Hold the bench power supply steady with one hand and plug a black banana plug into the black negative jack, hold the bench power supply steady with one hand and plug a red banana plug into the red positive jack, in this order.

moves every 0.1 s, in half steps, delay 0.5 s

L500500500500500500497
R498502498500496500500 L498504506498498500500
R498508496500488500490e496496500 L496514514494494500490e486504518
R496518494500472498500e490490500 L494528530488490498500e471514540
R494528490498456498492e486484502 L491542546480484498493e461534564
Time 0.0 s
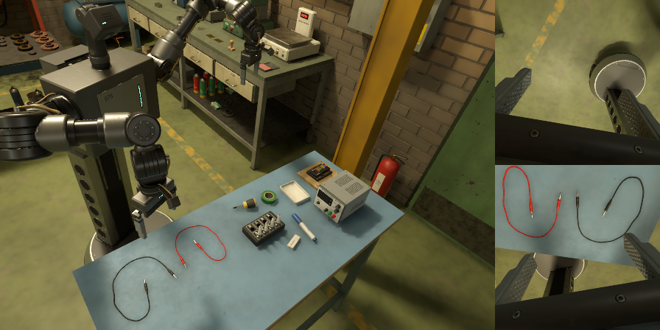C540 R452677393500600500451500413110e391603385 L516659588500600500451500413110e466584627

R488536486498444496500e482490498 L487556550474482498500
R488538484498436496491 L487564542472482500494
R490542482500430496500 L490572522472484500500
R490546482500430496492 L490574502472488502492
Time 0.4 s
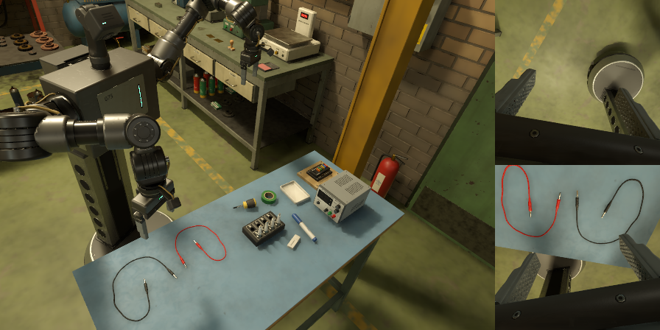C540 R451680392501600500463500407093e391602385 L515663592501600495455496411094e464585630

R488548480502430496500 L488576478472492502500
R488546480502432496491 L489574460474498502492
R488544482502430496500e486534478 L489570444474502502500
R488546482502430496491e488538478 L491566432474504504492
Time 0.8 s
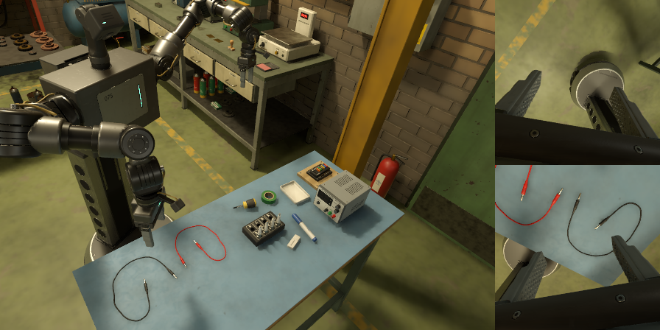C540 R449688389503600500507500400076e388602384 L513676599503597475466478409080e458602648

R490544482502430496500e488540478 L491558418476506504500
R488546480502430496492e490542480 L489552406478510502491
R488546482502430496500e494538484 L485542396478514502500
R486546482504430498491e498534488 L483534392480516502490
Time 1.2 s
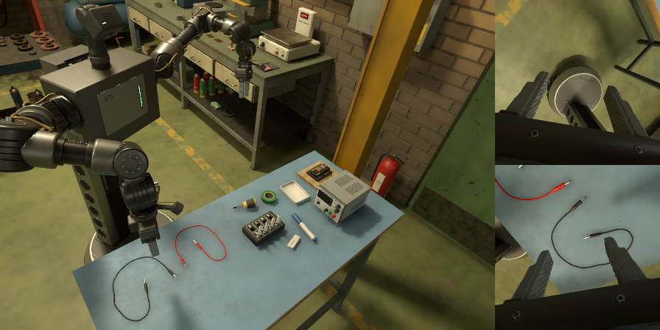C540 R447696385505600503547500412066e385608380 L511689592502592460468462413071e459621656

R488544484504430498500e502532490 L483524388482518500500
R488544484504432498492e502540488 L481518388484518498491
R486544482502430498500 L475510384486520498500
R484544480502430500492 L471504388490522496492e567584427
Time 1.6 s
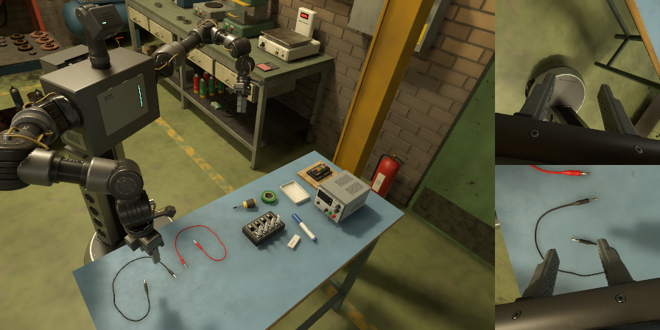C540 R445705382505600507582500443049e383616376 L508700574497584446463449422054e466636656

R486542482504432500500e516522500 L467498392494524494500e567550425
R488540484504438500500e516526500 L465494400496524492493e565520425
R490532488502450500500e512524498 L465490408498524490500e561504429
R492522492502464500500 L463488416500524490495e559496423
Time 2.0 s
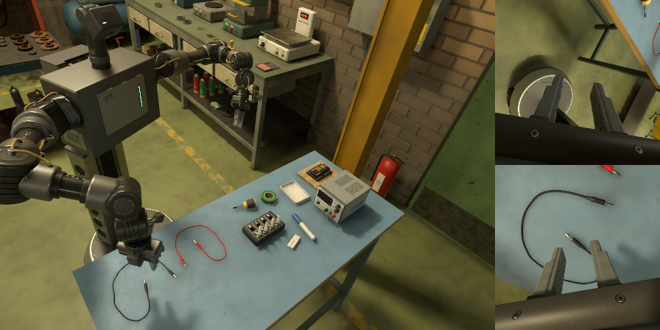C540 R442714379501599511599500488032e383623374 L504704552490577437454441434035e478659646

R496510496500480500500 L465488426502524488500e555484425
R498504498500492500497 L467490436504522486496e549472431
R498500500500500500497 L471490448508522482500e545464433
R498500500500502500497 L475488460510520480497e541460431
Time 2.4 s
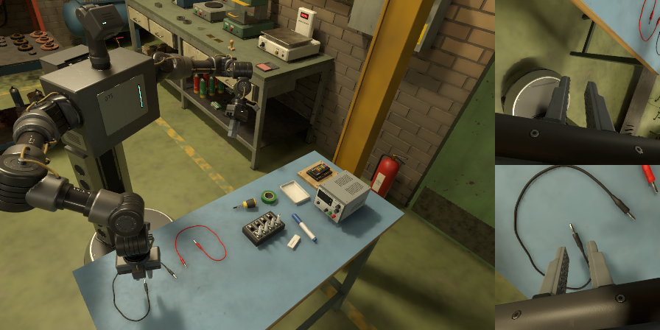C540 R440722375496599513595500530024e386627374 L498703531483576437441441445020e491666631

L484486474516518474500e539446430
L498480490522516466494e535424430
L518474510529512458500e529400434
R500498500 L530468526531508452500e519388442
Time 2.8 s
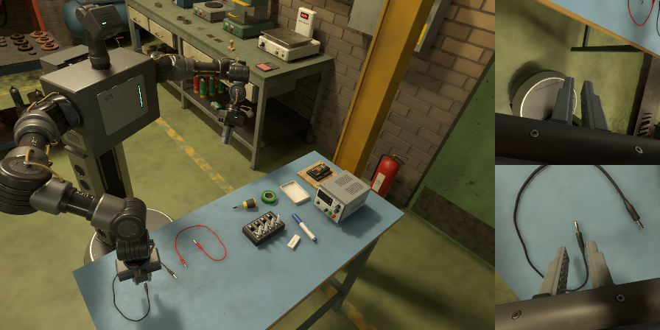C540 R439723375495599513592500538021e387628374 L490701517482581444426451454006e501661616

L532472530527504458500e507396456
L526480524518502470500e498418472
L516488514510500484500e496450484
Le498480492
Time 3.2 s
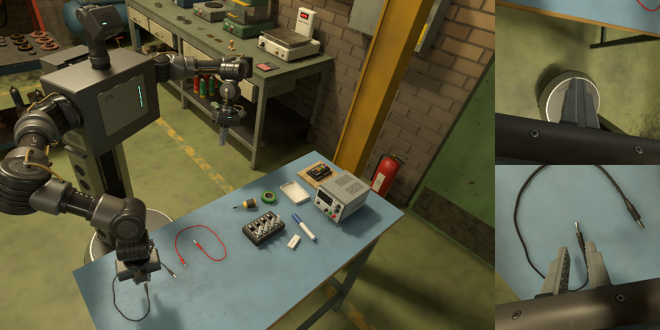C540 R439723375495599513593500538021e387628374 L490698515494590456414474457000e508647602

hold
hold
hold
R502512500
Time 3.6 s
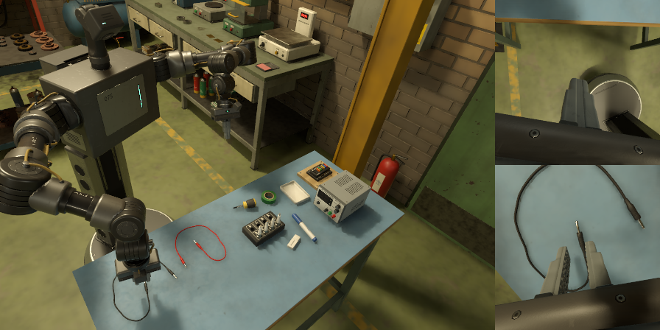C540 R439723375495599513593500538021e387628374 L495693520514594468410499457000e509631596

R504528500500498500500
R504544500e508540496
R504552500500498500500e508546496
R502544500
R502530500
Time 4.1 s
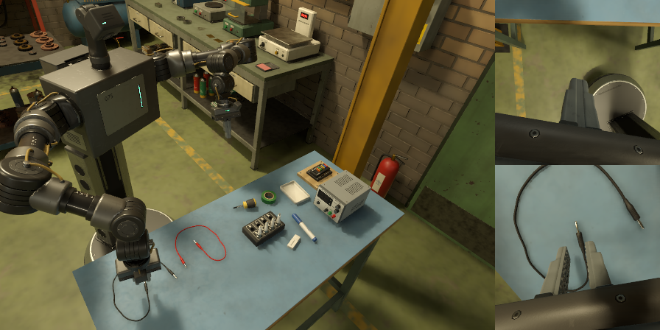C540 R439724375495599513593500538021e387629374 L496693520515594469410500457000e509630596

R500512500
hold
hold
R500500500500500498479
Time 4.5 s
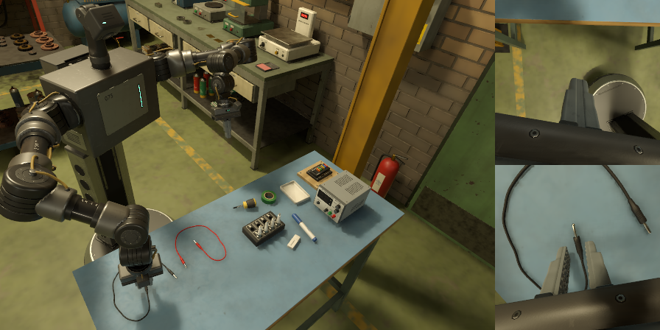C540 R440732375494599513592500539021e390636374 L496693520515594469410500457000e509630596

hold
R500500500500500500500
hold
hold
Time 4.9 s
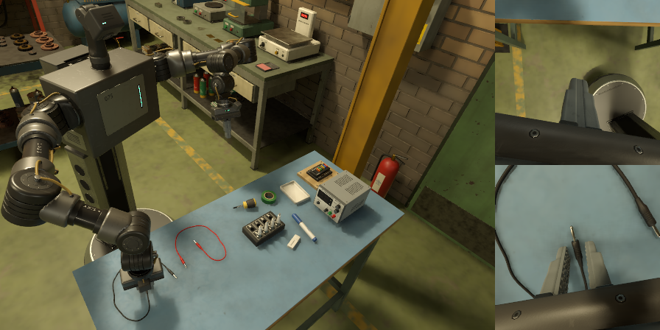C540 R440735375494599513592500539021e390637374 L496693520515594469410500457000e509630596

hold
hold
hold
R500486500
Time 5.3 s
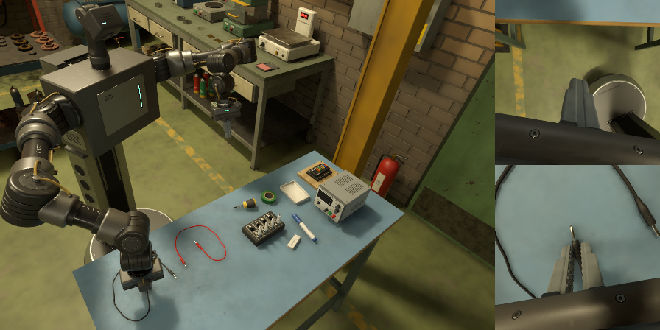C540 R440735375495599513592500539008e390637374 L496693520515594469410500457000e509630596

R500470500
R502442498500510500500
R504420494500522500500
R510404488500542500500
R514406484500556500500
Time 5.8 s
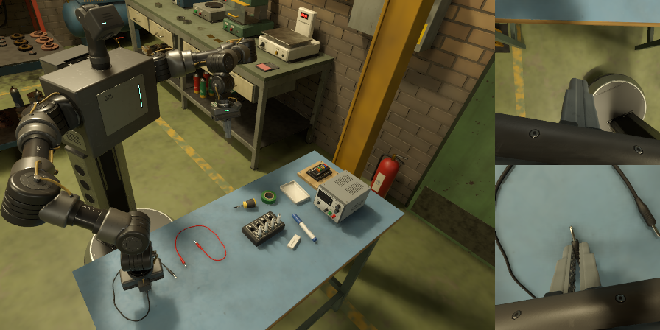C540 R441733374495599513592500539007e390637374 L496693520515594469410500457000e509630596

R516408480502564502500e488454506
R516410478502568502500e492442512
R516410478500568500500e494440514
R516412480500566500500e492446514
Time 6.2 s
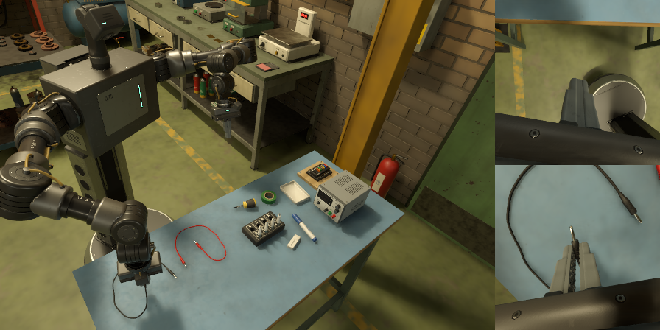C540 R441720373497599513597499525007e386630373 L496693520515594469410500457000e509630596

R514418480500562500500e496450516
R512426482500556500500e500456516
R510446486500540502500e502466516
R506464490500526500500
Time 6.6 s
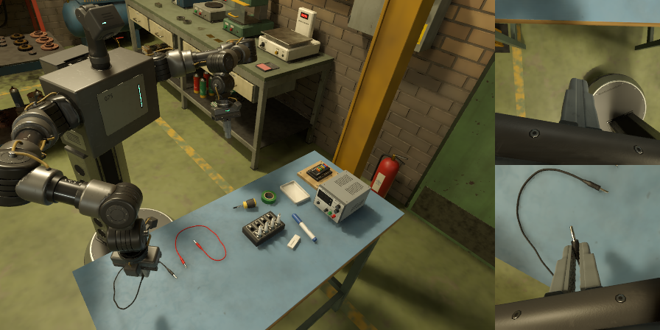C540 R445699369504599513597499474007e384619375 L496693520515594469410500457000e509630596

R504484496500512500500
hold
R500500500
hold
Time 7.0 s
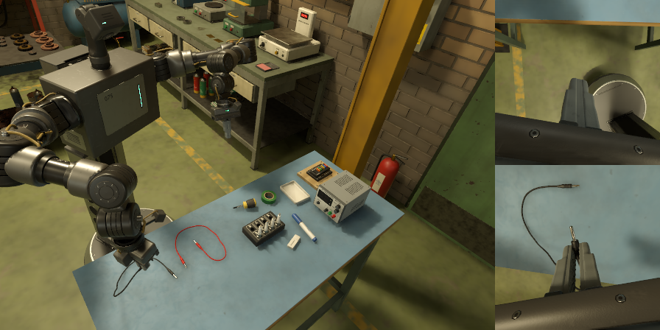C540 R447687366508599512583500445007e383611378 L496693520515594469410500457000e509630596

hold
hold
hold
R500498500 L500498500
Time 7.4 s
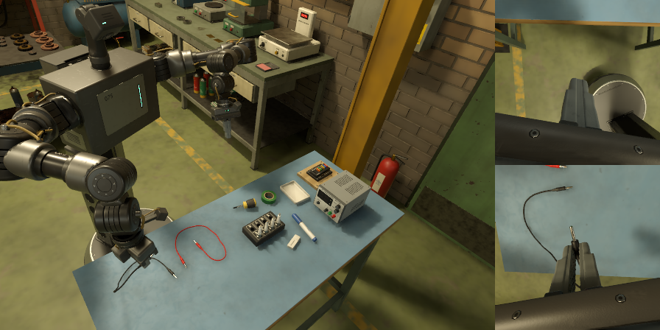C540 R448685365509599511580500440007e383610379 L496693520515594469410500457000e509630596

R500490500e500490500 L500490500e500488500
R500476500e500476500 L500476500e500474500
R500462500e500462500 L500462500e500460500
R498452500e500454502 L498452502e500454500
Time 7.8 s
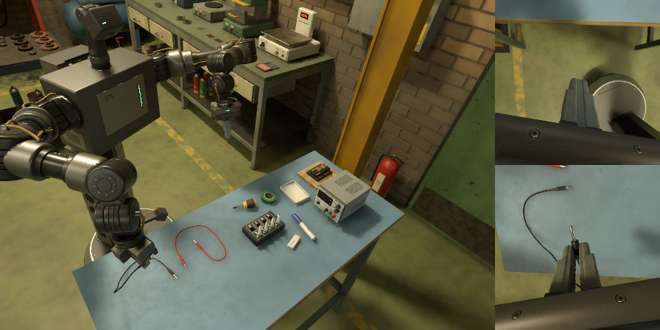C540 R448685365509599511580500440007e383610379 L496693520515594469410500457000e509630596

R498444500e502450502 L498444502e498448500
R500444500e502450502 L500444502e498448500
R500450502e502452502 L500452500e500452498
R500454502e500454500 L500456500e500454498
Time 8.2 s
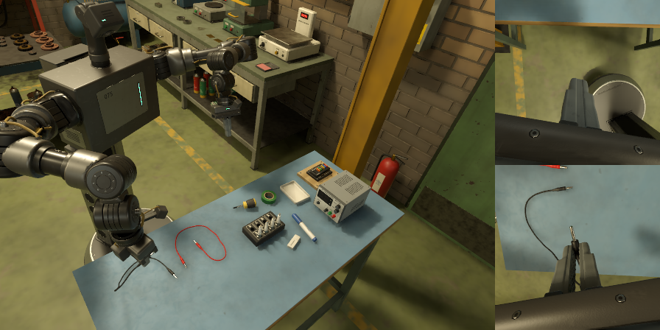C540 R448681365509599511580500440007e383606379 L496689520515594469410500457000e509626596

R500454500e500454500 L500456500e500454498
R500454500e500454500 L500454500e500454498
R500456500e500456500 L498454500e500456498
R500456500e500456500 L500454500e500454498
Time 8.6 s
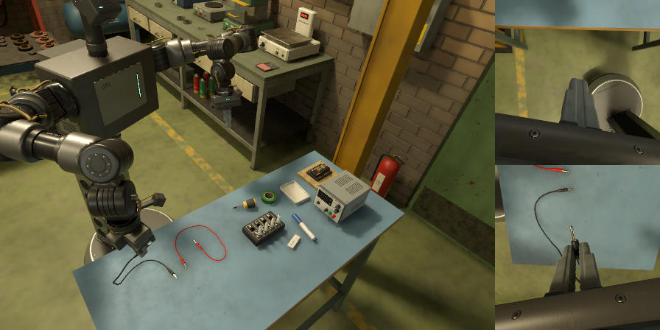C540 R447669365509599511580500440007e383596379 L496677520515594469410500457000e508616596

R500454500e500454500 L500454500e500454500
R498454500e500454500 L500454500e500454500
R498456500e500456500 L500456500e500456500
R498456500e500456500 L500456502e500456500
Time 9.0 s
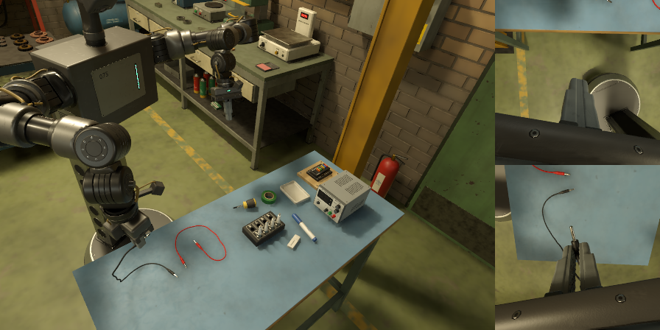C540 R448661365509599511580500440007e383586379 L496669520515594469410500457000e508607596

R500458500e500456500 L500460500e500458498
R500464500e500460498 L500466500e502462498
R500480502e500474496 L498480500e502476498
R500492500
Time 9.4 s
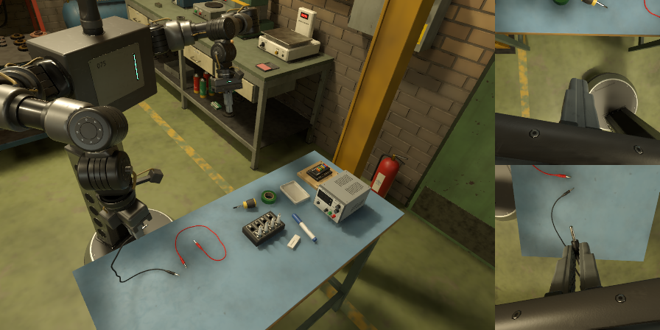C540 R447652365509599511580500440007e383577379 L496660520515594469410500457000e508598596

hold
hold
hold
hold
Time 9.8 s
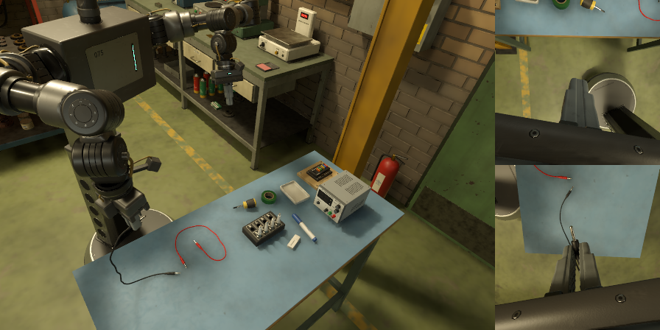C540 R447645365509599511580500440007e383570379 L496653520515594469410500457000e509590596

hold
B501500501
B508500507
B520500517
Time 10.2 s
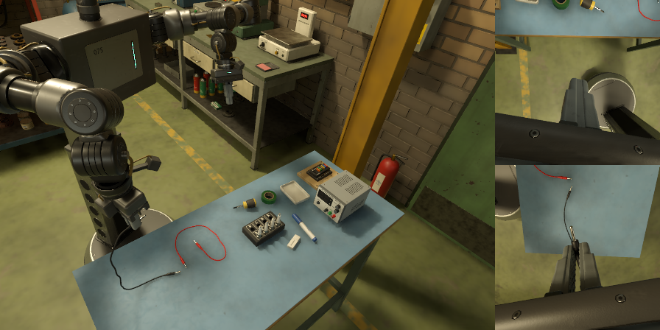C540 R447645365509599511580500440007e383570378 L496653520515594469410500457000e509590596

B533501528
R516504498 L514506498 B544501537
L514506500 B553502544
R510502502 B560503550
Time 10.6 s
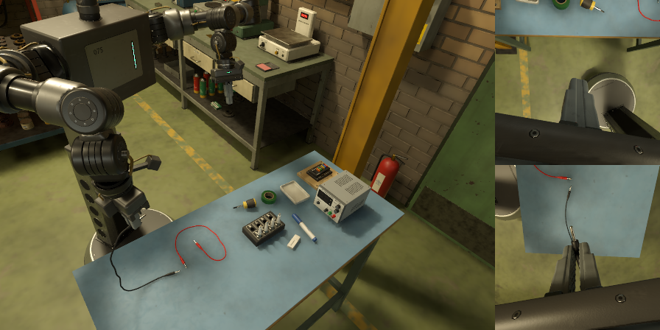C540 R449645365509599511580499441007e385570378 L496653520515594469410500456000e509590596

B564503554
R500498504 B565503553
B564503553
B560503551
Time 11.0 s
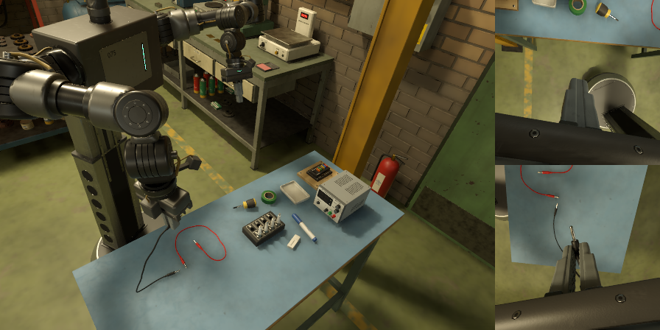C540 R486645366507599513587500451007e415570373 L514653526519594471416500446000e517590602

B554502545
B544502536
B533501527
R488494500 B520501516
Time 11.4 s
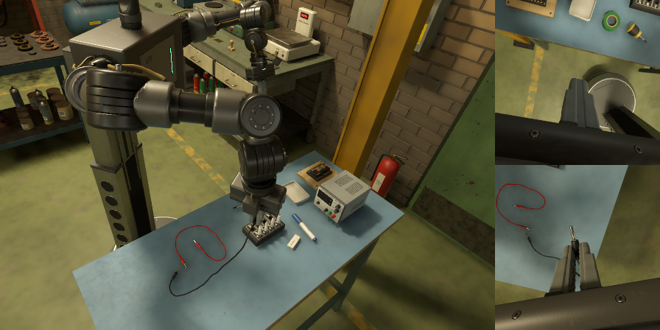C540 R534645375505599513594500465007e462570370 L537653537523594474425500433000e527590613

R484492496 L488494498
hold
hold
hold
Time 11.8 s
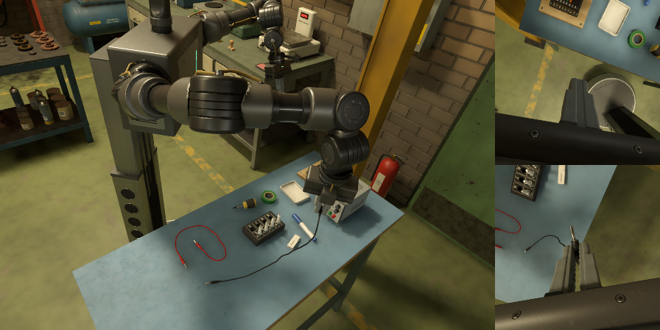C540 R562646384503599514596501474007e496570373 L550654546524594476432499427000e533590622

hold
hold
hold
hold
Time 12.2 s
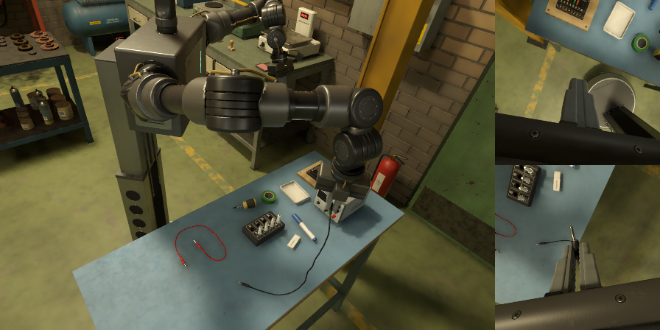C540 R563645384504599514597499474007e499570373 L550653546525594477432500426000e534590622

hold
R498500500
hold
R502500500
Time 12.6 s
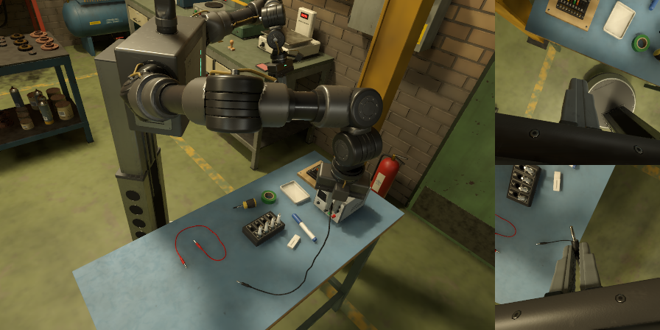C540 R564645385504599514597500474007e499570373 L551653547525594477433500426000e534590622

hold
hold
hold
hold
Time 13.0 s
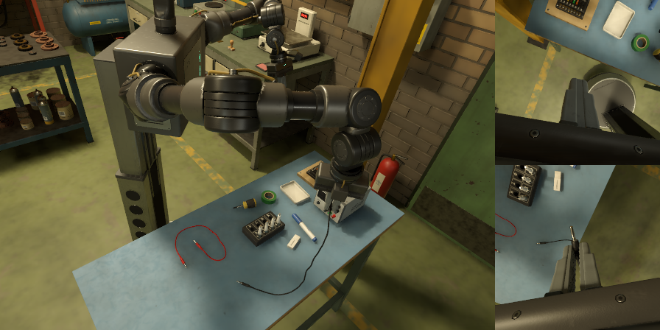C540 R563645385504599514597500474007e499570373 L550653546525594477433500426000e534590622

hold
hold
R504510508500502500500 L510506492e504496496
R508522516500506500500 L522514480498500498500e508492486
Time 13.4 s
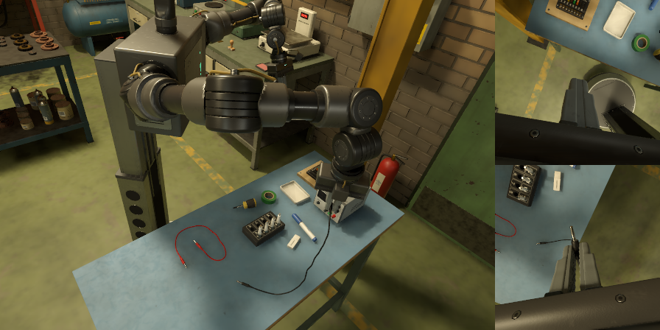C540 R564645384504599514597500474007e499570373 L550653547525594477433500426000e534590622

R518544530500510500500 L542526463496498496500e514484476
R527562540500516500500 L561538447494496492500e522484464
R533580552500520500500 L577548435492496490500e533508450
R537586558500522500500 L585552429492496490500
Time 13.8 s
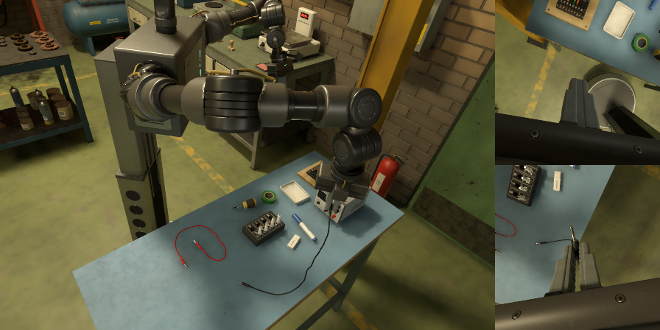C540 R564645385504599514597500474007e499570373 L551654546525594477433500426000e534590622

R537590562500522500500 L585554427492496490500
R537590560500524500500 L585552427490496490500
R537590562500524498500 L585552427490496490500
R537590562500524498500 L585552427490496488500
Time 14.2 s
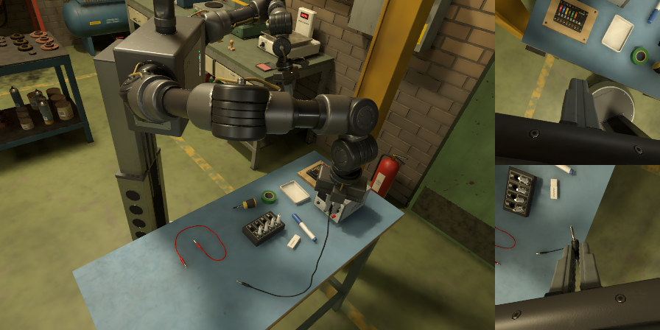C540 R569659394505599513593500463007e504576375 L564662535530591473434500425000e539588614

R537590560500522498500 L585554425492496488500
R537588560500522500500 L585554425492496488500
R535590560500522500500e541562559 L587554425490496490500
R537590562500524498500e539560565 L585552427490496488500
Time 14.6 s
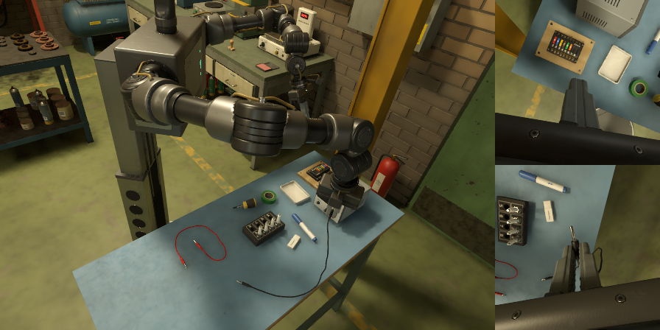C540 R576675405507599512587500450007e514588381 L579671522536588470436500423000e546599602

R537588560500524498500 L583552427490496488500
R537584560500522498500 L583550427492498488500
R531582554500520500500 L577556431492498490500
R529572548500518500500 L571556437492496490500
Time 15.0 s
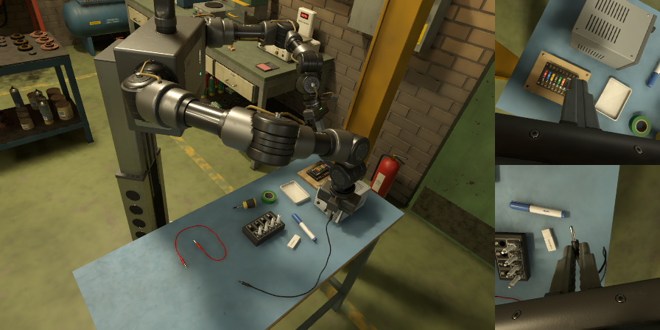C540 R584695418509599511576500436007e523601391 L598683505543583466438500421000e550610589

R522554536500514500500 L547560459e493544436
R516534524498510498500 L522560480e493538456
R508514510 L504546494
R500504504 L498532498
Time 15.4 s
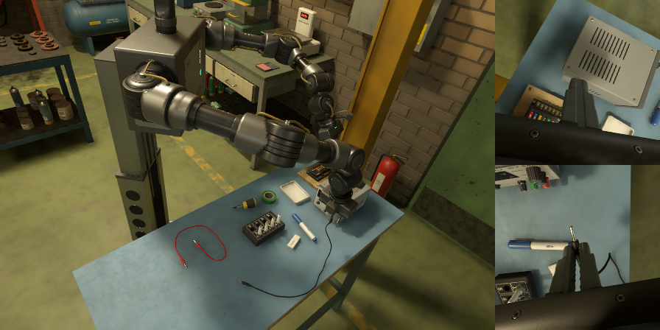C540 R591712430510599510566501425007e530615406 L614694492549579462440500420000e552620573

L498522500
L500518500
L500514500
L500514500500500500500
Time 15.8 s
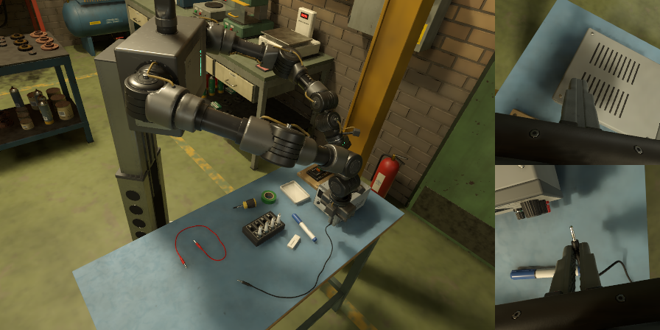C540 R594719434511599508561500421007e532622416 L618704487551577462440500420000e550628563

hold
hold
hold
hold
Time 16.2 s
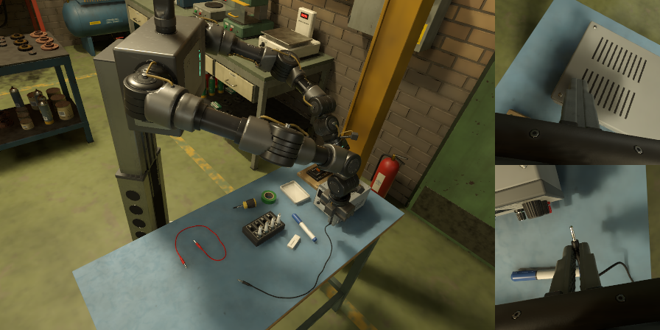C540 R594718434511599508561500421007e532622416 L618706488552576462441500420000e550630562

hold
R506502500
hold
hold
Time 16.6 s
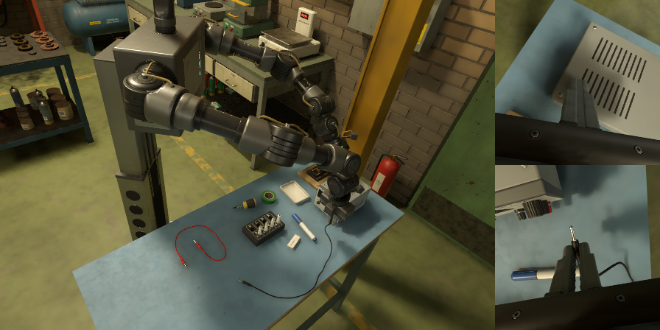C540 R594718434511599508561500421007e532622416 L618706488552576461441500420000e550630563

R502502498
hold
hold
hold
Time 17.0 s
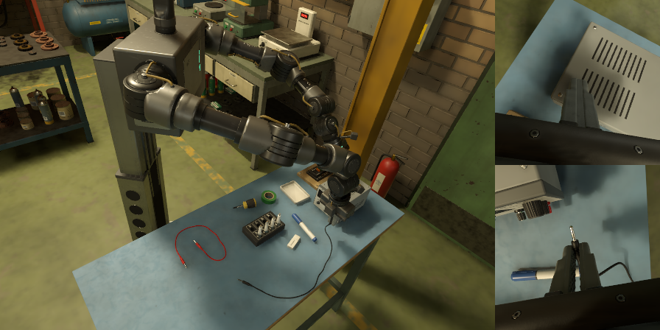C540 R594718434511599508561500421007e532622417 L618706488552576461441500420000e550630563

hold
hold
hold
R496508508 L500520498
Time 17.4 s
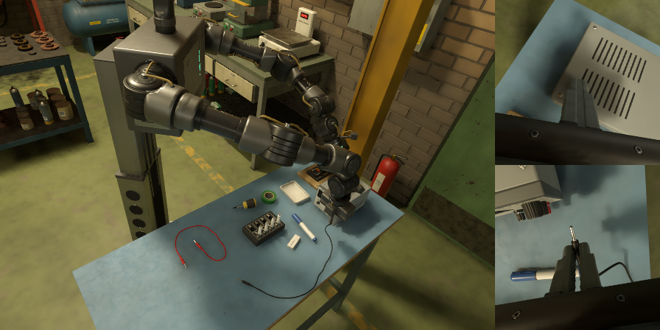C540 R594718434511599508561500421007e532622417 L618706488552576461441500420000e550630563

R486516520 L500526498
R472530538
R461538552
R461544558502498502500
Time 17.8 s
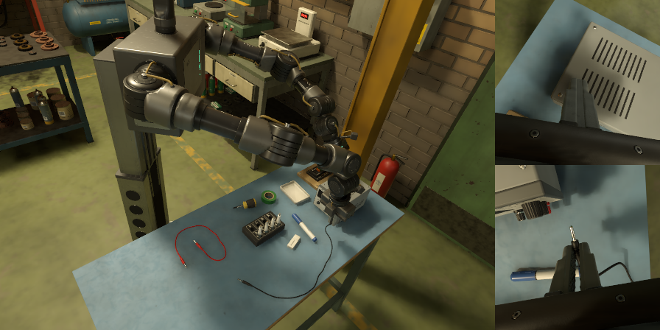C540 R594718434511599508561500421007e532622417 L618706488552576461441500420000e550630563

R469538552
R492524538
R508512524
R520504514
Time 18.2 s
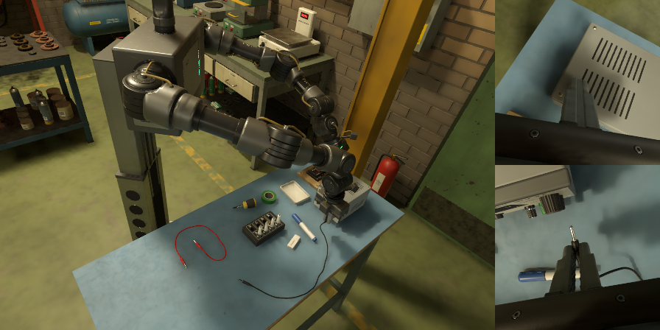C540 R588723441511599508561499421007e531625415 L618706488553575461441500419000e549631563

R518504508
R516504506
R514504506
hold
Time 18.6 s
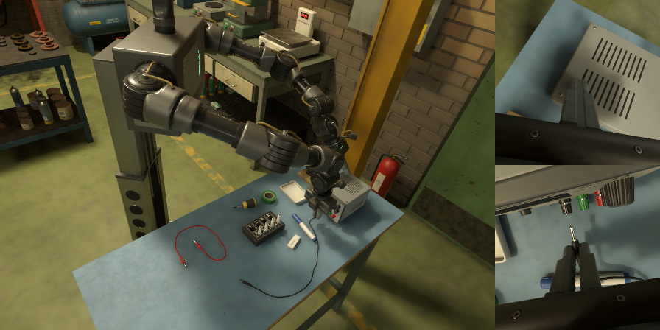C540 R585727450511599509562500421007e531628418 L618706488553575461441500419000e549631563

hold
R506502502
hold
hold
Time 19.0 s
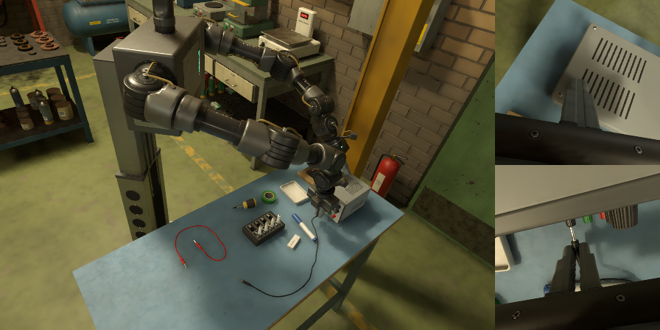C540 R587727451511599509562500421007e531629422 L618706488553575461441500419000e549631563

R510502506 L498526498
R516502510 L498526496
R520502514 L496528494
R522502514 L494528494
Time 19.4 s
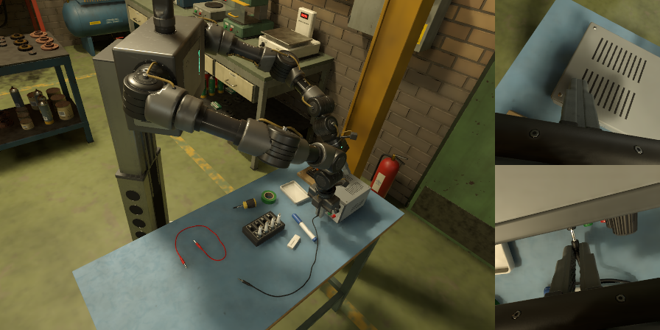C540 R588727451511599508562500421007e532629423 L618706488553575461441500419000e549631563

R522502514
R522502516
R522502514502500496500
hold
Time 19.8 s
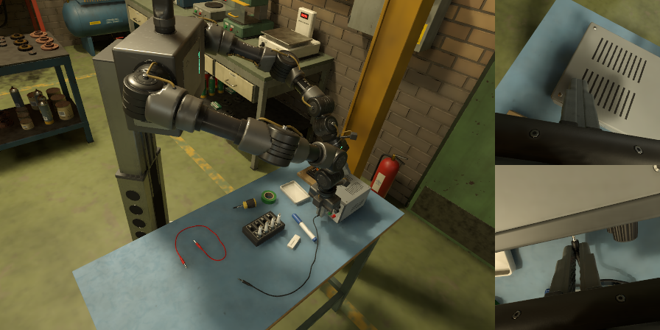C540 R589727452510599508562500421007e532629426 L618706488553575462441501419000e549631563

hold
R508502502 L496528496
R500502496 L500528498
R498502496
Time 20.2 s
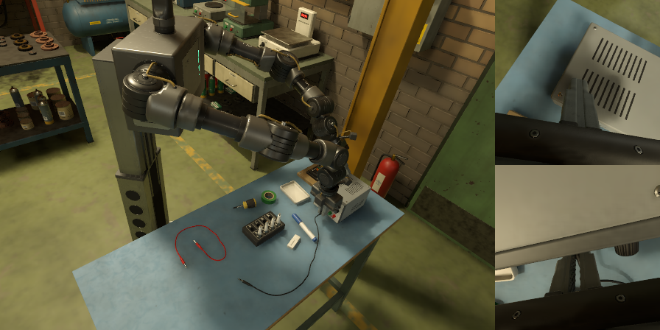C540 R590727453510599508562500421007e532630431 L618706488554575462441501419000e549631563

hold
hold
R498502498500500502514
R498502496 L500528500
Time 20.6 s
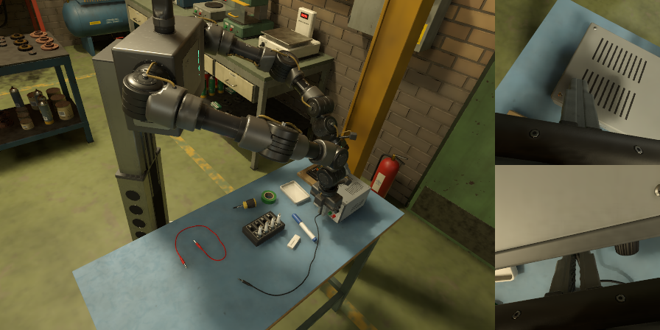C540 R590728453511599508562499421007e532630428 L618706488553575461441500419000e549631563

hold
R498502496
R504502498
hold
R504502500
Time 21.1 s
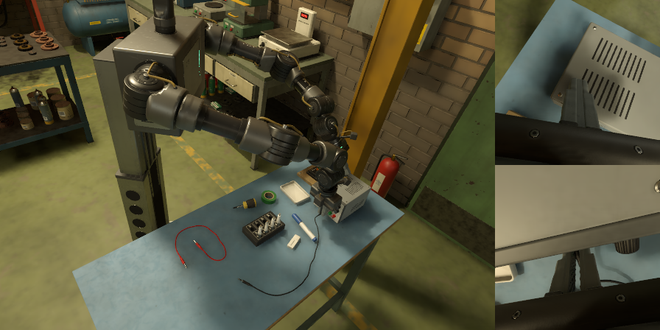C540 R590728453512599508561499421007e532630427 L618706488553575461441500419000e549631563

R502492496
R496478492500498500500
R482456486500494500500e501454444
R464440480502488502500e493436420
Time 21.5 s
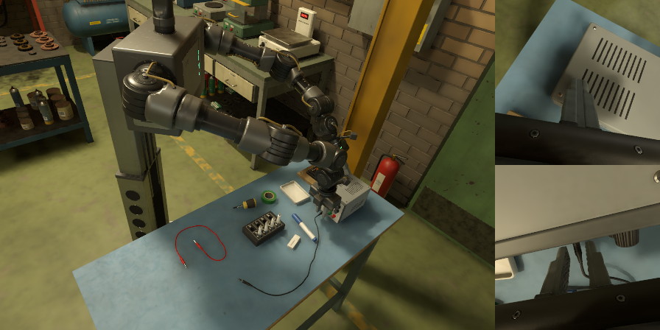C540 R589727453511599508561500421021e532629426 L618706488553575461441500419000e549631563

R436438473502474502500e483436400
R412448469500462502500
R398456467500456502500
R396460467500454502500
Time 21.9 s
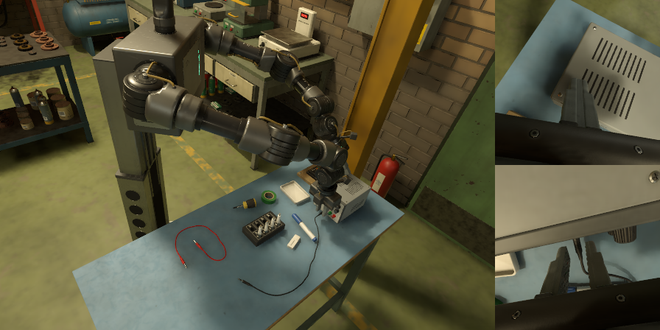C540 R587722452512599508563499422021e532625420 L618706488553575461441500419000e549631563

R394466467502452502500
R392474465500452502500e459466423
R390484463500452504500e457472431
R390490463500454504500e455480435
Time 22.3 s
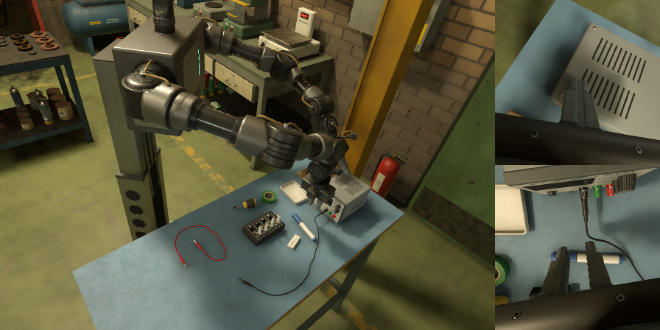C540 R571711446510599511578499438021e527614400 L618706488553575461441500419000e549631563

R390496461502454504500e451492433
R389504459500454502500e447498437
R389506457500454502500e447500441
R391508459500454502500e449500447
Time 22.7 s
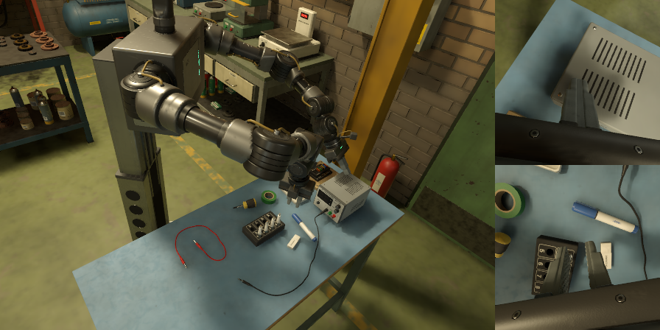C540 R552704441507599513593498462021e518607384 L618706488553575461441500419000e549631563

R392512461500454502500
R394520461500454502500
R395532459500452502500
R399544459500452502500
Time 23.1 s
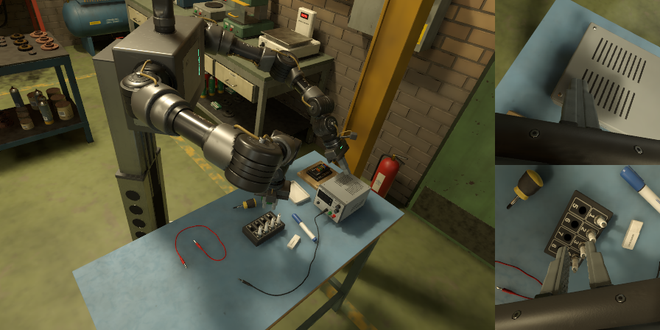C540 R529703433502599514600499493021e508606372 L618706488553575461441500419000e549631563

R400554461500454502500
R408560465500456502500e434560467
R414560467500458502500e430558467
R426554469500462502500
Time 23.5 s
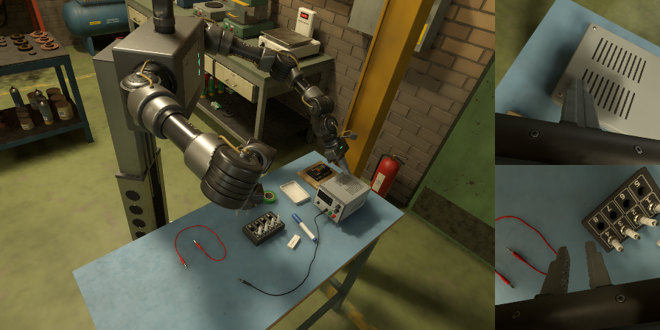C540 R506706426498599514597499525021e496609362 L618706488553575461441500419000e549631563

R446540477500472500500
R468526486500482500500
R488512494
R500506496
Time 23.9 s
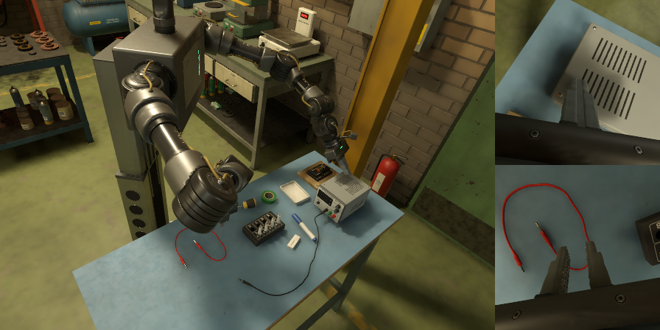C540 R486716419493599512584500554021e483620355 L618706488553575461441500419000e549631563

hold
hold
hold
hold
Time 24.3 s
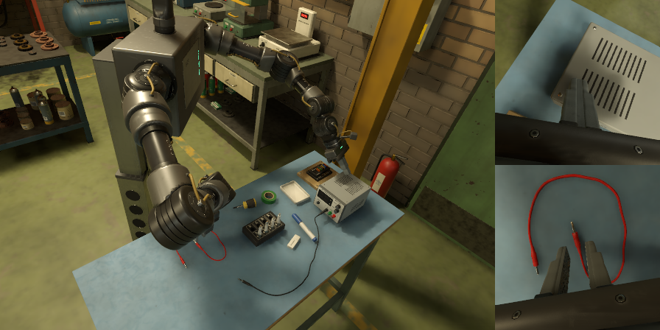C540 R475724415491599510573500568021e476625353 L618706488553575461441500419000e549631563

hold
R508502500
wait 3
R506514498
R506528498
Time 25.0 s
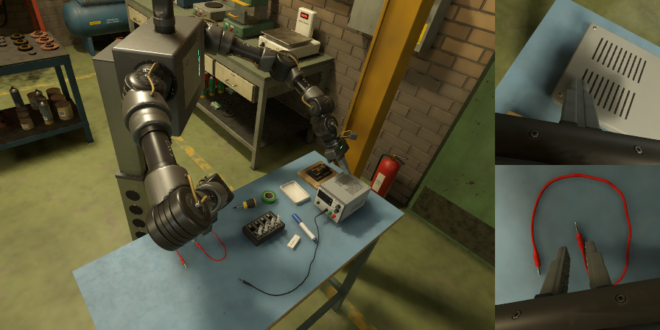C540 R476724415491599510573500568021e476625353 L618706488553575461441500419000e549631563

R506544498
R506552498500498500500
R506544498
R506530500
hold
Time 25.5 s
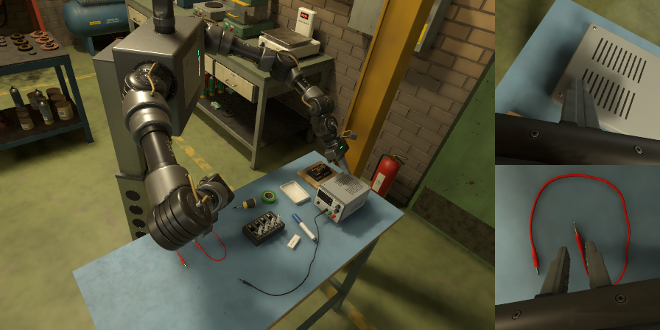C540 R476725414491599510573500568021e477626353 L618706488553575461441500419000e549631563

R504506500
hold
R504502498500500502479
hold
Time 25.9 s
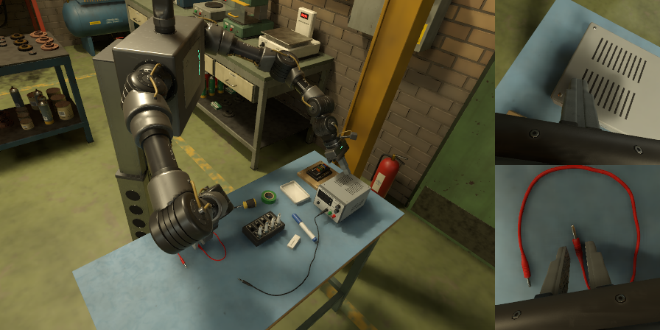C540 R476734414491599510573500569021e477631355 L618706488553575461441500419000e549631563

hold
hold
hold
hold
hold
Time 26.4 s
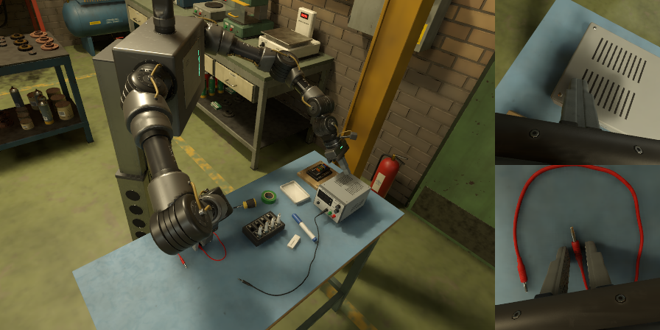C540 R476735414490599510573500569014e477632355 L618706488553575461441500419000e549631563

hold
R504488500
R508472498500502500500
R520446492500506500500e500458488
R534426482500512502500e496442484
R560420467500522502500e488428480
R581428455500532502500
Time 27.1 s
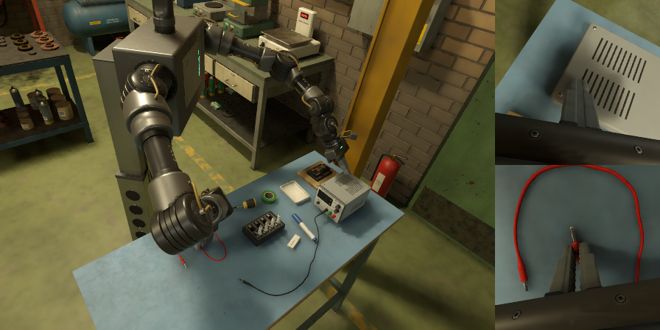C540 R476734414490599510573500569007e477631355 L618706488553575461441500419000e549631563

R593432449500536502500
R595434447500536502500
R595436447500536500500
R597436449500538500500
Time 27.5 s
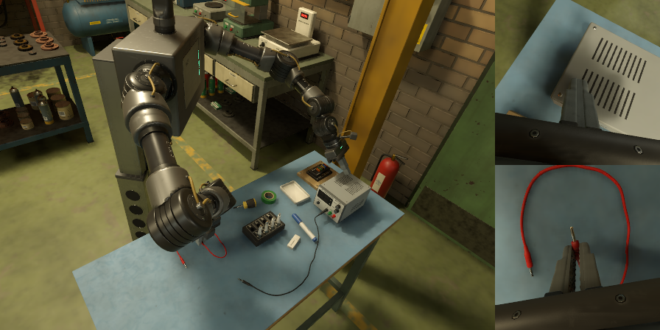C540 R482721411492599511578500563007e475621352 L618706488553575461441500419000e549631563

R597436449500538500500
R599438451498538502500e518462504
R604446463498538502500e538464512
R614452477498542500500e554468523
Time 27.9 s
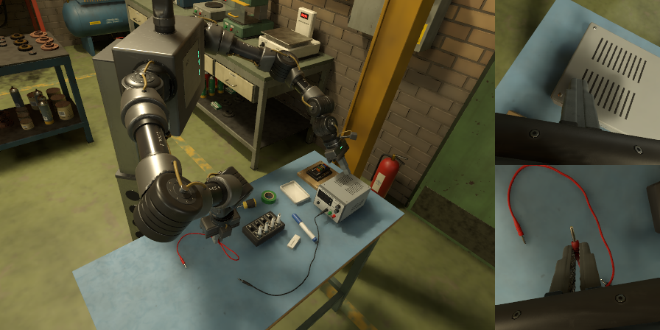C540 R499707401494599513591500541007e471610349 L618706488553575461441500419000e549631563

R618470501500542500500
R622488522500542500500
R619504542500540500500
R617514551498538500500
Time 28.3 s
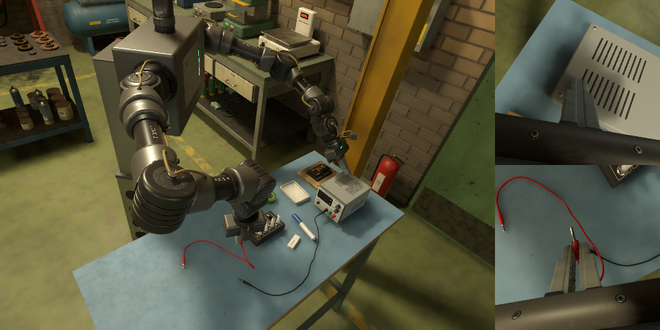C540 R518694392498599514599500516007e474603350 L618706488553575461441500419000e549631563

R611524559500538500500
R607530561500538500500
R603540563500538498500e581524573
R601548565498538498500
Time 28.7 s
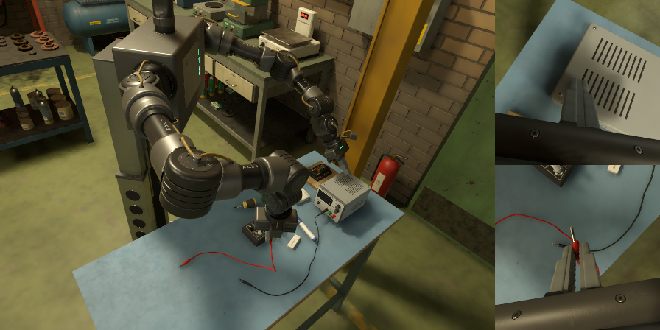C540 R538690394501599514600500490007e490601358 L618706488553575461441500419000e549631563

R595556565498536498500
R589562567500536500500
R585566567500536500500
R583568567500538500500
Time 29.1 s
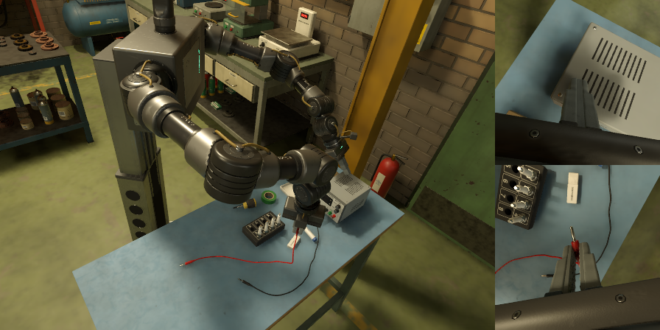C540 R561695407505599513592501461007e508605372 L618706488553575461441500419000e549631563

R579564563498534498500
R571558557498530498500
R555544541498522498500
R538530526500516498500
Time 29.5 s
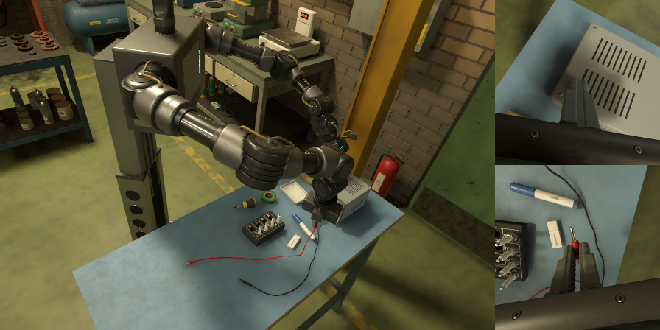C540 R578706420507599512579501439007e522614390 L618706488553575461441500419000e549631563

R520518510
R510510502500502500500
hold
R504504498
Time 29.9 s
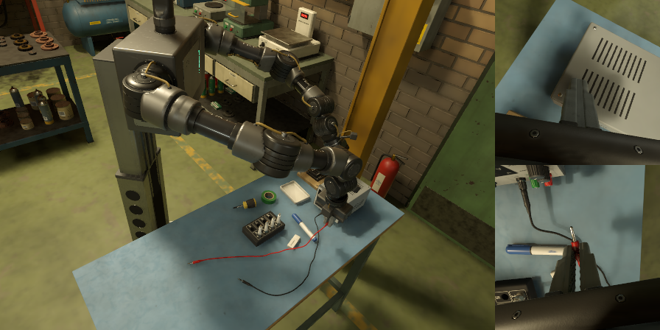C540 R591715431510599510566501425007e530624412 L618706488553575461441500419000e549631563

hold
hold
hold
hold
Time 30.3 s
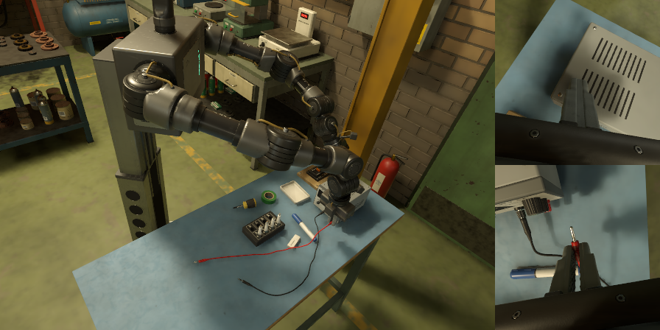C540 R594718433511599509562500422007e531625417 L618706488553575461441500419000e549631563

hold
hold
hold
hold
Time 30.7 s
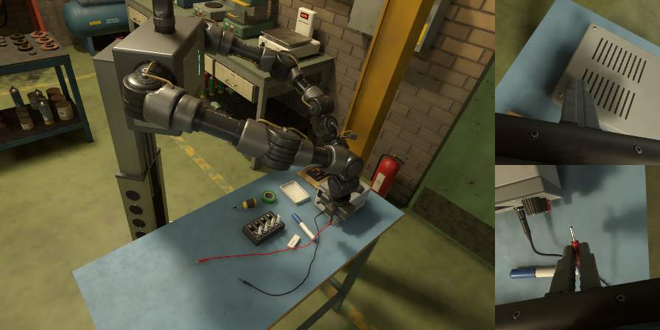C540 R594718433511599509562500422007e531625417 L618706488553575461441500419000e549631563

hold
hold
hold
hold
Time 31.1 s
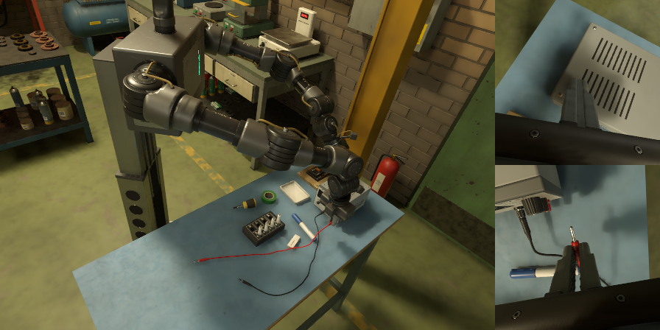C540 R594718433511599509562500422007e531625417 L618706488553575461441500419000e549631563

hold
hold
hold
hold
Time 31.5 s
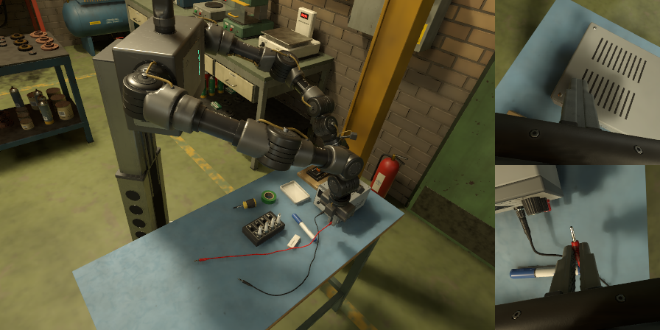C540 R594718433511599509562500422007e531625417 L618706488553575461441500419000e549631563

hold
hold
hold
hold
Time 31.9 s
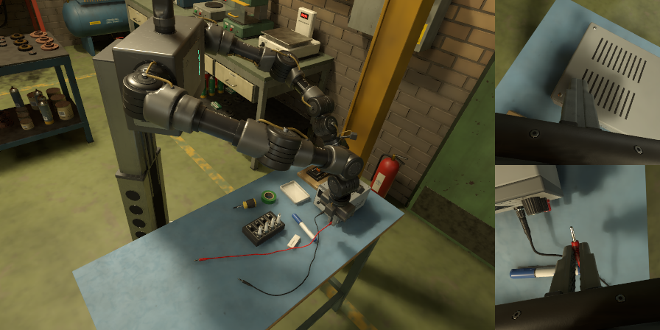C540 R593718433511599509562500422007e531625417 L618706488553575461441500419000e549631563

hold
hold
hold
hold
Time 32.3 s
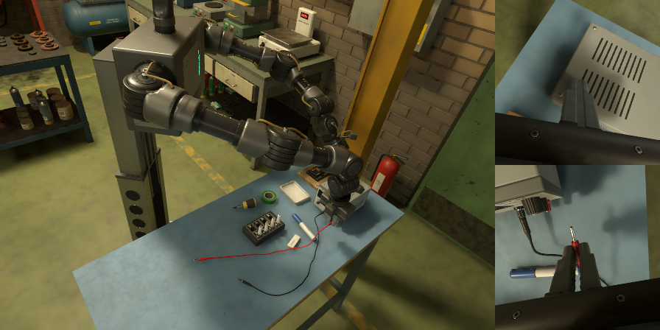C540 R593718433511599509562500422007e531625417 L618706488553575461441500419000e549631563

hold
hold
hold
hold
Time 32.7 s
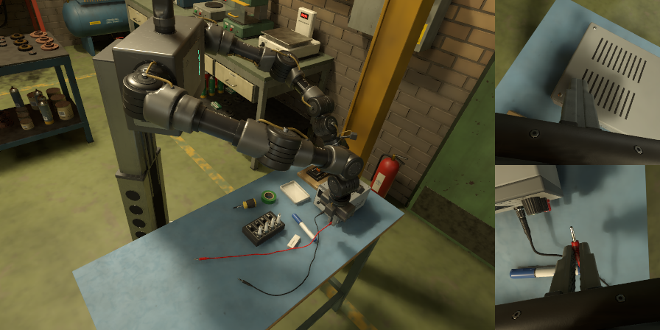C540 R593718433511599509562500422007e531625417 L618706488553575461441500419000e549631563

hold
hold
hold
hold
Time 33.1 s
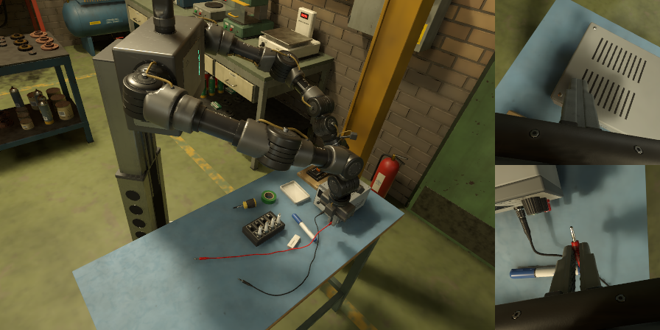C540 R593718433511599509562500422007e531625417 L618706488553575461441500419000e549631563

hold
hold
hold
hold
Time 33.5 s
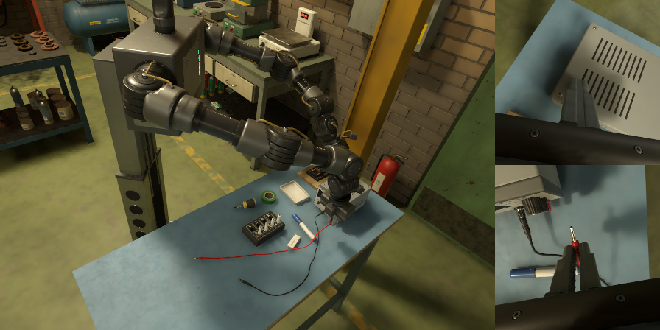C540 R593718433511599509562500422007e531625417 L618706488553575461441500419000e549631563

hold
hold
hold
hold
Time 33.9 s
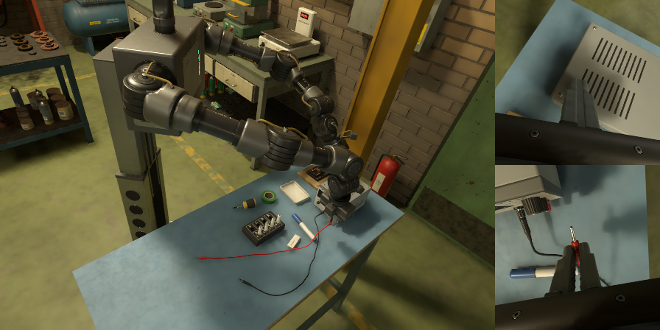C540 R593718433511599509562500422007e531625417 L618706488553575461441500419000e549631563

R502512504
R498522510
R490538522
R488548530500502500500
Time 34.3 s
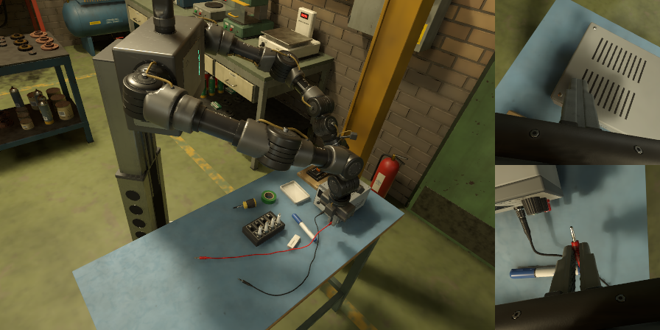C540 R593718433511599509562500422007e531625417 L618706488553575461441500419000e549631563

R492546532
R502534528
R512518518
R514512514
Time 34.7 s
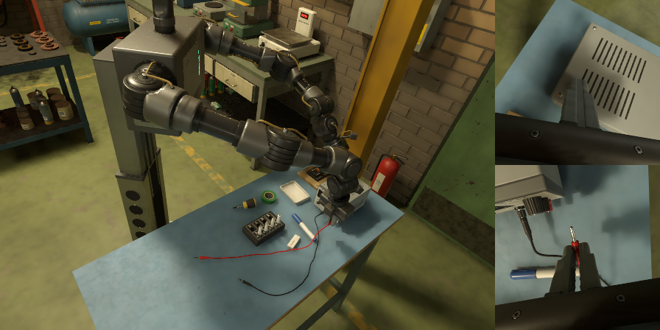C540 R592721436511599509562500422007e531627417 L618706488553575461441500419000e549631563

R516506508
R516504508
R516504506
R514504506
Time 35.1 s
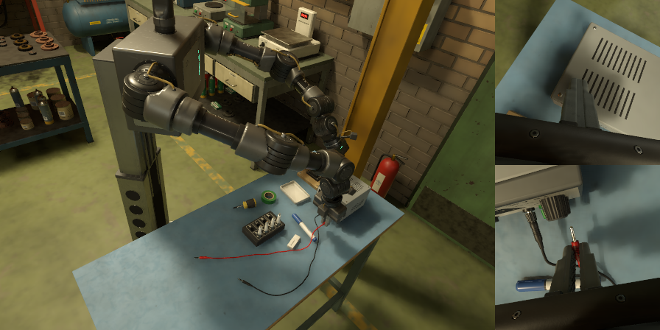C540 R591727441511599509562500421007e530632422 L618706488553575461441500419000e549631563

R512506504
hold
hold
hold
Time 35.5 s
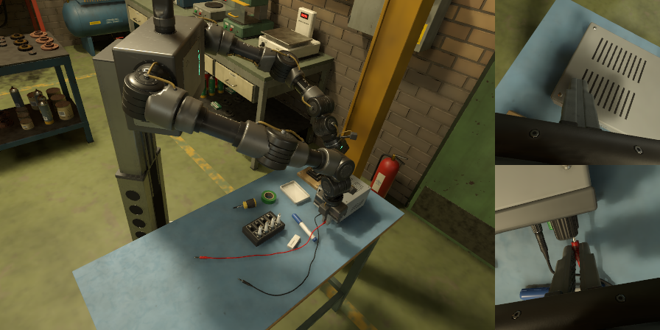C540 R593728443511599509562500421007e531633428 L618706488553575461441500419000e549631563

R512506502
R516506508e501510548 L496528496
R520508510e499516566
R524506512e495518566 L494528494
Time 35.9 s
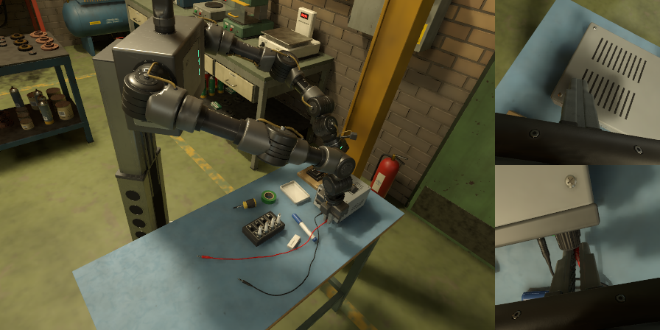C540 R594728444511599509562500421007e531633430 L618706488553575461441500419000e549631563

R524506512
R526506514
hold
hold
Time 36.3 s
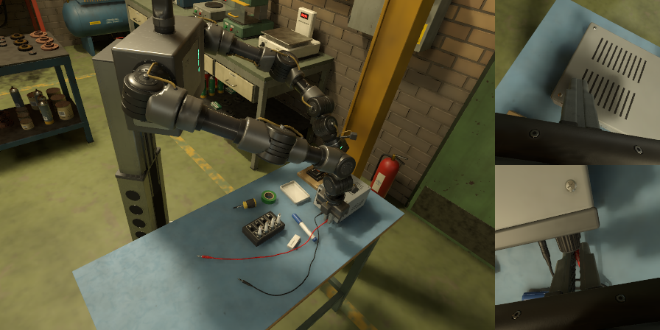C540 R595728445511599509562500421007e531635437 L618706488554575461441501419000e549631563

hold
hold
R506510502502502498500e502494480 L498528496
R500508498 L502528498
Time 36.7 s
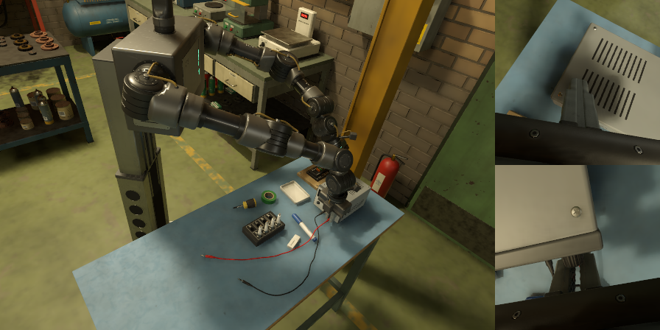C540 R597728445510599508562500421007e531637443 L618706487554575462441501419000e549631563

R500506496502500498500
R500506498
hold
hold
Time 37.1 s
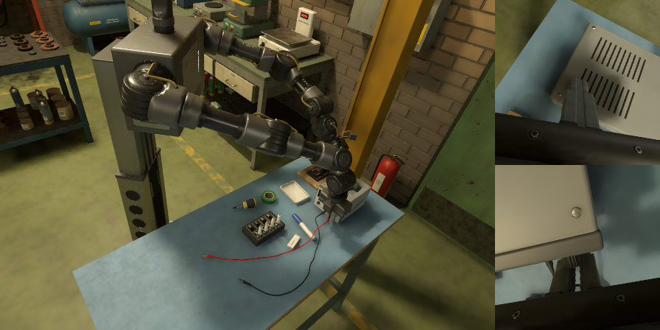C540 R597728445510599508562500421007e531636442 L618706487554575462441501419000e549631563

R500506498500500502515
R500506496500500502514
hold
R506504500
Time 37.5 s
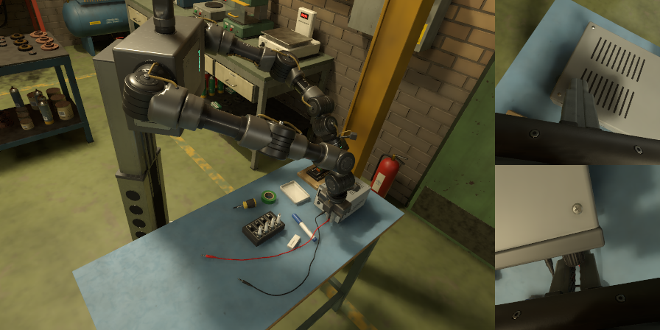C540 R597728445512599508562499421007e532634437 L618706487553575461441500419000e549631563

R506502502 L502526500502500504514
R502496498 L502514500502500504508
R498486494 L500498502502500504525
R492464490 L494468512502500502500e508470524
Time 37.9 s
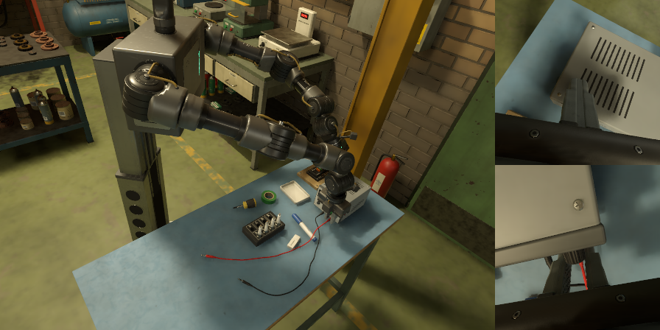C540 R596728445511599508562499421021e531634437 L618706487553575461441500419000e549631563

R486444488502500502519 L478434518500500500538e511452546
R474420480 L460416529500500500500e511442560
R462414478500500500534 L450422535500500500523e505452566
R462418474 L458440529
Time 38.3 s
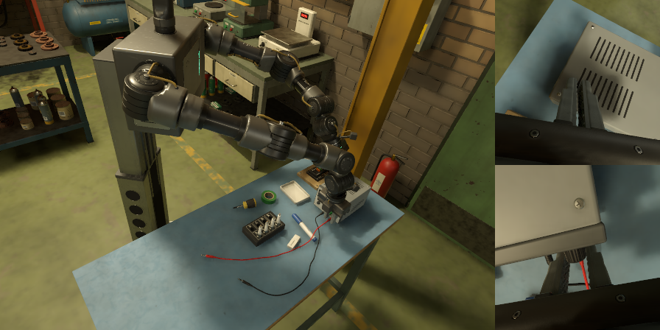C540 R596726445511599508561499421021e532632433 L618706487552576462441500419006e550630563

R470434476500500500522 L474464518
R480456482 L490484508
R488472490
R492490496
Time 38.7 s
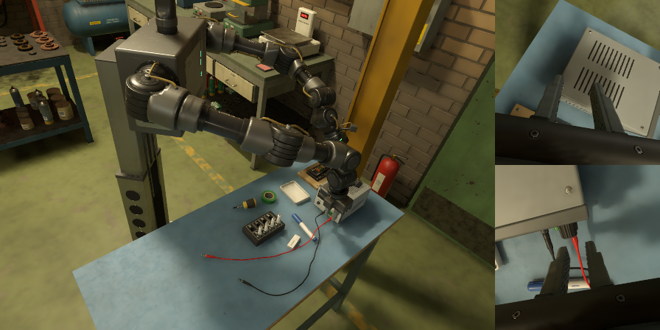C540 R592713441511599508561500421038e531621415 L612692492552576462441500419050e551621574

hold
R498500500
hold
hold
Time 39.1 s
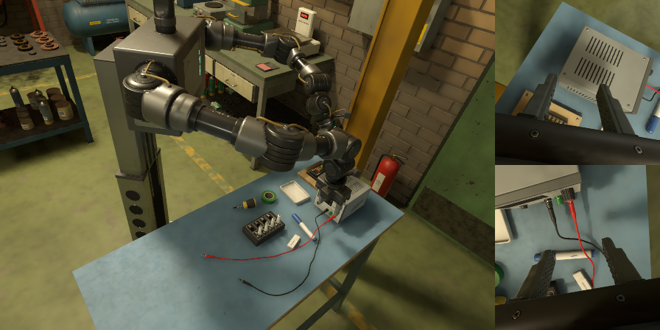C540 R587703438512599508561499421060e529615404 L608687495552576462441500419050e551618579

hold
hold
R496498500
R494498500
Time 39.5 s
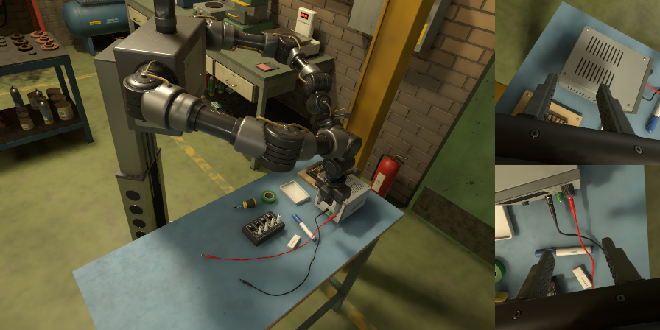C540 R587702437511599508561500421060e529614404 L608687495552576462441500419050e551618579

hold
hold
hold
hold
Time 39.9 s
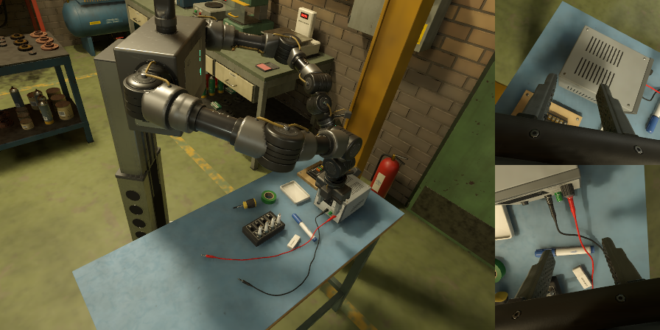C540 R586702437511599508561500421060e529614404 L608687495552576462441500419050e551618579

R500500502
hold
hold
hold
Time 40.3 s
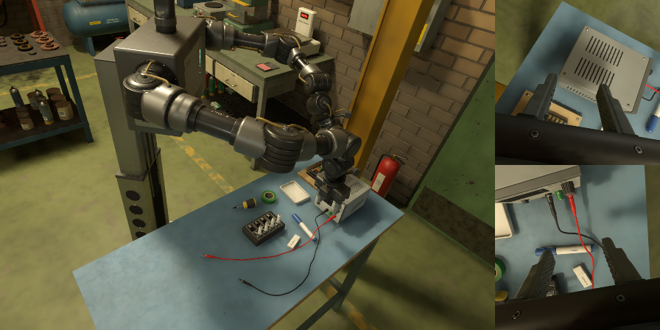C540 R586702437511599508561500421060e528614403 L608687495552576462441500419050e551618579

hold
hold
hold
hold
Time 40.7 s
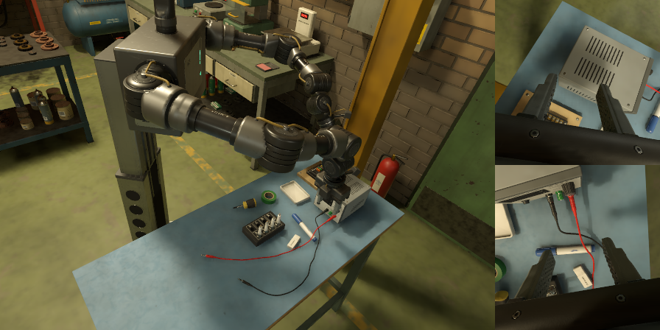C540 R586702438511599508561500421060e528614403 L608687495552576462441500419050e551618579

hold
hold
hold
hold
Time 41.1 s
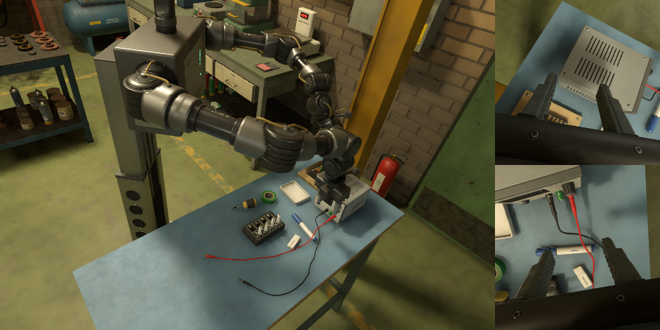C540 R586702438511599508561500421060e528614403 L608687495552576462441500419050e551618579

done
